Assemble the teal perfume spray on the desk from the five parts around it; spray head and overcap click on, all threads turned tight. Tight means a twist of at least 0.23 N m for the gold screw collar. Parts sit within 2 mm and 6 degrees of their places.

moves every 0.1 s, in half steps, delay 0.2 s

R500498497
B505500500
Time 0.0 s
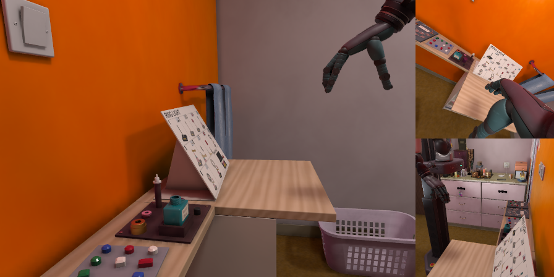C510 R585501408500600500409500542096t515488623i521606624m504606625r487607622l472604602e618372357

B516501500
B532501500
R491502502 B545502500
B553502499
B554502499
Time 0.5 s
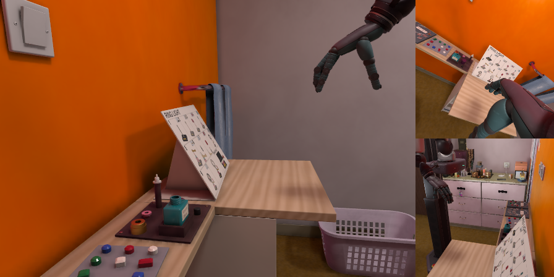C510 R578500411500600500409500542096t515488623i521606624m504606625r487607622l472604602e612372360

B550502499
B540502500
B527501500
B512500500
hold
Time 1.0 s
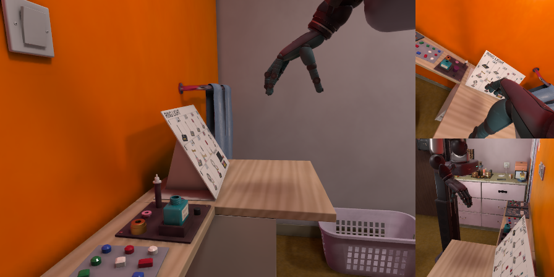C510 R552501421500600500409500542096t515488623i521606624m504606625r487607622l472604602e587372370

hold
hold
hold
hold
hold
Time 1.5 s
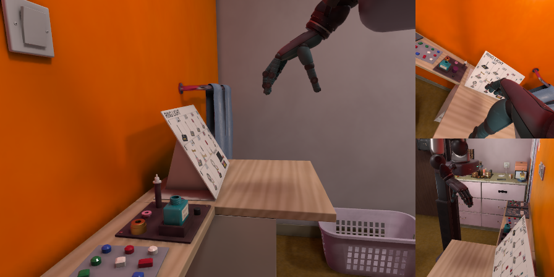C510 R552501422500600500409500542096t515488623i521606624m504606625r487607622l472604602e584372371

hold
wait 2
Ri501500500r500494501l500499500
Ri502500500m501500500r500467498l502482507
Rm502500500r502438474l505451500
Ri502500500m502500500r502445453l507438474
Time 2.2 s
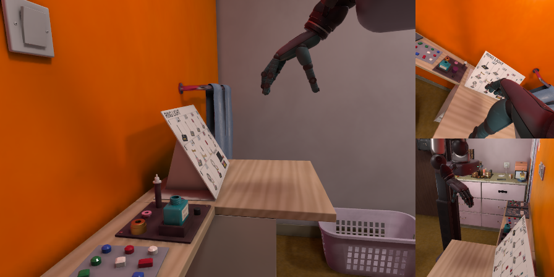C510 R552501422500600500409500542096t515488623i521606624m504606625r487606622l472604602e584372372

Rr503469452l505456455
Rl503484459
Rr500499491
Rr500500498
R496502498t500510501i500486501m500489500r500501496l500500497
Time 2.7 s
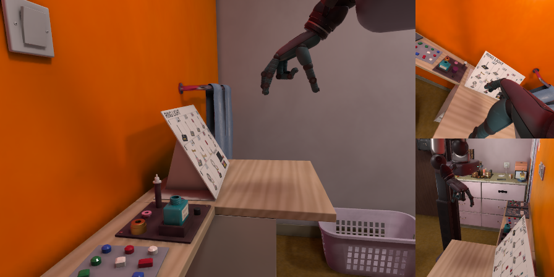C510 R552501422500600500409500542096t515488623i524605624m506606625r490540572l478538567e584372372

R489506496500498500500t500512501i500485501m500488500
R473514494500494500500t500513501i500487500m500488500
R455524491500490500500t500512500i500489500m500488500
R434538489500488500500t500513500i500488500m500488500
R413550486500484500500t500512500i500488500m500488500
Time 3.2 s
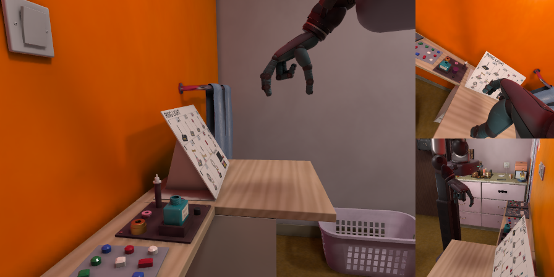C510 R550502422500600500409500541078t515499624i524590625m506595625r490540567l478539559e584373373

R400558483500480500500t500511500i500488500m500488500e489552555
R391564481500478500500t500510500i500489500m500488500
R388566481501478502500t500510500i500495500m500489500
R385566481501478502500t500508500i500496500m500495500
R385566481503478500500t500503500m500496500
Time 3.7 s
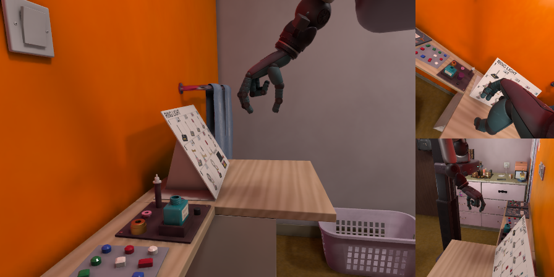C510 R532513419500600499404500529042t515517624i524572626m506576625r490540567l478539559e581382383

R385566481502478499500t500499500i500499500m500499500e445574556
R385566481500478500500t500505499i499496499m500495499r500500499
R388564481500478500500t500502500i500499500m500499500
R388564481501478502500t500506499i500497499m500497499
R388566481501478502500t500499500i500502500m500502500
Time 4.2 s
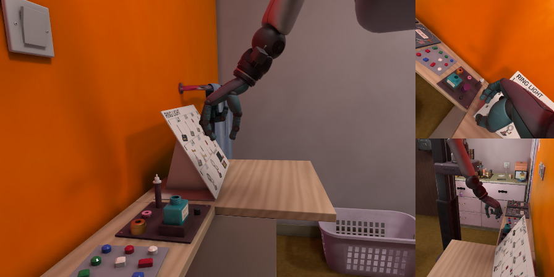C510 R507528415500600500401501513030t515523624i524568625m506568625r490540566l478539559e570398396

R391566481501478502500t500499500e402572519
R394564482501480502500e399568509
R399562482501480502500e399566500
R406562484500482500500e397566492
R415562484502484499500
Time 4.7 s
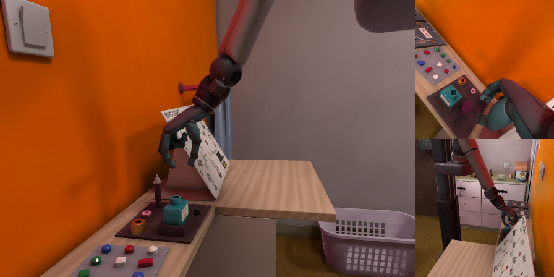C510 R482542411500600500400500496028t515526624i523568625m506569625r490540566l478539559e548413401

R427558487502486499500
R444550488501488502500
R465538493
R483526496
hold
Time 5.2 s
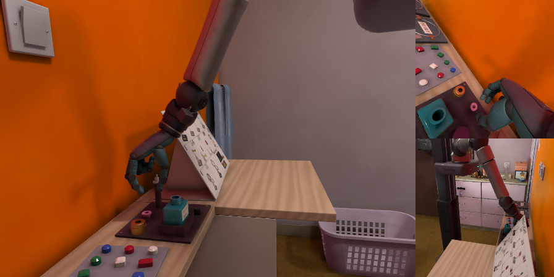C510 R464556408501600500401501484028t515525624i523568625m506569625r490540566l478539559e528426398

hold
hold
hold
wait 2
R503498497
hold
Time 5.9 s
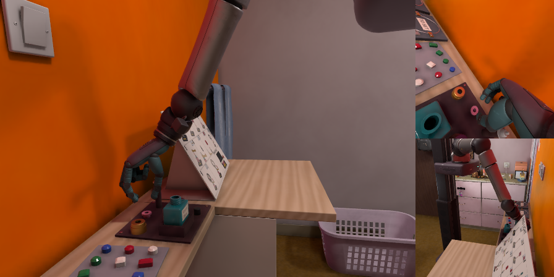C510 R461559408500600500402500482028t515525624i523568625m506569625r490540566l478539559e526430398

hold
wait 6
R502508499
R502520499
R502538499
R502548499
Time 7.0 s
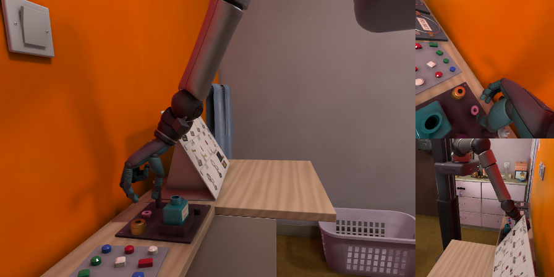C510 R462560408500600500402500482028t515525624i523568625m506569625r490540566l478539559e526430398

R502546499
R502536499
R502520499e500524500
R502508499e505516503
hold
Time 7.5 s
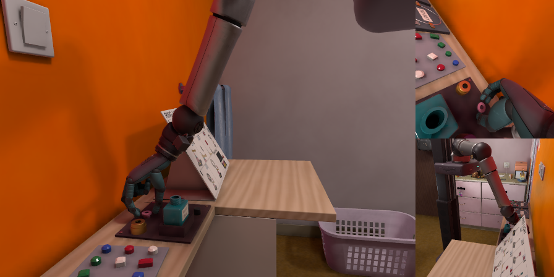C510 R462569408500600500402500483028t515525624i523568625m506569625r490540566l478539559e525439397

hold
hold
R500498497t500504500i500496500m500496500
hold
Rt500504500i500496500m500496500
Rt500503500i500496500m500496500
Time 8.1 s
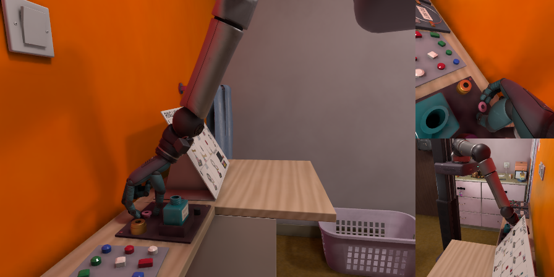C510 R462570408500600500402500482027t515526624i523568625m506568625r490540566l478539559e526440398

Rt500503500i500496500m500496500
Rt500499500i500498500m500495500
Rt500502500m500500499
Rt501508498i500498499m500499499r500500498l501501499
Rt501512497i499497499m500498499r500500497l501501497
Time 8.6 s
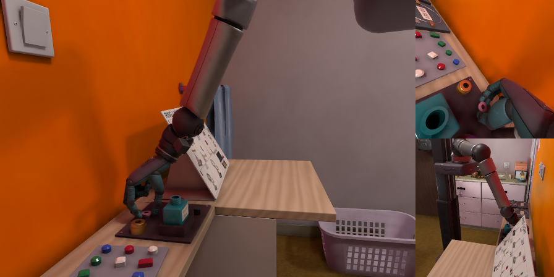C510 R462570408500600500402500482019t515529625i524563625m506562626r490540566l478539559e526440398

Rt501508498
R502496499i499496499m500496499r500500497l501500497
R502486499i500495499r500500497
R502472499m500495498l500500498
R503446497t500507498r500500497l500500498
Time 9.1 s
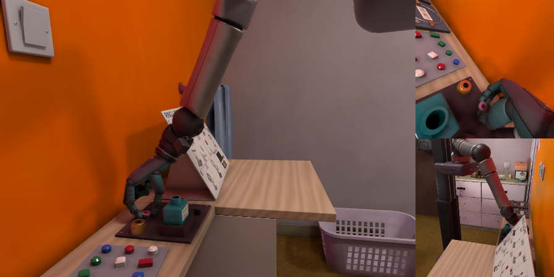C510 R462570408500600500402500482017t515531624i523563625m506563625r490540563l479540556e526440398

R506426495l500501498
R517410486t501508498r500501497l500501498
R529406475l500501498e537408502
R549418459t501509498r500501498e560418508
R566434448t501510497i499495498r500501498l500501499e581438514
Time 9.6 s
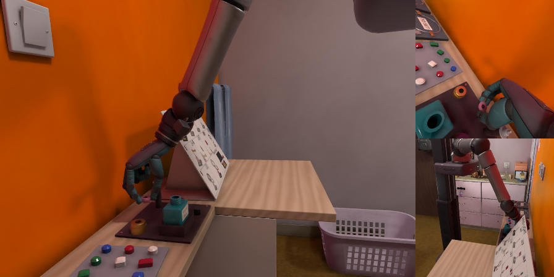C510 R463558407500600500402500483016t515531624i524562625m506562625r490540559l478540553e527429398

R576458438t501511497m500495498l500501499e599466519
R577476436r500501499e606492521
R563490448r500502499e592508517
R544496462e566512511
R523500477e534506505
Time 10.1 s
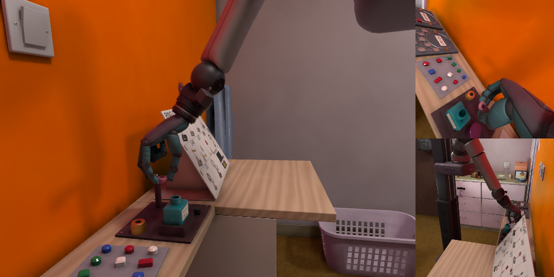C510 R476545397500600500402500483016t515531624i524562625m506562625r490542556l478542551e546417402

R509500489e513504502
hold
R502498499
hold
hold
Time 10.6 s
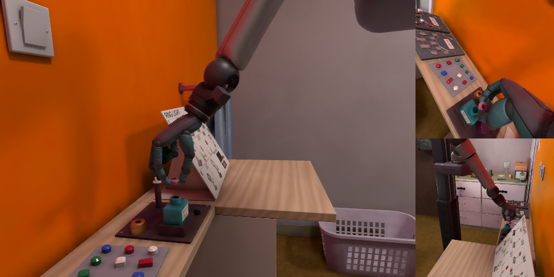C510 R481545392500600500402500482016t515531624i524562625m506562625r490543556l478542551e555419403

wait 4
R502508499
R503520497t502512496i499494498m500494497
R503530497t503513496m500493497
R503534497
R502532499
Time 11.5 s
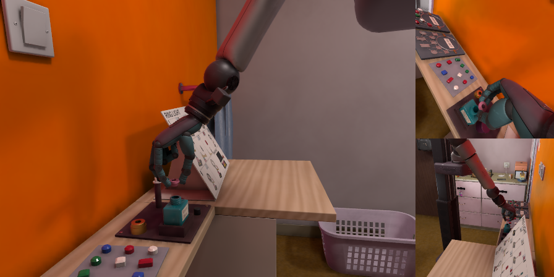C510 R482546392500600500402500482016t515531624i524562625m506562625r490543556l478542551e556420404

R502526499t501513496
R500514497
Rt501510498i499495499m500496499
Rt500503499i500499500m500499500
Rt500499500i500501500m500501500
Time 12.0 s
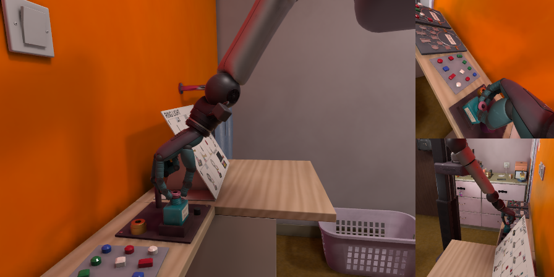C510 R482552392500600500402500483016t516531624i524562625m506562624r490543556l478542551e556427405

R502498499t500497500i500503500m500504500
Rt500496500i500505500m500505500
R502496499
R502494496m500503500r500498502l500499502
R500488497i500502500r500499504l500499503
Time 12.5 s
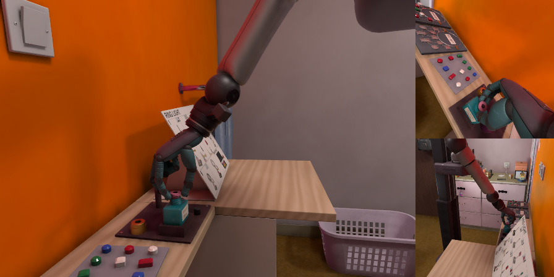C510 R482552392500600500402500483022t516528624i524565625m507565625r490543556l478542551e556427405

R502482499t499499500r500498507l501498506
R502478499i499501500l501499504
R503480497r500500504l500500503
R502486499r500500502l500500502
Rr500500502
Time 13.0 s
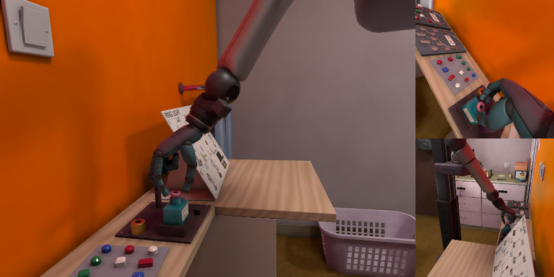C510 R482550392500600500402500483028t515525624i524568625m507568625r490541562l478540556e556424405

R502498499
Rr500500502l501500501
Rt500504500i500496500m500496500r500499502l501499502
hold
Rt500504500i500496500
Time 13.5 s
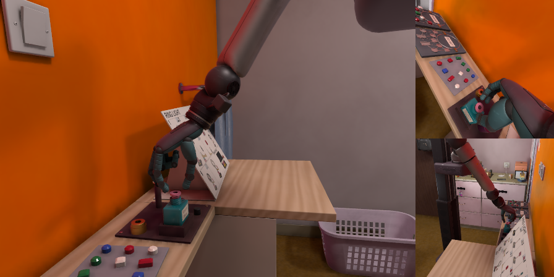C510 R482548392500600500402500482028t515525624i523568625m507568625r490541565l479540558e556423404

Rt500504500i500496500m500496500
Ri500496500
Rt500503500i500496500m500496500
Rt500503500i500496500m500496500
Rt500504500i500496500
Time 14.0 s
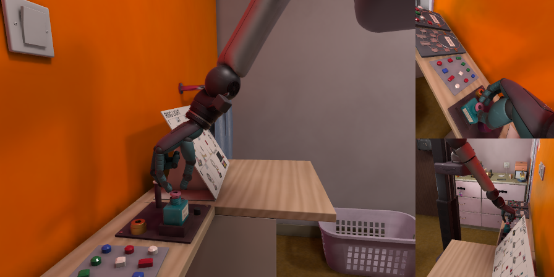C510 R482548392500600500402500482015t515531624i523562625m507562625r490540566l479539560e556423404

Rt500504500i500496500m500496500
Rt500504500i500496500m500496500
Rt500504500i500495500m500496500
Rt500504500i500495500m500496500
Rt500504500i500495500m500496500
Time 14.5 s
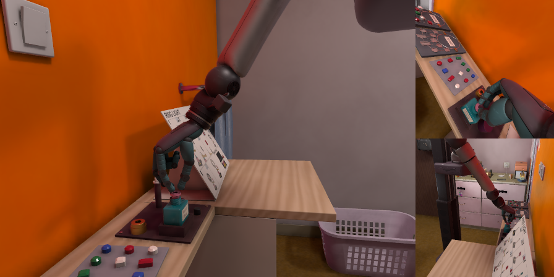C510 R482548392500600500402500482004t515537624i524556625m507556625r490540566l479539560e556423404

Rt500504500m500496500
R502500499t499500500i500499500m499500500
R502508499t500505498i499496499m499498499r500500499l500501499
R503516497t501511496i498494498m499495498r500500497l500500497
R503524497t501515495i498492497m500493497l501500497
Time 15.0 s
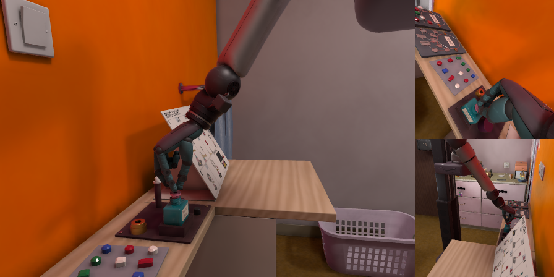C510 R482548392500600500402500482000t515540624i524551626m506552625r490540566l479539560e556423404

R504528499t501511496i499495498m500495498r500500497l501500497
R506534500t502513495i499494497m500495497r500500497l501501497
R504532499r500500497
Rr500500497l500500498
Rr500500497l500500498
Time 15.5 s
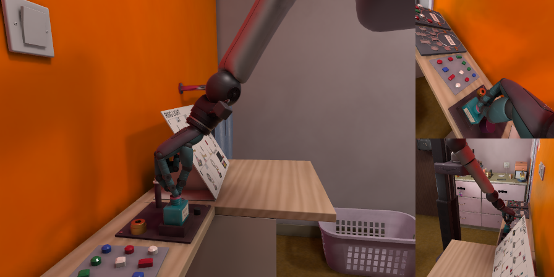C510 R482551392499600500402499483000t515543623i524549625m506550624r491540562l479540555e556426405

Rl500500498
Rr499501497l500501498
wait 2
R506516500
R504498502500502497500r500502499l500501499
R501470510502514499500
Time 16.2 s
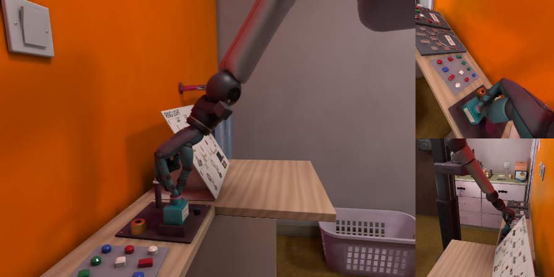C510 R482551392499600500402499483000t515543623i524549625m506550624r490541557l479541552e556426405

R493444519501530502500t501512496e584506501
R482440534500554503500t501505498i499499499m500500499r500499502l500499501e638576499
R475456551501574504500t500494500i500508501m500508501r500499504l501499503
R469476567501590504500t500486501i500516502m500514501r500498508l501498507e625692473
R467486577504600505500t500486501i500512500l500499505e569686464
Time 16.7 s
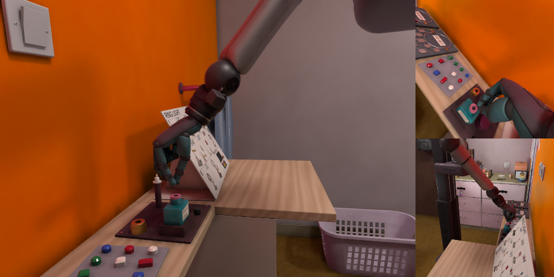C510 R480545395499600500400499498000t515544623i524550625m506550624r490542557l478541551e568428405

R463494580505604506500i499508500e511662464
R461498577505606506500t500496500r500500502l500500502e467634471
R463502573505602503500m500501500r500500502e429596483
R464504566505596503500e398536505
R471510549506576500500l500500501e398492517
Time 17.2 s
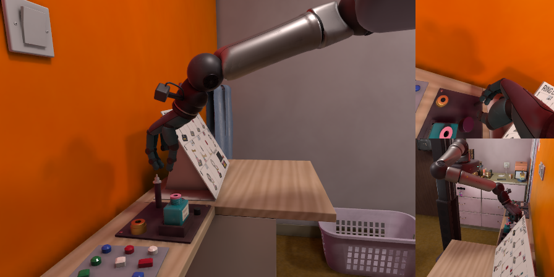C510 R473542411497600502424496565020t515530624i524564626m506564625r490540565l478539558e582465399

R478512533506554500500e415472518
R488508516e447478512
R494504505503512500500e473488505
hold
hold
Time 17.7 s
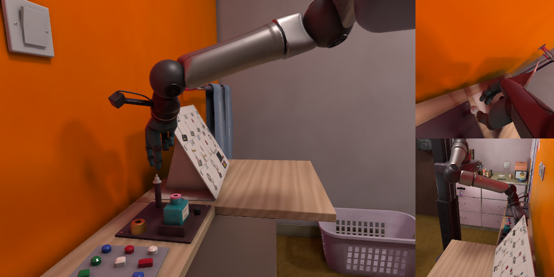C510 R467544422498600506467494594021t515529624i523565626m506565625r490540566l478539559e564467401

hold
hold
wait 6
R503506497e496496501
R503516497e490490504
R503530497e483486505
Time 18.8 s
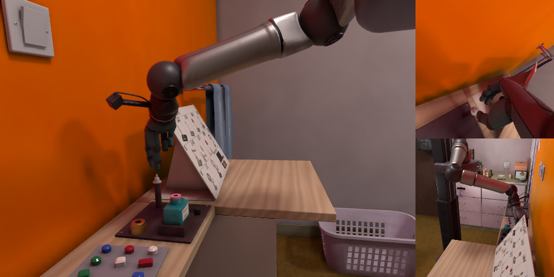C510 R467544422498600507469493595021t515529624i523565626m506565625r490540566l478539559e563466401

R502538499e476484505
R502536499e476482505
R502526499e480486504
R502516499e489492502
hold
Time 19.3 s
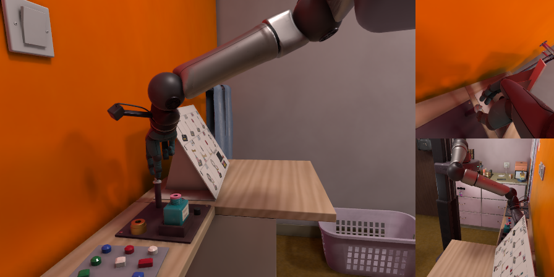C510 R467550422498600507469493595021t515529624i523565626m506565625r490540566l478539559e560464402

hold
hold
Rt500504500i500494499m500495500
hold
Rt500504500i500494500m500495500
Rt500504500i500496500m500495500
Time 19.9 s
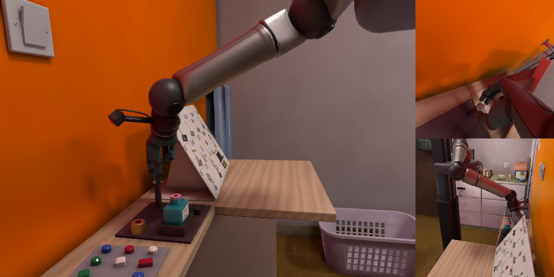C510 R467552422498600507469493595019t515530624i523564626m506564625r490540566l478539559e558463402

Ri500496500m500495500
Rt500503500i500495500m500495500
Rt500499500i500499500m500495500
Rt500502499i500499499m500499499
Rt500507498i499498499m500497498r500500498l501500499
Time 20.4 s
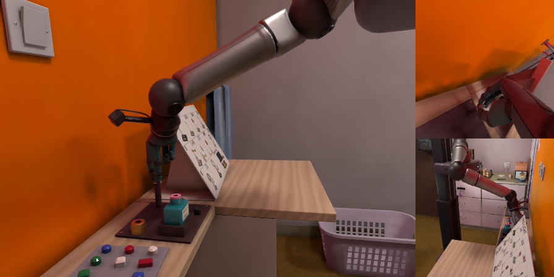C510 R467552422498600507469493595007t515534624i524556626m506556626r490540566l478539559e558463402

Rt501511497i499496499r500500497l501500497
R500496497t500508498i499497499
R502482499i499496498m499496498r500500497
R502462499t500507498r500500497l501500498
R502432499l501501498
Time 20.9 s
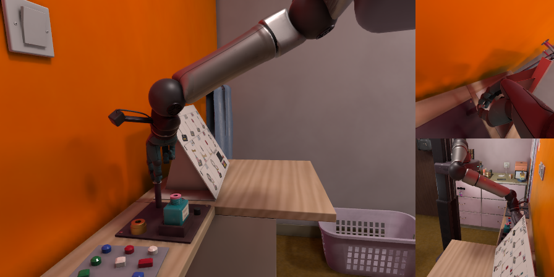C510 R467552422498600507469493595005t516536624i524556626m507556625r490540564l479539557e558463402

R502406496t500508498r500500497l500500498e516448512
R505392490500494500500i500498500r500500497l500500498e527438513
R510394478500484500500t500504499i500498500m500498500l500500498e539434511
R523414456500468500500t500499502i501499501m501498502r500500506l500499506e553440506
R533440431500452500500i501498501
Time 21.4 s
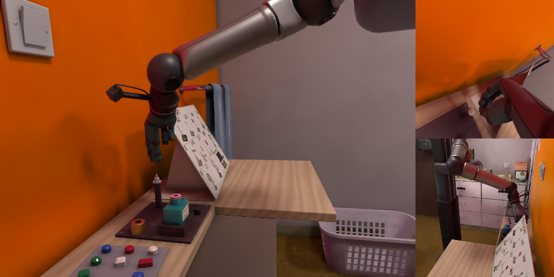C510 R467538421498600507468493594000t515542622i523553624m506552624r490540560l479540554e561454404

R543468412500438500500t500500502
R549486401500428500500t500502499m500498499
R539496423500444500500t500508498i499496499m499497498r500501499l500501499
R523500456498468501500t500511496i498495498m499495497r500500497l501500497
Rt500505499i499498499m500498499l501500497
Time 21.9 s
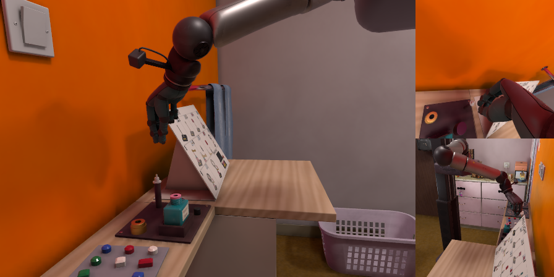C510 R474525407496600506436493577000t516541625i524552626m507551626r490540566l479539560e576442405

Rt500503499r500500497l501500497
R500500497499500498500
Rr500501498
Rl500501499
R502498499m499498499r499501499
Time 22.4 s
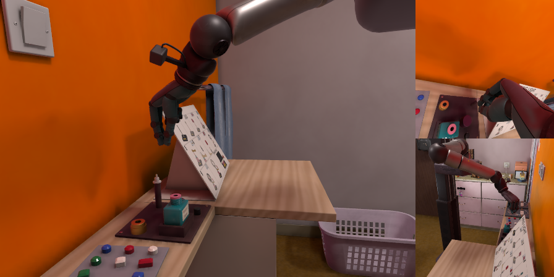C510 R477525402495600505426493567000t515542624i524551625m507550625r490540562l479539556e580439404

R502500499
R498502504500504500500t500500499i500502500m500502500r500500501l500500501
R494508511500510500500t500492500i501509501m500509500r500500502l500499502
R487516525500520500500t500488500i500512500m500514500l501498503
R480526538500530500500t499488501i500511500r500500502l500499503
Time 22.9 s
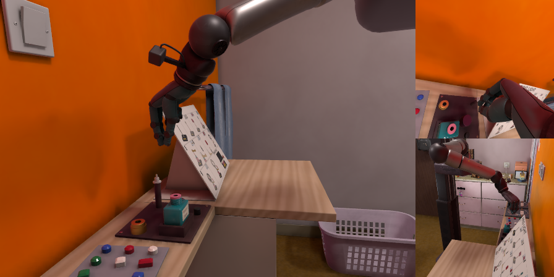C510 R477526403495600505427494568000t515542624i524552625m506551625r490541561l479540555e579439404

R474538555501542502500r500500502
R469546567501550502500t500497500r500500502
R467550569501552502500r500500502l500500501
R470554560502548499500r500500502
R480562544502536499500e444560491
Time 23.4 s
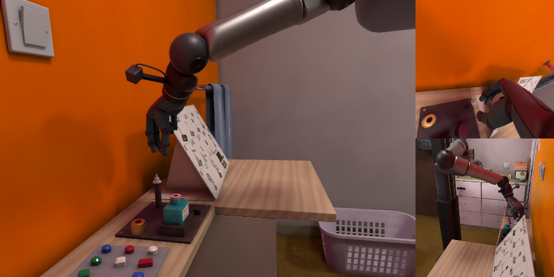C510 R471533414496600506448493585020t515529625i524565626m506564625r490541564l478539559e571448405

R487568527502524499500
R495564515501514502500
R498556504
R500542500
R500530497
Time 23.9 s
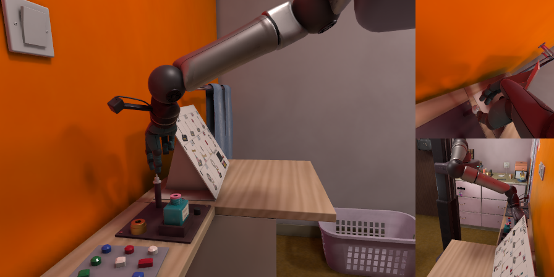C510 R467547422498600506469493595020t515529624i524565626m506564625r490541566l478539559e560460403

R502516499
hold
hold
hold
hold
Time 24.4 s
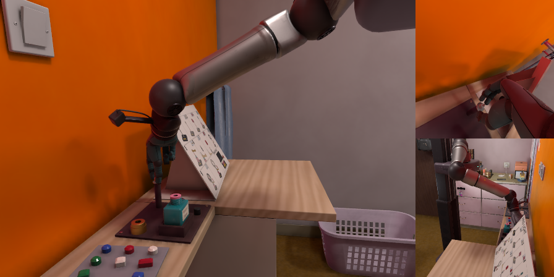C510 R467553422498600507469493595020t515529624i524565626m506564625r490541566l478539559e558463402

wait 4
Rt500505500i500495500m500495500
R499498498
Ri500494500m500495500
Rt500504500i500494500m500495500
Rt500504500i500494500m500498500
Rt500504500i500494500m500500499
Rt500501499i499498499m500498499
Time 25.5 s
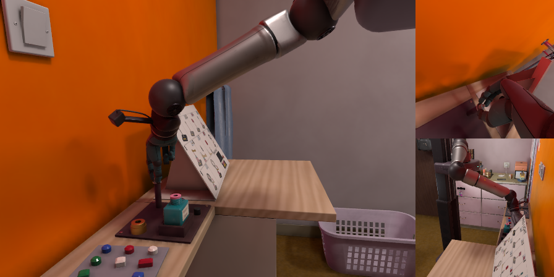C510 R467553422498600507469493595010t515534624i524558626m506559626r490541566l478539559e558463402

Rt500505498i499497498m500496498r500500499
Rt501509497i498496498m500495499r500500497l501501498
Rt501506499i499497499m500498500
Rt501506499i499496499m500498500r500500497l501501497
Rt501506498m500497499r500500497
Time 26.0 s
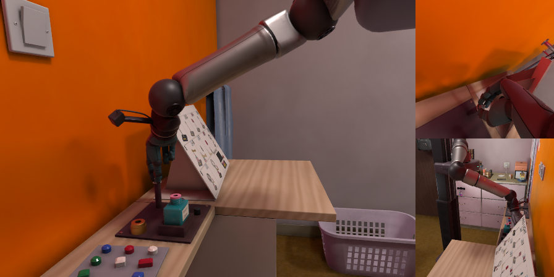C510 R467553422498600507469493595005t515536624i524556625m506556625r490541565l479539559e558463402

Rt501507497i499495498l500500498
Rr500500497l500500498
Rt501507498l500500498
hold
Rr500501498l500501498
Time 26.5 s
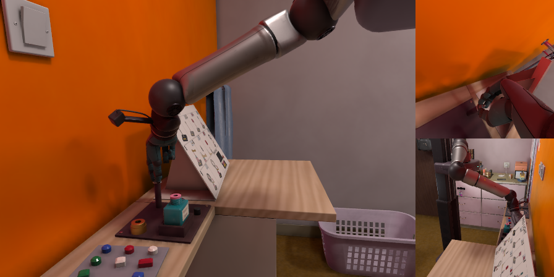C510 R467553422498600507469493595005t515536624i524555625m506556625r490541561l479540555e558463402

R502486499
R502470499
R502440499r499501498l500501499e512472508
R500416497e515458511
R500398497e516448512
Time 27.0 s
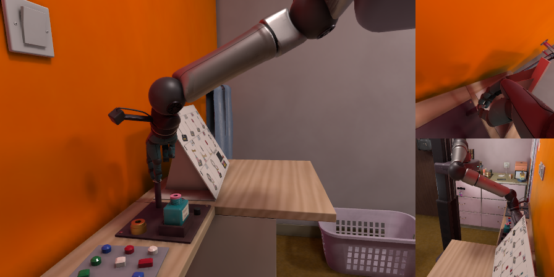C510 R467551422498600507469493595005t515536624i524556625m506556625r490541558l478541553e559462402

R502396496500498500500e516442512
R508410485500490500500e525444510
R515430471500480500500e535450507
R526456448500462500500e555458502
R537478427500446500500e571468496
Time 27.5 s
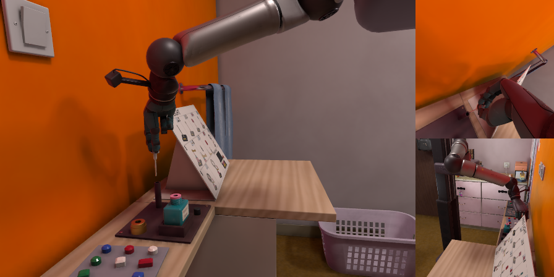C510 R467531421497600507467493594005t515536624i524556625m506556625r490542557l478542552e563451405

R547492411500436500500e581466493
R549498404499432498500t502508498m500497498r500501500e581468490
R549500404499432498500m500496498l500500499e572462488
R544500411500434500500t502509497i499495498r500501499
R535498427498448501500t502510497i499494498m499496498
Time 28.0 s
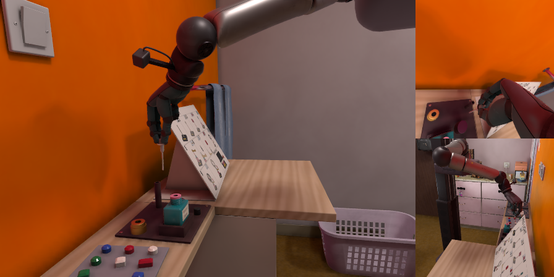C510 R475526406495600506434493575005t515536624i524556625m506556625r490542557l478542552e577443404

R526498448498462501500
R516500470t501508497i499495498
R507500486500490500500t501506498m500497499
Rm500498499
Ri499496499
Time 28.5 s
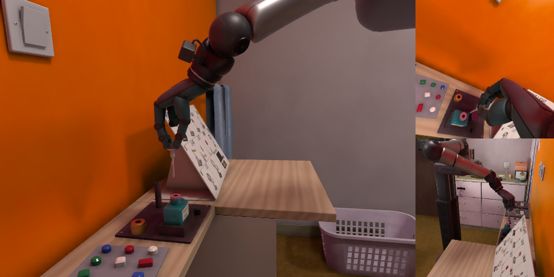C510 R482526392494600504412493547004t516537624i524556625m506555624r490543556l478542551e587436402

hold
hold
R502498499
hold
hold
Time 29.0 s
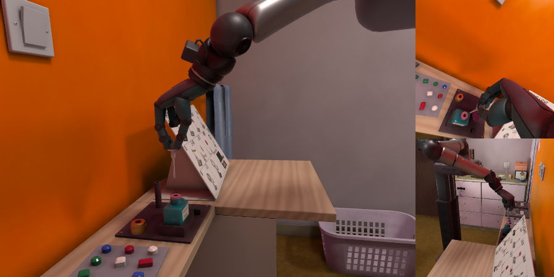C510 R482526392494600503411493545004t516536624i524556626m506555624r490543556l478542551e587436402

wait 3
R500508497
R500520497
R500534497
R500542497t500506498
R500540497
R502534499
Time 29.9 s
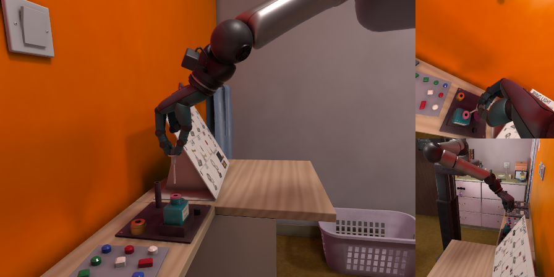C510 R482530392494600503411493545004t516536624i524556626m506555624r490543556l478542551e587439402

R502530499
R502534499
R502546499
R502558499
R502558499
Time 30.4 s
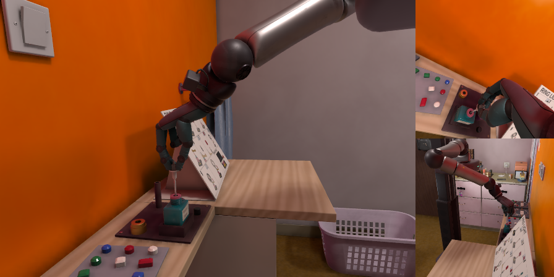C510 R482538392494600503411493545004t515536624i524555626m506556624r490543556l478542551e587447402

R500550497
R500538497
R502528499e506536489
R502516499e505528490
hold
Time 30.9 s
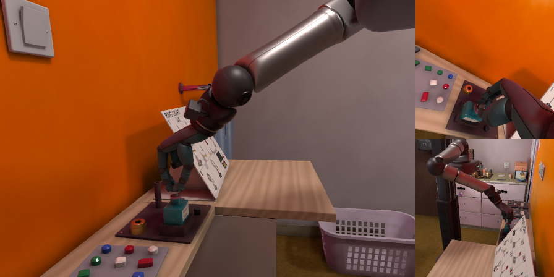C510 R482549392494600503411493545004t515536624i524555626m506555624r490543556l478542551e587457400

hold
hold
Rt500503499i499498499m500499499
Rt500501500i500499500m500499500
Rt500498500i500502500m500502500
Rt500496500i500504500m500504500
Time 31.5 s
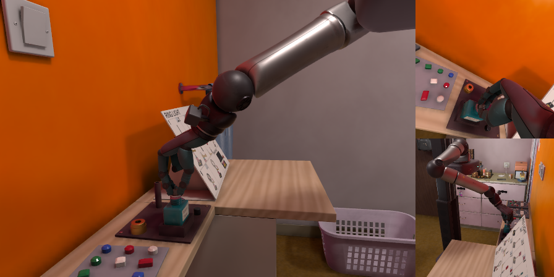C510 R482551392494600503411493545005t515536624i524556626m506556624r490543556l478542551e588460399

Rt500489500i501514500m500512500r500499502l500499501
Rt500485500i500518499m500517500r501497503l501497503
Rt500489500i500513500m500513501r500498506l500499504
Rr500499504l501499503
Rl500501504
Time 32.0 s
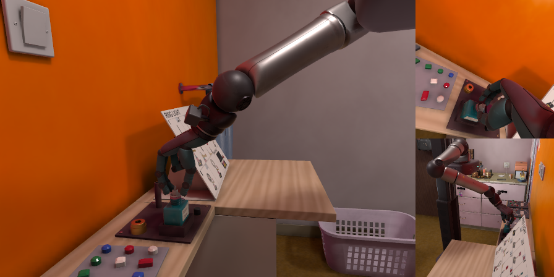C510 R482551392494600503411493545027t515526624i524568626m506567624r490542557l478540552e588460399

Ri500499500r500500502l501499504
R499492498m501500500r500500502l501499504
R499480498500496500500r500500502
R489466499499482498500r500500502
R475458498499462496500r500500502e461416529
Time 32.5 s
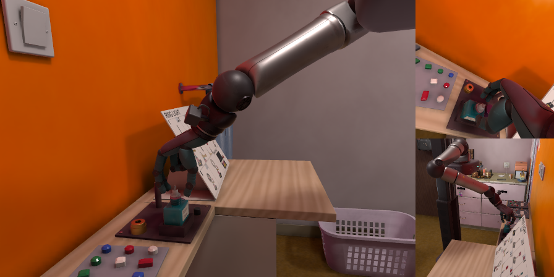C510 R482550392494600503411493545038t515520624i524573626m506573625r490540563l479539558e588460399

R459460496499438496500r500500502e415372537
R446470496499420496500
R438484499499410496500
R432496501499406496500e251336476
R433512503502412496500e261398451
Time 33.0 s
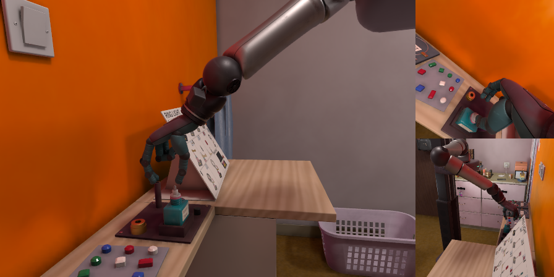C510 R476544391496600501401496514038t515520624i524573626m507573625r490540566l479539559e574439405

R445534501502420496500e298466443
R460556497502436496500e345522450
R473574497500454497500e393560466
R485576495500472497500
R493562498500486500500
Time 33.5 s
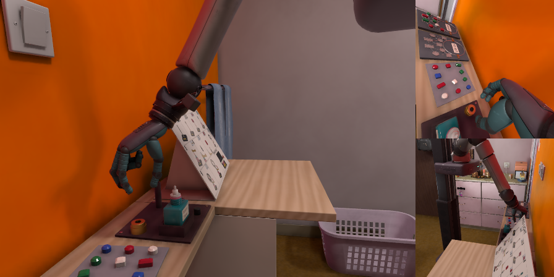C510 R463549391499600500412499453038t515520624i524573626m507573625r490540566l479539559e528420397

R497540497
R502520499
hold
hold
hold
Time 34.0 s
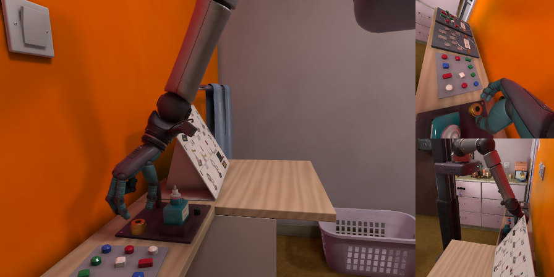C510 R461561391500600500418500442038t515520624i524573626m507573625r490540566l479539559e519431394

hold
Re485498492
Re473494484
Re465490478
hold
Re478498487
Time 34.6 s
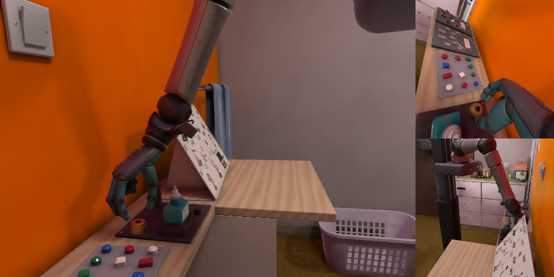C510 R461561391500600500418500442038t515520624i524573626m507573625r490540566l479539559e518431393

hold
hold
hold
R502508499
R502516499
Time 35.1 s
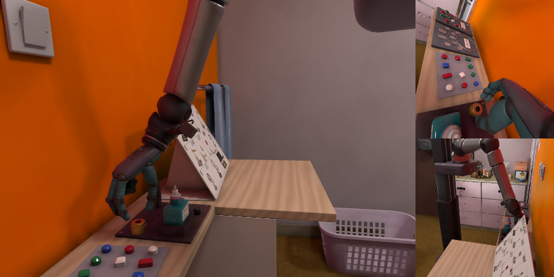C510 R461561391500600500418500442038t515520624i524573626m507573625r490540566l479539559e514430391

R502530499502500499500
R501538502
R501538502
R502530499
R502516499
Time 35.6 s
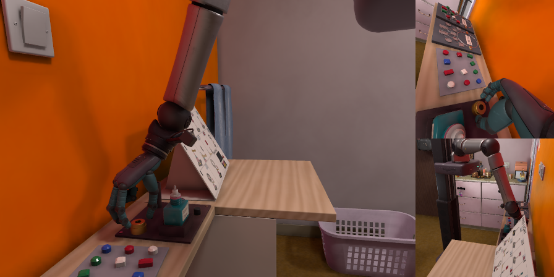C510 R461566391500600500418500442038t515520624i524573626m507573625r490540566l479539559e513434391

hold
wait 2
Rt500504500i500494500m500495500
hold
Ri500494500m500495500
Rt500503500i500494500m500495500
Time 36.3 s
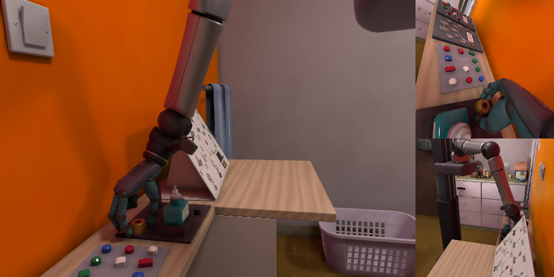C510 R461570391500600500418500442036t515521624i524572626m507572625r490540566l479539559e512438390

Rt500498500i499499500m500495500
Rm500495500
Rt501506499i499496499m499499499
Rt501515497i499492498m499497498r500500497l500501498
R502496499t501512498i500494499m500499499l501500497
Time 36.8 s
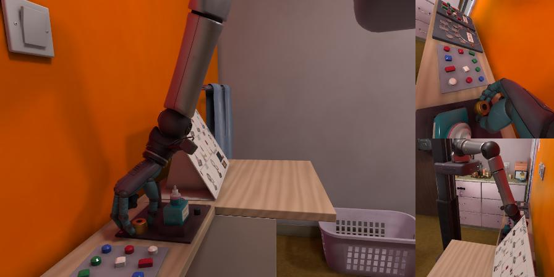C510 R461569391500600500418500442030t515521624i524566626m507565626r490540566l479539559e512438390

R502484499t501511498m500497499r500500497l501500497
R502464499t501512498i499493498m500496498r500500497l501501497e504468502
R502430499t501513498i499491498m500494498r500500497l501500497e507438502
R502402499r500500497l500500498e507412496
R502384499t501513497r500500497l500500498e509394489
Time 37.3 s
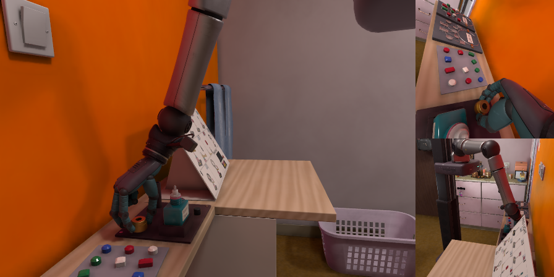C510 R461567391500600501418500442027t515524624i524566626m506566625r490540562l479539556e513435390

R502384499t501514496l500500498e508396482
R502402499t502515496i498491497r500501498l500501498
R502430499m500494498r500501498
R502460499t502516496i498490497m500493498l500501499
Rr499501499l500501499
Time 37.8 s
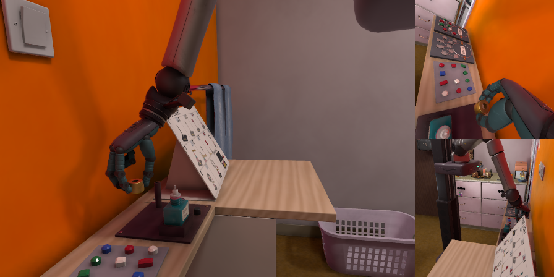C510 R461545391500600501418500442026t515524624i524565626m507566625r490540558l479540553e515415388

Rt502517496
Rr499501499l500501499
Rm499493497r500502499
hold
R509502498500494500500
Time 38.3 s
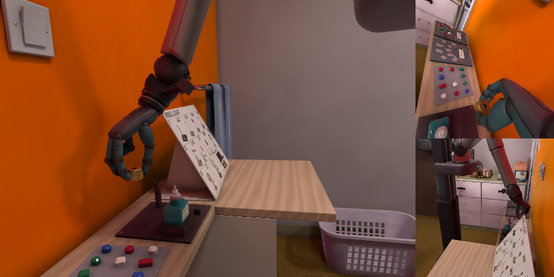C510 R461540391500600500418500442026t515524624i524565626m507565625r490542556l478541551e515410387

R524508495502482499500e486506493
R549514495502466499500e471508483
R568516496502452499500e457510472
R579510500500442497500e448514465
R579500502499438498500e447512461
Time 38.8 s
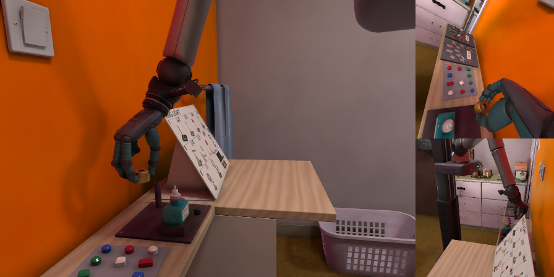C510 R466542391501600501427501432026t515524624i524565626m506565625r490543556l478542551e513411386

R572490506497444500500e451512463
R555486508497456503500e461514470
R534488505498472501500e474508480
hold
hold
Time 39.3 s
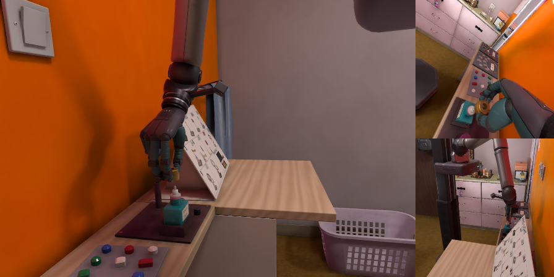C510 R480541392500600500459500409026t515524624i524565626m506565625r490543556l478542551e504413379

hold
hold
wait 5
R500510497
R500522494t502518496i498489497m500494498
R500538494
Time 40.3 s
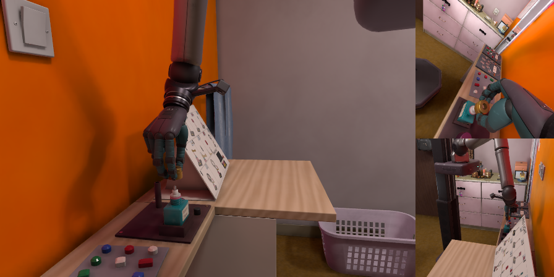C510 R481541392500600500462500407026t515524624i524565626m506565625r490543556l478542551e502413377

R502548496
R502546499
R502538499
R502528499
R502522499
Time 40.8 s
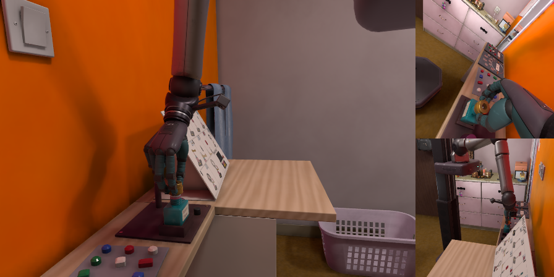C510 R481550392500600500462500407026t515524624i524565626m506565625r490543556l478542551e501420379

R502514499
hold
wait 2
R502502499t502516496m500495498
R502506499500504500500t502514497i498490497
R502506499500526500500t501512497i498491497m500496499
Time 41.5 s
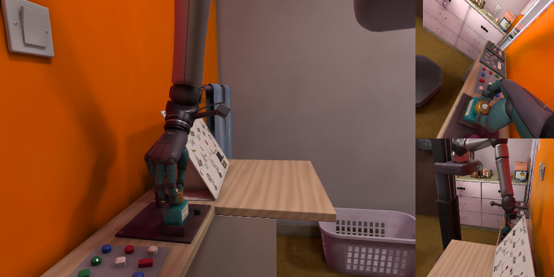C510 R481553391500600500462500407026t515524624i524565626m506565625r490543556l478542551e501424379

R503504500500556500500t501511497m501497499
R503502500500590500500t501511498i499492498e547472536
R501502502500612500500t502511498i499493498
R503502500500616500500t502510498m500498499
R504502502500610500500m500498500e575472546
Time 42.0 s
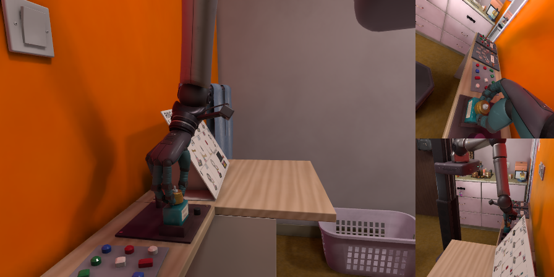C510 R481554391500600500439500421026t514523624i523565625m507565625r490543556l478542551e504422382

R503502500500602500500i499494498
R504502499500596500500
R505502496499590498500e496494495
R505502496499590498500i499494499e431496451
R506502498500598497500e376500404
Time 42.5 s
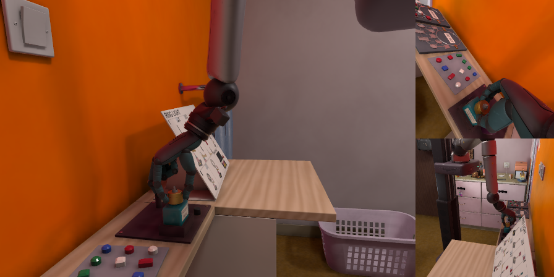C510 R481554392499600500400499490027t514523624i523565625m507565625r490543556l478542551e518416391

R506502498502608499500t504509499e343508361
R506502498503620497500e336520319
R507502499503628497500e346530284
R507502499503630497500e366542253
R507502499504630499500e396562235
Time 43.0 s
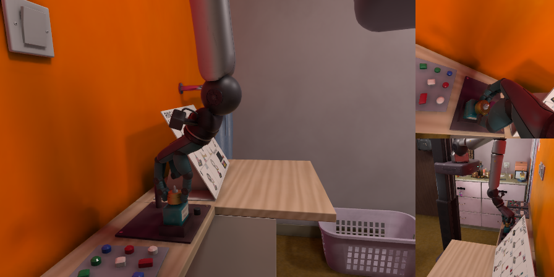C510 R481554392500600498421501561027t514524624i523565626m507566626r490543556l478542551e495416370

R504502499504624499500
R503502497503618500500
R499502496501612502500t499509498e498648273
R495500494500612503500
R496500495500614500500
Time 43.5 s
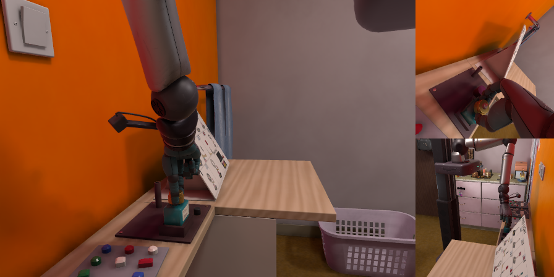C510 R482554393501600500503500600027t518523625i524566626m507565625r490543556l478542551e475428319

R499500498502622499500
R500500500502626499500
R500500500500614497500
R502500499500594497500t501507499i499494499m500498499
R502500499499558498500t501502500i500498500m500499500
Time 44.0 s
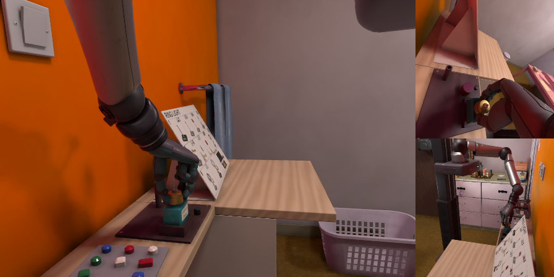C510 R481554392499600500579501561027t515524624i524566626m507566626r490543556l478542551e477452301

R503500500500522500500t500499500i500501500m500501500
R503500500498480501500t500497500i500503500m500503500
R503500500498444501500t500495500i500505500m500505500e506502449
R500500500500410500500t501494500i500509500m500508500r500498504l500499504
R500500500500388500500t501498500i500506499m499505499r500499503l500499503
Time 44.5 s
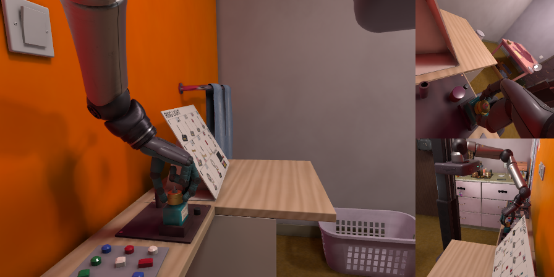C510 R481554392500600500596500528030t514522624i524567626m507568626r490543556l478542551e476454310

R503498500500380500500t501501500i500503499r500498507l501498506
R504498502500380500500t500502500r500499504l500500503
R507500502503386500500i500499500r500500504l500500503
R507500502503392500500r500500502l500500502
R504498502503394500500r500500502e502366703
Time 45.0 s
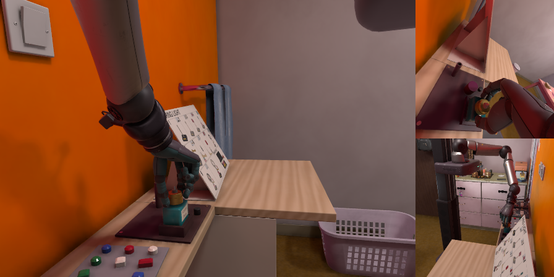C510 R481555392500600499548501588040t515519624i524574625m506574625r490541562l478540556e477446299

R498494501501390502500m500499500r500500502
R493496498500382503500r500500502l501500501
R493496495498374504500r500499501
R495498494495370504500r500499501e548494636
R499500496495368504500l500499501
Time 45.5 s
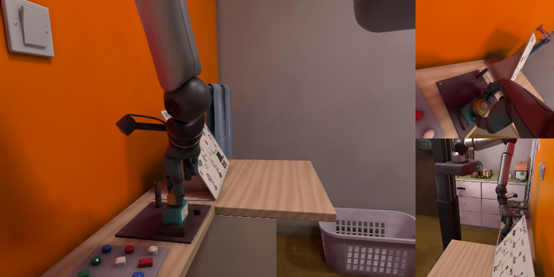C510 R482555393502600501467500594039t515520624i524574625m506574625r490541565l478540558e478422336

R503500497497366503500
R507502499498364501500e531526569
R507502499497364500500
R508502501499364498500
R510500502499366498500e501550513
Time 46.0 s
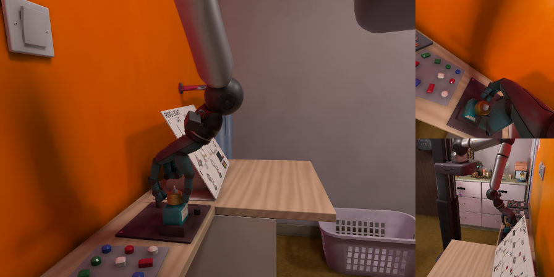C510 R480554392499600501403499523039t515520624i524574625m506573625r490540566l478539560e486423360

R510502502499364498500e493556498
R507502502500366497500t500504500i500496500m500497501e487560485
R504502502500380497500t500505500i500495500m500496501
R504500502500400497500t500505500i500495500m500495500
R504498502499434498500t500504500i500495500m500494500
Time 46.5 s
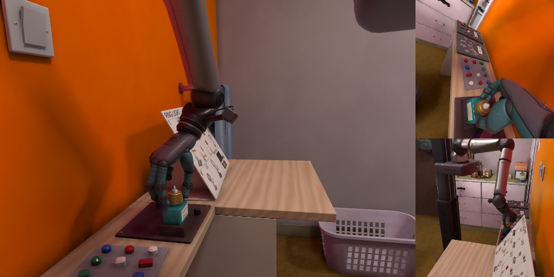C510 R481555392499600500430500429037t515520624i524573625m506573625r490540566l478539560e487434362

Rt500499500i500495500m500494500
R501498502500490500500t500502500i500499500m500499500
Rt500507498i499498499m500499498r500500498l501501499
Rt500512498i499498499m500498498r500500497l501500497
R502500499t499510498i499496499
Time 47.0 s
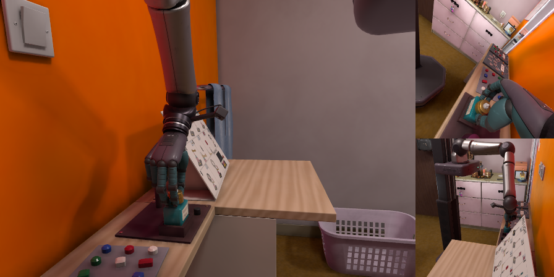C510 R481555392500600500470500405029t516522625i524567626m506567626r490540566l478539560e485439360

Ri500495499m500495499r500500497l501500497
R502498499500510500500r500500497
R502498499500534500500r500500497l501500498
R502500499500566500500i499495499r500500497l500500498
R502500499500598500500
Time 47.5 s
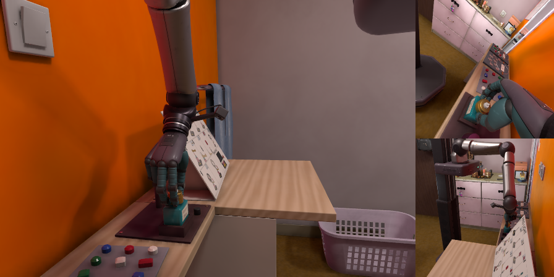C510 R481555392500600500469500405027t516525624i524568625m506568625r490540562l479539556e485439360

R500498500501620502500r500501497l500500498
R501498502501632502500
R503500500500636500500e508450506
R503500500500636500500t501509498r499501498l500501499
R503500500500634500500
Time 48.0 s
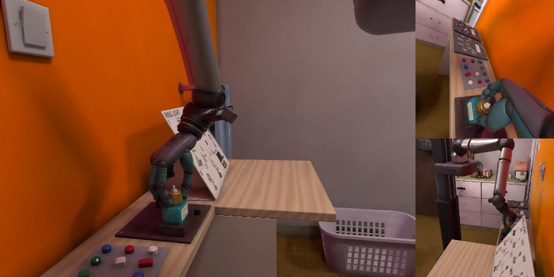C510 R481555392500600500414500449027t515525624i524567625m506568626r491540558l479539553e487430363

R503500500500634500500e484468463
R503500500500634500500t502509498r500502499l500501499
R503498500502632499500
R504500499502630499500e454496389
R506500500502630499500e443516340
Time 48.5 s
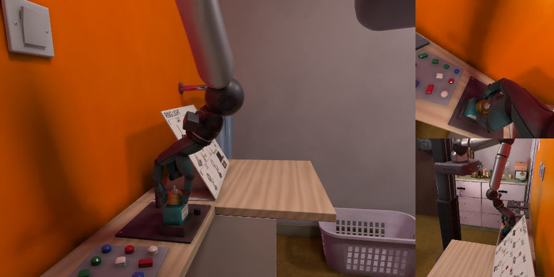C510 R481555392500600499412500547027t515525624i524567625m506567625r490542556l478540552e486422359

R506500500503628500500e441544293
R503498500504624499500
R500500500503618500500
R496500498501616502500e504636308
R493500498501618502500
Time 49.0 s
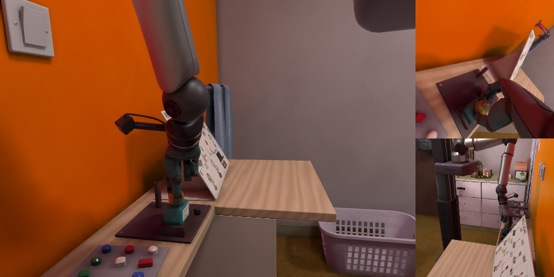C510 R482555392501600499489501599027t517524624i524567625m506567625r490543556l478541551e475426326

R494500500502622499500
R497498500500628497500
R498498501500622497500
R500498503500606497500t499509498l500501500
R500498503500576497500t499504499i500498499m500498499
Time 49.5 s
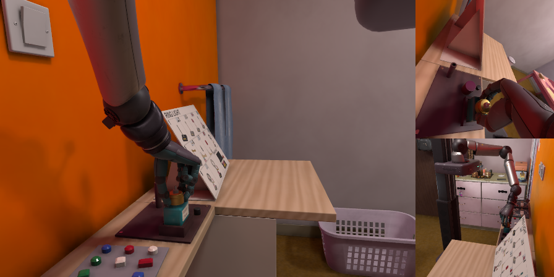C510 R482555392499600499573501569027t516525624i524567625m506567625r490543556l478541551e477450301

Rt501500500i500501500m500499500l500499500
R501498502500498500500t501498500i500502500m500502500l500499500
R503498500500460500500t501496500i500504500m500504500
R503498500500426500500t500496500i500505500m500505500
R501498502500396500500t500497500m500504500r500499501l501500501
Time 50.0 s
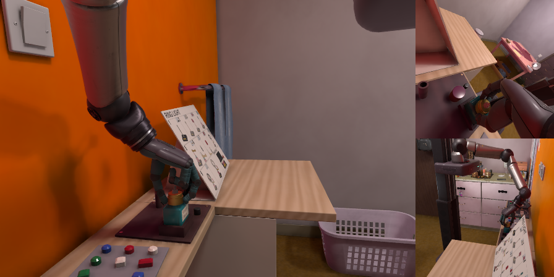C510 R481555392500600500597500525030t516523624i524569625m506568626r490543556l478541551e476453312

R501498502500380500500r500498504l501500503
R503498500500376500500t499500500l501499503
R506498500500380500500t499500500r500499507l501499505
R507500502502384499500
R505498503503384500500l500499504
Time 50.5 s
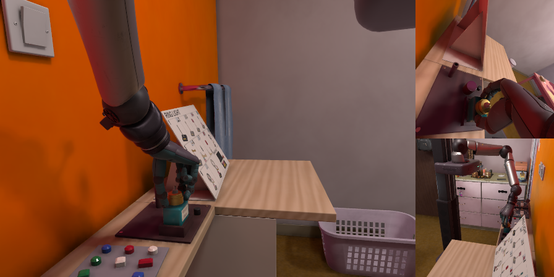C510 R481555392500600499555501583039t516520624i524574625m506573625r490541559l478540553e477446301

R501498502501380502500m500501500r500500502l500500502e514400698
R494496500500372503500
R492498494498368504500i499498500
R496498493497366505500e539496636
R500498494495364504500l500500501
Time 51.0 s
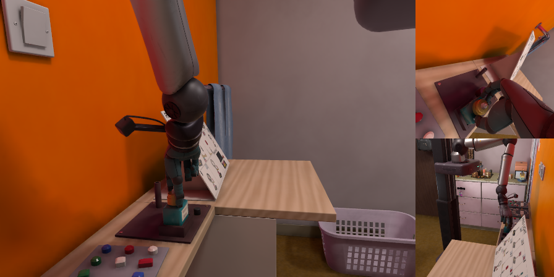C510 R482555393502600501469500595040t515520624i524575626m506574625r490541565l478539558e477425333

R505500496497364503500r500500501
R507500499498364501500e525532565
R507502502497366500500i501501500
R507502502499366498500
R507500502499366498500e503556516
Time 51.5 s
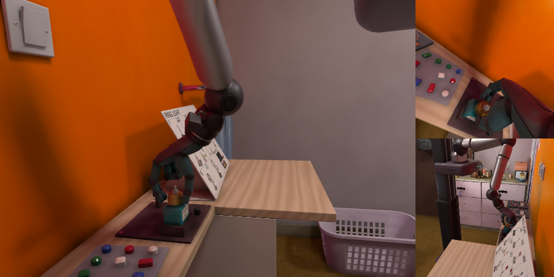C510 R480555392500600501403499523039t515520624i523573626m506574625r490541566l478539559e484426356

R508500503499364498500
R508500503500366497500t499500500i500496500m500496500
R507502502500380497500i500494500m500495500
R504500502500400500500m500495500
R503500500500434500500i500494500m500495500
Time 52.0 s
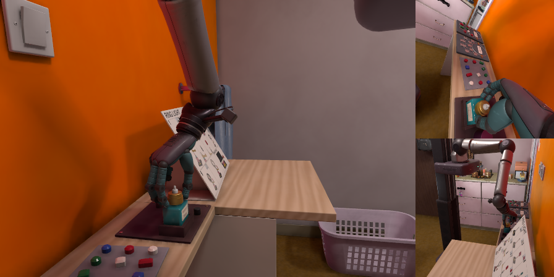C510 R481555392500600500429500429039t515520624i524573626m506573625r490541566l478539559e484437359

R501498502500466500500i500494500m500495500
Ri500494500m500495500
Rt500502500i499498500m500499500
R503500500t501506499i499497499m500498499r500500499l501500499
R503500500500502500500t501509499i499496498m500498498r500500497l501500497
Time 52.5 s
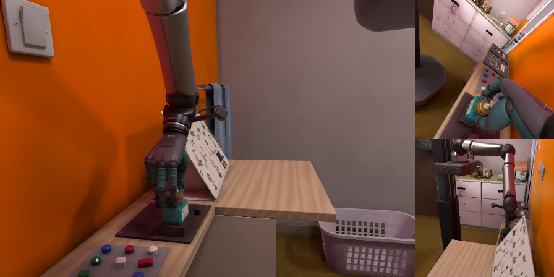C510 R481555392500600500470500404031t515520624i524565626m506566626r490541566l478539559e484443357

R503500500500522500500t501506499i499496498
R503500500500550500500t500506499i499495499m500496499r500500497
R501498502500584500500t500504500i500496500m500497500r500500497l500500498
R501498502500612500500e506458513
R501500502500628500500t501503500r500501498l500501498
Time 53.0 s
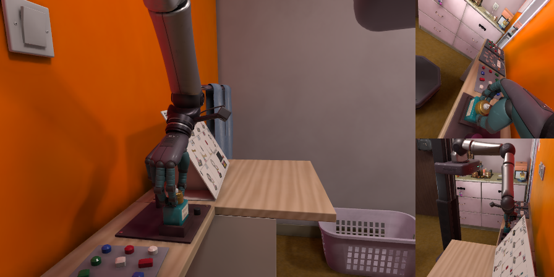C510 R481555392500600500454500411028t514522624i524565625m506566625r490541562l479539556e484441358

R503500500500634500500
R503500500500634500500t502504499e500446494
R504500499500634500500
R504500499502634499500e489456470
R504498499502636499500
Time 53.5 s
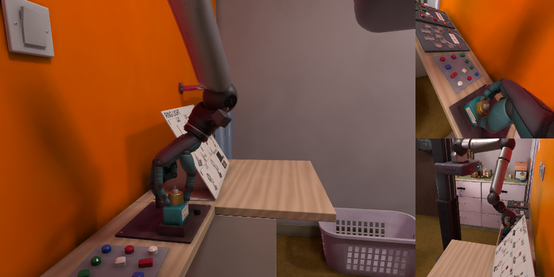C510 R481555392500600499401500487028t515522624i524564626m507566626r490541560l479541554e485431359

R504498499502636499500e472472429
R504498499503634500500
R504498499503632500500e460500378
R504498499502630499500
R503500497502626499500
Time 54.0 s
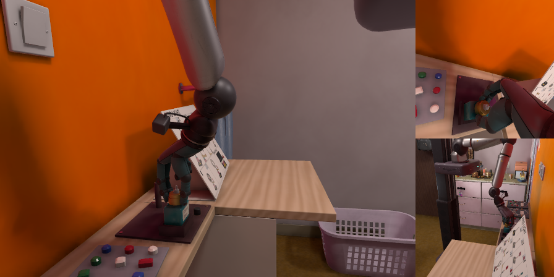C510 R481555392500600500438500578028t515522624i524564626m506565626r490541560l479541554e481423349

R502502496500618500500
R500502494498614501500e495634284
R503502495498614501500
R509502495500618497500t501502500l500500501
R513502494500624494500
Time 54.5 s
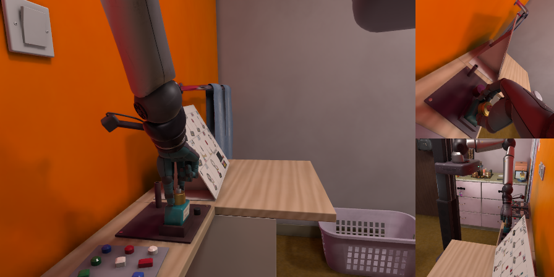C510 R480555393499600499523501597027t515525624i527565626m507568626r490541560l479541554e475433312

R519504494499630496500i496498499
R523504490498622494500
R506502495500600497500
R503504495497562497500t500499500i500505501m499497499r500500501l501499501
R502506496499526498500t500497500i500510501m499501499r500499503l500500502
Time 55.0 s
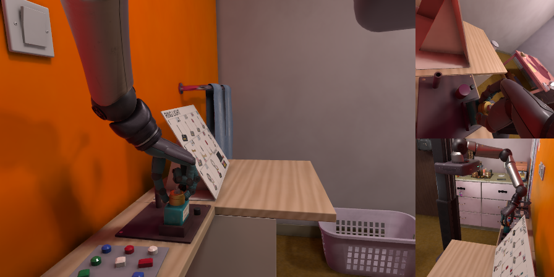C510 R481554393499600501591501542024t515525624i524559624m507569626r490541560l478541555e477454305

R502506496497486500500t500495500i501514501m499504499r500498504l500500502
R502504496497454500500i501515501m499504499l500500502
R503504497497422500500i500514501m499503499r500500502l500500502
R500500503500400500500i499505501m500502500r500500502e509486425
R500498503500386500500i499500500l500500501
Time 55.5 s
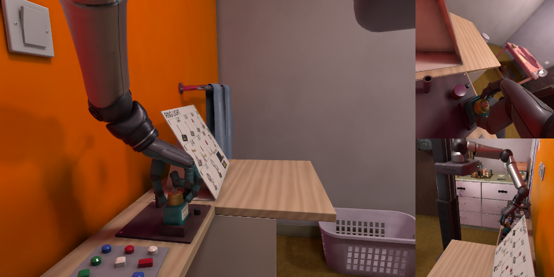C510 R482555391500600500592500539037t515521624i525572625m506573625r490539564l478540557e477454309

R500498503503382500500r500500501l501499501
R503498503503384500500t500500501i500498500m500499500
R505500503502388499500
R505498503502388499500e491356694
R500496503503386500500t500502500m500499501
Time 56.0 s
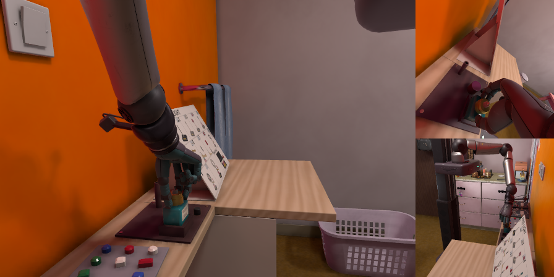C510 R482556392500600499533501595039t515520624i524574625m506574625r490540566l479539559e477445300

R493496498501392504500t499502500m500496501
R490498495498406504500i500499500m500495500
R495498494498436504500m500494500
Rm500494500
R502500499498488501500t500502500i500499500m500499500
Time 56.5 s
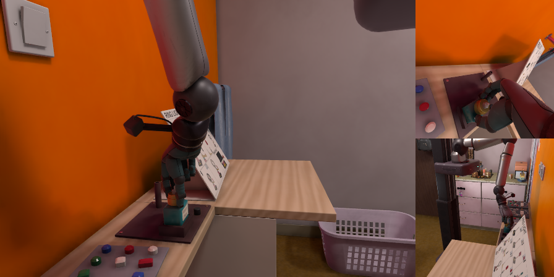C510 R481555392501600501457500590035t515521625i524574626m506569626r491540566l479539559e478422338

Rt501506499i500497500m500499499r500501499l500500499
Rr500500498l500500498
Rt500505499i500497500m500497499r500500497l500500497
Rm500496499r500500497
Rt500509498i500496499m500493498l500501498
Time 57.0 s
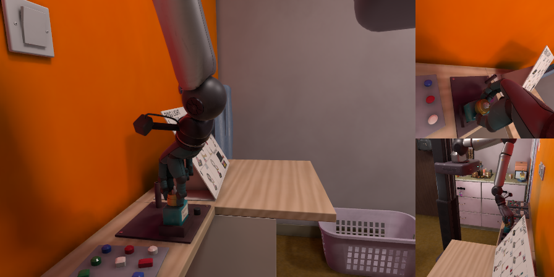C510 R481555392500600500449500586030t515524624i524571626m506568626r491540564l479539558e480422344

R503500500500502500500t501517496i499492498m500489496r499501498l500501498
R503500500500504500500t502526492i499489497m500485494r499500497l500500498
R503500500500508500500t503529490i498488496m499483493r500500497l500501498
R501502502500516500500r500501497l500501498
R501502502500530500500t503529490i498488497m499482493l500501498
R501502502500544500500t504531488i499487496m500482492r500501498l500501498
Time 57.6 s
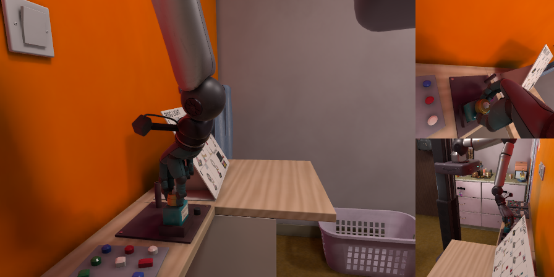C510 R481555392500600500452500588026t515526624i523567625m506567625r490540559l478541554e480422344

R503502500500554500500t505536486i499485496m500480492r500501498
R503502500500560500500t506539483i498484495m499478490
R503502500500564500500t508541481m498477489r500501499l500500499
R506502500500566500500t511541481m498476489r499501499
R506502500500564500500
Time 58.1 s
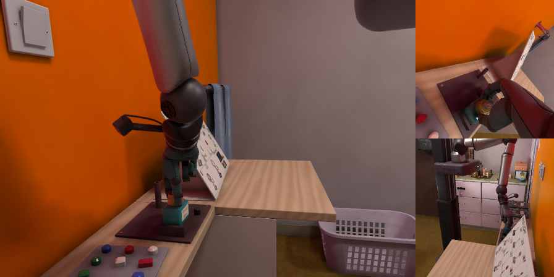C510 R481555392500600500484500599024t510527624i525565624m507567625r490542557l478542552e477424332

R506502500500558500500e504604350
R504502499500550500500t515540482i496485495
R506502500500538500500
R507502499500524500500t518539482
R507502499
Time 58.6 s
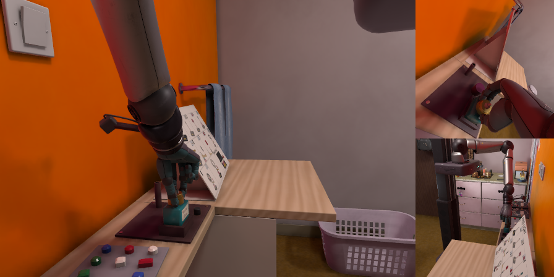C510 R481556392500600500526500597023t506528623i524564624m505567625r489543556l478542551e476439304

Rt519538483i497486495m500477489
hold
Rt520538483
R507502499499500498500t511520495i498493498m501488496
R507500499500496500500t499500500i500499500m500499500
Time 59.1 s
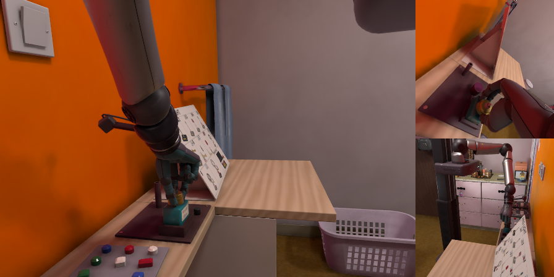C510 R481555392500600500532500595023t507528623i524564624m505567625r489543556l478542551e477444299

R507500499500490500500t500498500i500502500m500502500
R507498499500488500500t500496500i500504500m499504500
R506498500499484498500t504492500i500509500m500507500r500499502l500499501
R506498500499484498500t507492501i499511501m501507500r501497503l500500503
R504490502500486500500t507496501i499509501m501504500r500498506l501499503
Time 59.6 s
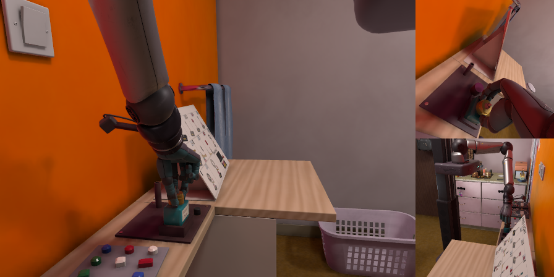C510 R481555392500600500525500597030t506524623i524568625m505570625r489543556l478542551e476442301

R501476502t505500501i500501501m501500500r500499504l501498506
R503456503t503502500i500497500r500500503
R507436508498496501500m500498500r500500502l500500503
R518436524498488501500r500500502l500500502
R532454546500476500500r500500502
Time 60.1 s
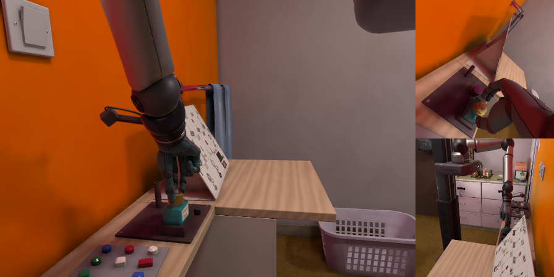C510 R481551392500600500518500598040t514519624i524574626m506575626r490540562l478539557e475434306

R545486564500466500500t501504500i500495500m500494500r500500503l501499502
R549520574500462500500
R542548567500464503500t500504500i500495500m500494500
R532574549500472503500t500504500i500495500m500495500
R521578527500482503500t500504500i500496500
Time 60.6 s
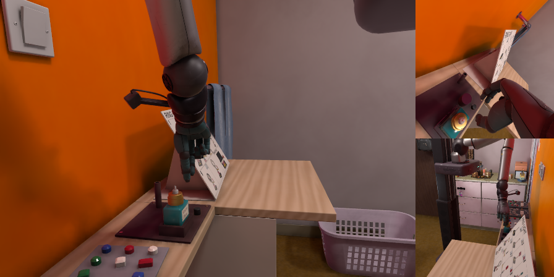C510 R489546403501600500497500600031t515523624i524569625m506569626r490540566l479539560e479415336

R512566514t500504500
R507544505t500501500m500498499
Rt501509498i500495499m500495498r500500498l500501498
Rt500503499i500498499m500499499r500501500l500500499
Rt501508498i500496499m500497499r500501498l500500498
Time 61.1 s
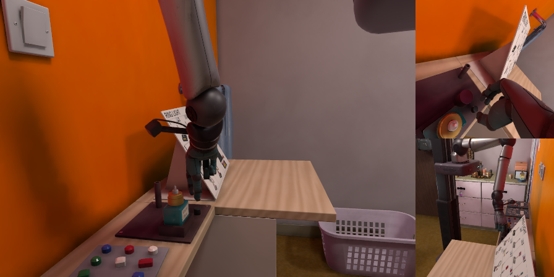C510 R492560409500600500487500599022t515527624i524565625m506564625r490540566l479539560e484425356

Rt499497501i500503501m500503501r500500501l500500501
hold
hold
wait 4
R500508500
R500516500
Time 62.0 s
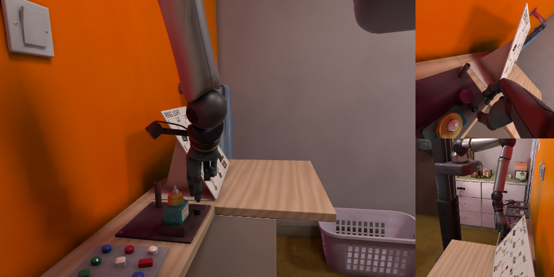C510 R492560409500600500487500599020t515529624i524565626m506564625r490540566l478539560e484426356

R500530500
R502538499
R503538500
R503530500
hold
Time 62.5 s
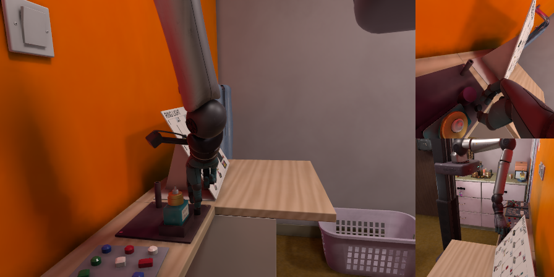C510 R492566409500600500487500599020t515529624i524565626m506564625r490540566l478539560e483431356

R502508499
hold
R502500499
hold
Rt500505500i500494500m500495500
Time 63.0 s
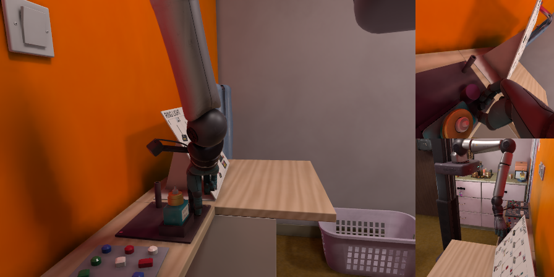C510 R492569409500600500487500599020t515529624i524565626m506564625r490540566l478539560e483435356

hold
Ri500494500m500495500
Rt500504500i500494499m500495500
Rt500499500i500498499m500495500
Rt501503499i500498499m500499499
Rt501510497i499496499m500498498r500500498l501500498
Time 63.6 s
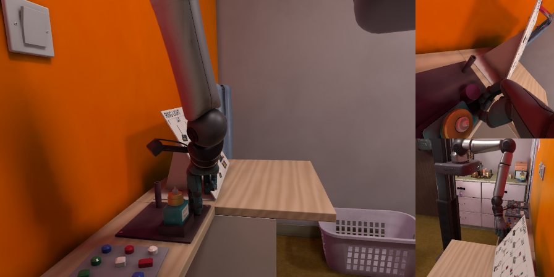C510 R492569409500600500487500599011t515532625i524558626m506559626r490540566l478539560e483435356

Rt501515495i499495498m500497497r500500497
R503496500t501513496i499494498l501500497
R503486500i499493498m500494498r500500497
R503472500r500500497l501500498
R502448499l501500498
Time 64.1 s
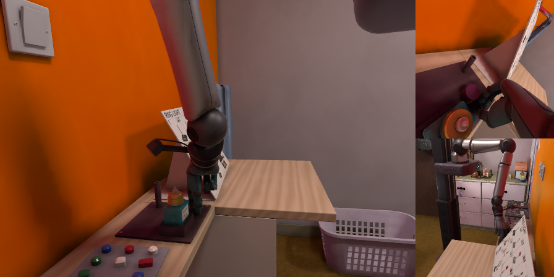C510 R492569409500600500487500599009t515535624i524558625m506559625r490540563l479539557e483435356

R500424497500498500500t502512496i498493497r500500497l500500498
R495408491500494500500m499494497l500500498
R490402482500490500500t502513496r500501497l500500498
R480410465500482500500l500501498
R470422447500474500500
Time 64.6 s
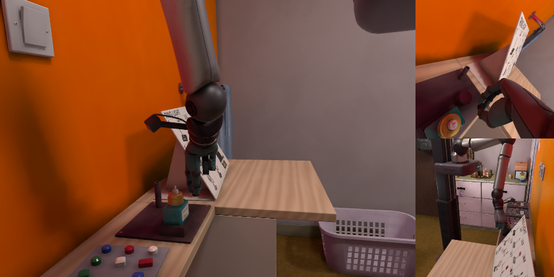C510 R492555408500600500485500599008t515534624i524558625m506558625r490540559l479539554e484423356

R462444432500466500500
R459464429500464500500t501513496i498492498r500501499l500501499
R466484440500470500500
R475494456500478500500
R487498476r499501499l500501499
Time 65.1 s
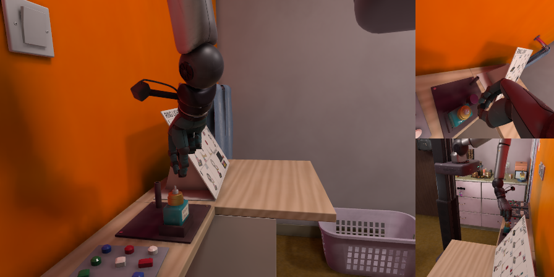C510 R484541396500600500464499593008t515535624i524558626m505558625r490541557l478541552e486406348

R496498490498494501500
hold
hold
hold
hold
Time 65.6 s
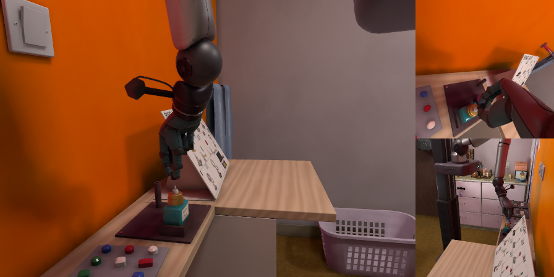C510 R482541391499600500457500590008t515534624i524558626m505558625r490542556l478542551e486405346

hold
R501500502
R503500503
hold
hold
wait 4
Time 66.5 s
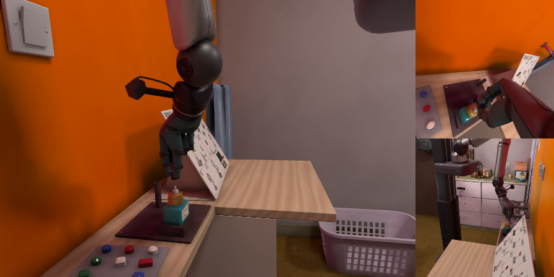C510 R482541392499600500457500590008t515534624i524558626m505558625r490542556l478542551e486405347

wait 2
R500506500e491510492
R500512500e489516494
R500518500e489520496
R501516502e493518501
R501512502e496512501
Re498506501
hold
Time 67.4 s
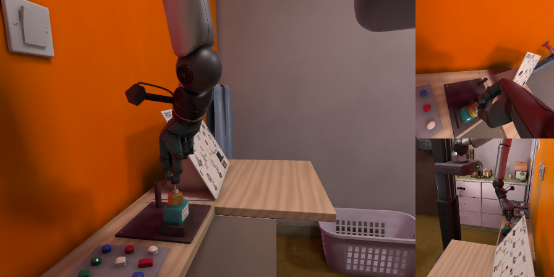C510 R481543392500600500457500590008t515534624i524558626m505558625r490542556l478542551e484408346

hold
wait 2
Rt500513496i498492497r500501500
hold
hold
R504500499
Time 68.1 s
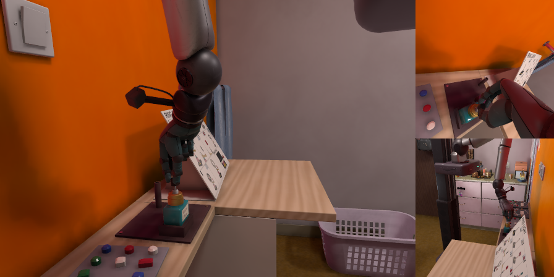C510 R481544392499600500457500590008t514534624i524557626m505558625r490543556l478542551e484409346

R504502499t502516494i499491496m501493497
R503506497503500500500t502517494i499490496
R503512497
R503514497504500502500
R503516497504500502500i497491497
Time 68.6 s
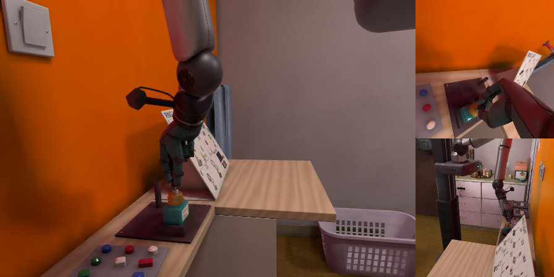C510 R482545392499600501457499590008t514534624i524557625m507558625r490543556l478542551e484409346

hold
R503512497
R503510497500500500500
hold
Rt504517494
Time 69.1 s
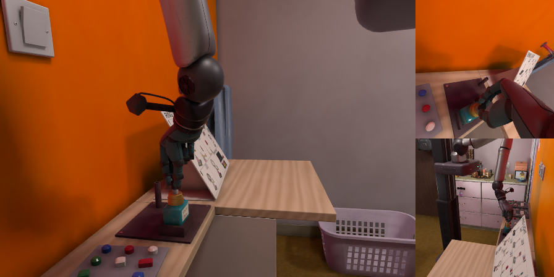C510 R481546392498600503457496590008t513535624i524557625m507559625r490543556l478542551e482412344

Rt504520493i498489496m499490496
R506512498t505522492i498488495
R506516498500500500500m499489495
R505520496
R505522496500500500500
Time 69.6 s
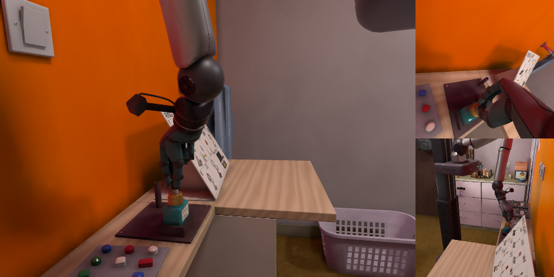C510 R481546392498600504457496590007t514535624i524556625m507559625r490543556l478542551e482412344

hold
hold
hold
R502508499495500497500
R501500502492500497500
R501500502492500497500
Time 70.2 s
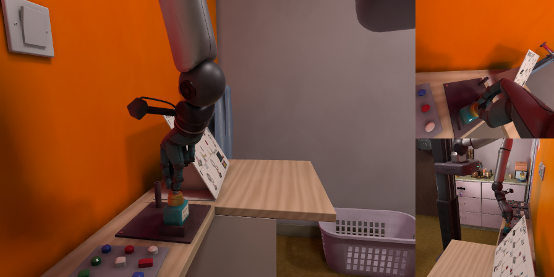C510 R482547392498600504458495590007t514535624i525556625m507559624r490543556l478542551e482414344

Rt502517494i497492497m499492497
Rt501506498i499497499m500497499
Rt500499500i500501500m500501500
Rt500497500i501503500m500504500
Rt500496500i500505500m500505500
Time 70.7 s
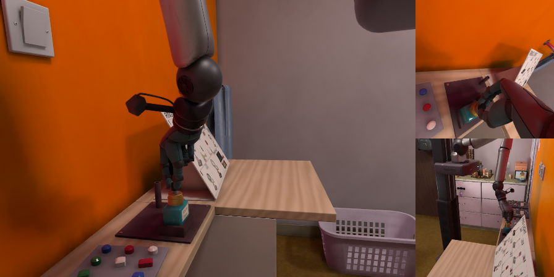C510 R482547392499600500458499591009t514534624i524557625m507559625r490543556l478542551e483412346

Rt501485500i500517500m500516500r500498503l501498502
Rt501487500i499517500m500513500r500498506l500499503
R503498500t501491500i499511500r500499504l501498506
Rr500500503l500499503
Rr500500502
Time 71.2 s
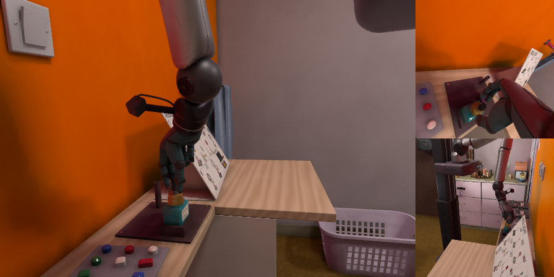C510 R482547392500600500458500591038t515520624i524574625m507574625r490541560l478541553e483412346

R501496502l500500502
R501484504500498500500r500500502
R501468510500494500500r500500502
R501458531500480500500r500500502l501500502
R499460557500468500500r500500502
R502486575500458500500
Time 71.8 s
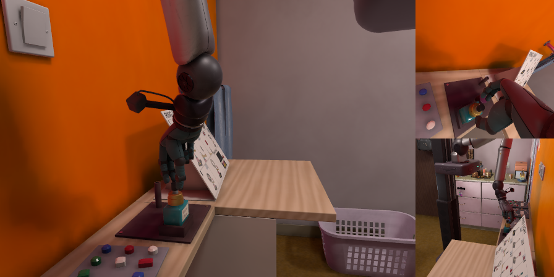C510 R481545392500600500456500590041t515519624i524575625m507575625r490541563l478540558e484410347

R500518579498456501500r500499501
R500556564498464501500r500499501
R500580543500474500500
R502582520500486500500
R502564509
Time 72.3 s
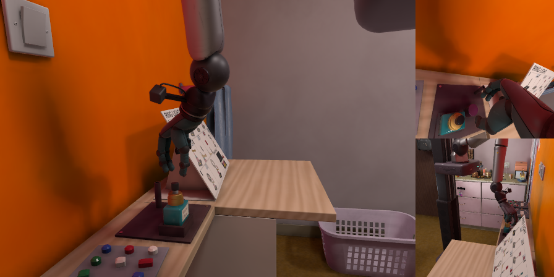C510 R481545406500600500434500575041t515519624i524575625m507575625r490540566l479540559e495408366

R501536502
hold
hold
hold
hold
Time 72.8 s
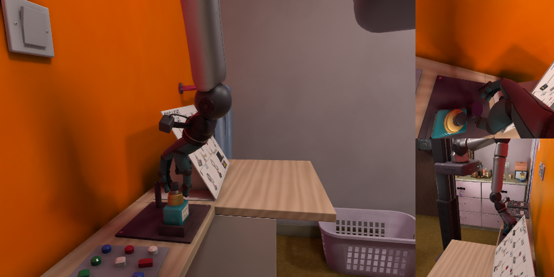C510 R481557409500600500429500570041t515519624i524575625m507575625r490540566l479540559e495420372

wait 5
R502508499
R502516499
R502530499
R503538500
R503538500
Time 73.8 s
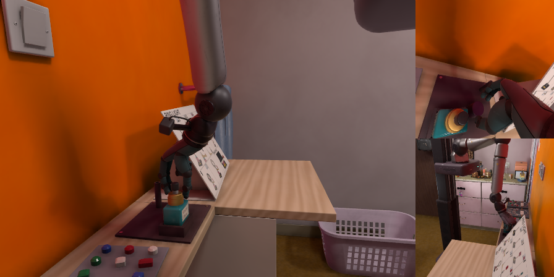C510 R481558409500600500429500571041t515519624i524575625m507575625r490540566l479540559e495422372

R502530499
hold
R502506499
hold
hold
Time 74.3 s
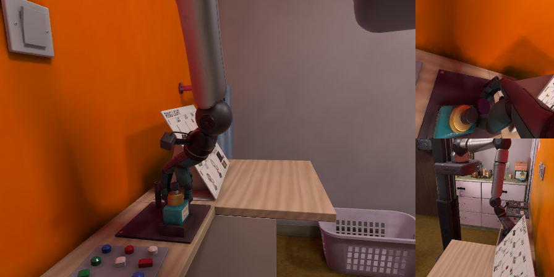C510 R481565409500600500429500571041t515519624i524575625m507575625r490540566l479540559e494429373

Rt500504500i500495500m500496500
hold
Rt500504500i500495500
Rt500503500i500495500m500496500
Rt500498500i499500500m500496501
Ri500501500m500496501
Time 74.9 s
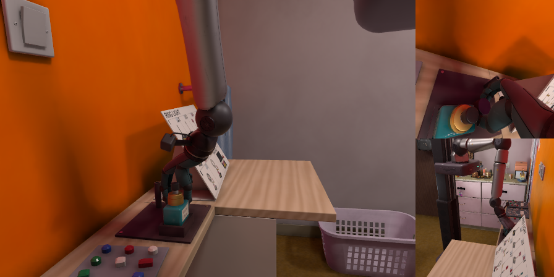C510 R481566409500600500429500571033t515522624i524570625m507571625r490540566l479540559e494429373

Rt500501500i500499500m500501500
Rt500508499i500495499m500499499r500500499
Rt501512498i499493498m500497498r500500497l500500497
Rt501508499i499495499m500497499
R502490499t501509499i499495499m500496499r500500497
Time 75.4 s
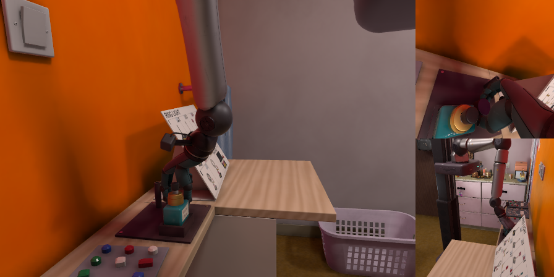C510 R481566409500600500429500571031t515522624i524569625m507569625r490540566l479540559e494429373

R502476499t501510498i499494499r500500497l501501498
R502450499t501511498i499493499m499495499l501501498
R502422499t501513497i499492498m499494498r500500497l501501498
R500398497r500500497l500500498e511406482
R502386493t501513497i499492498l500500498
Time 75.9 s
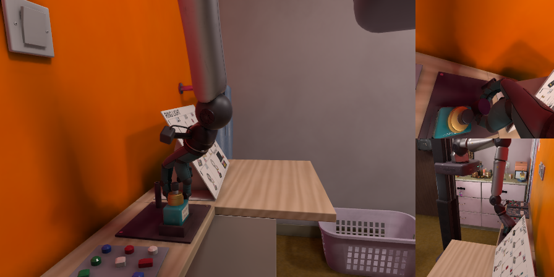C510 R481560409500600500429500571030t515523624i524568626m506568625r490540561l479541555e495425373

R503388479t501514497r500501497l500500498
R505398464t501515497i499492498m500494498l500501498
R505424442t501516496i499491498m500493498
R507460422t501517496i499490498r500501499
R504494422
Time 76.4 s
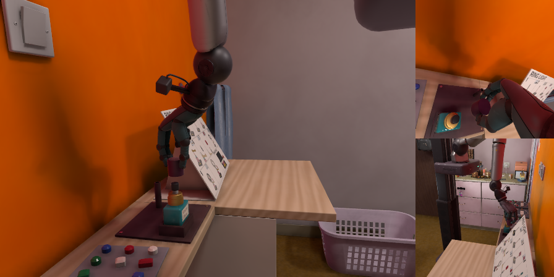C510 R481537405500600500429500571029t515523624i524568625m506567625r490541557l478541552e498403367

R504518441r500502499
R502522466
R504516486
hold
hold
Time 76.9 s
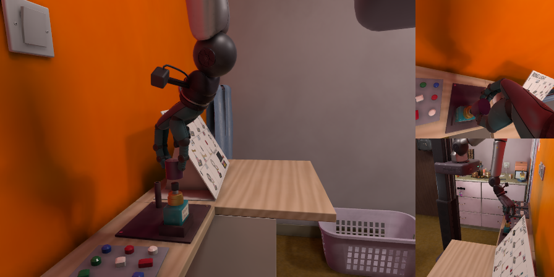C510 R482537392500600500429500571029t515524624i524568626m506567625r490543556l478542551e494400358

hold
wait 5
R502510499
R500524500
R500538500
R501542502
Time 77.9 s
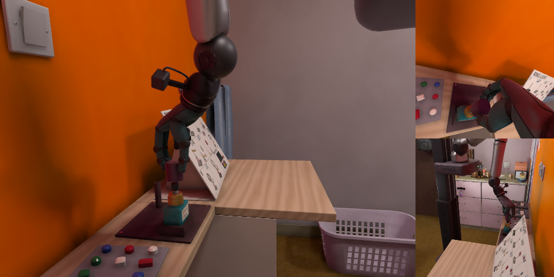C510 R482538392500600500429500571029t515524624i524568626m506567625r490543556l478542551e493401358

R503538500
R503530500
hold
R502508499
hold
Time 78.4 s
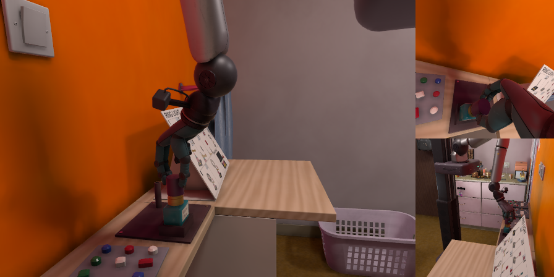C510 R482546392500600500429500571029t514524624i524568626m506567625r490543556l478542551e490409360

hold
R503502500t503522494i498488496m500491497r499500500
Rt504534487i497481494m500485494r499500501
R503504500t505541482i497478492m500481492
Rt505542482i497477492m499481492r500501500
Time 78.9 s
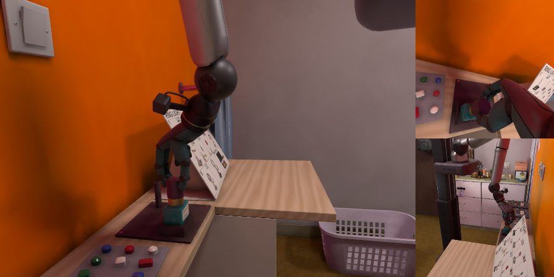C510 R482547392500600500429500571028t515524624i524567625m506567625r490543556l478542551e490410360

R502508499501500502500
R503514497i496477491m499480491
R503518497501500502500
R504522499501500502500
R506526498501500502500i497479493m500481492r500500499
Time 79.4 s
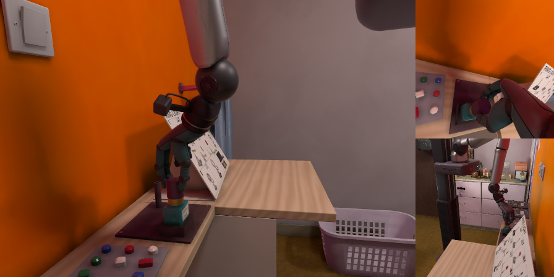C510 R482548392499600501429499571027t514525624i524567625m505566625r490543556l478542551e490411360

R506530498501500502500
hold
hold
hold
R503520497t505539484i495480493m499482493
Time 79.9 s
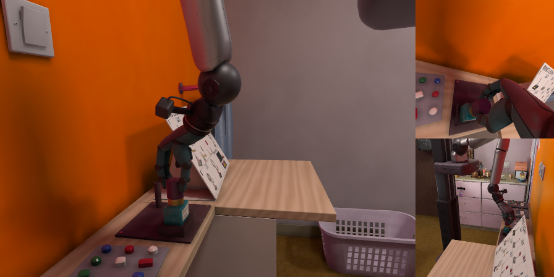C510 R482548392497600502430496571027t514525624i526566625m507567624r490543556l478542551e489413360

R502510499497498497500t504534487i496483494m499485494
R502502499496498495500t504530490i496485495m499486495
R503494500t504527491i497486496m499488496
R503488500497500497500t503526492
R503486500t503524493i498487496m500489496
R503486500t502523493i498487496
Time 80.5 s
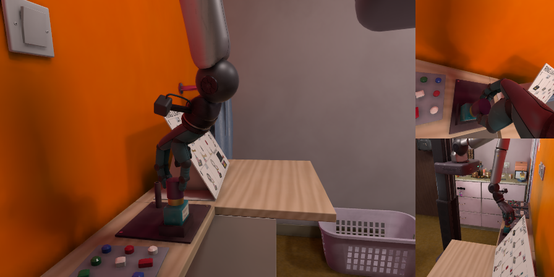C510 R481547392499600500429499570028t514524624i524567625m506567625r490543556l478542551e490411360

Rt502522494m500490496
Ri498488497
Rt502522494
hold
Rt502521494m500491497
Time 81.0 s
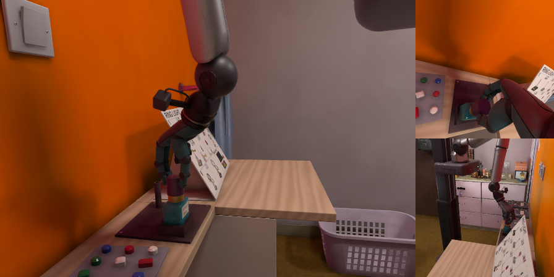C510 R482546392500600500429500570028t514524624i524567625m506567625r490543556l478542551e491409360

R502502499
R502506499i499489497
R502508499e493512495
R502508499
R503506500
R503504500t501516497i498492498m500493498
Rt500505499i499497499m500498499
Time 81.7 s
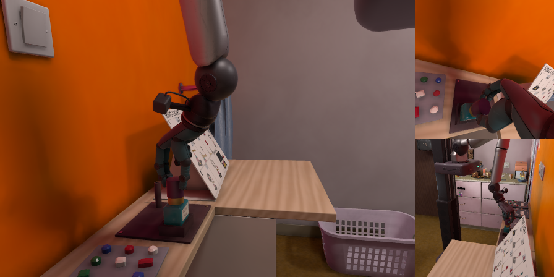C510 R482547392500600500429500570028t514524624i525567626m506567625r490543556l478542551e490410360

R503498500t500499500i500501500m500501500
R503484500t500497500i500503500m500503500
R504464499t500495500i500505500m500505500
R507436499t501489500i500513500m500513500r500498503l500499501
R519418494t501492500i500510500m500510500r500497504l501498505
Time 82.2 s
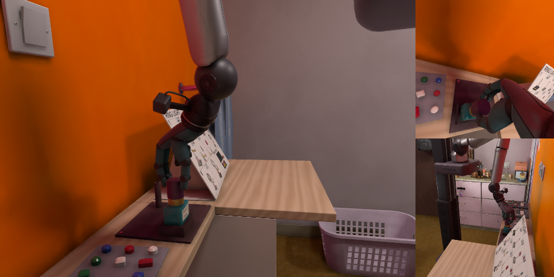C510 R482546392500600500429500570034t514521624i524570626m506570625r490543556l478542551e490410359

R541416486i499506500r500499504l500499504
R564428476t501500500m501501500r500499507l500499503
R565448475l500500502
R552464478t500501500
R532480488r500500502l500500502
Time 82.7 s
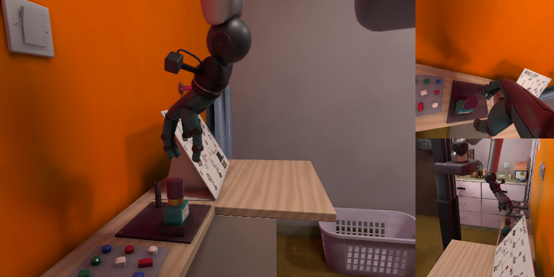C510 R489530389500600500429500571052t515513624i524580626m506580625r490540563l478540556e496395357

hold
Rl500500502
hold
Rl501500501
hold
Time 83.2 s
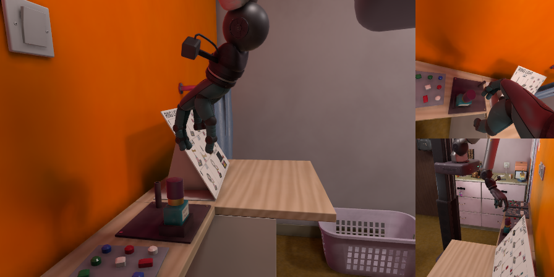C510 R494527387500600500429500570052t515514624i524580626m507580625r490540566l478540558e500390358

Rl501499501
hold
hold
hold
hold
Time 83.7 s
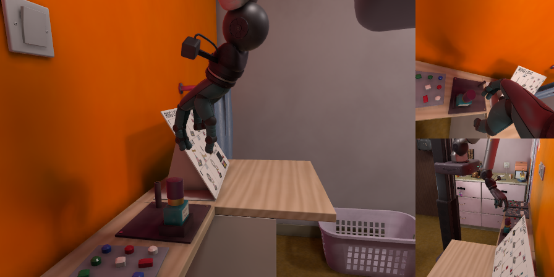C510 R494527387500600500429500570052t515514624i524580626m507580625r490540566l479539560e500390358

done
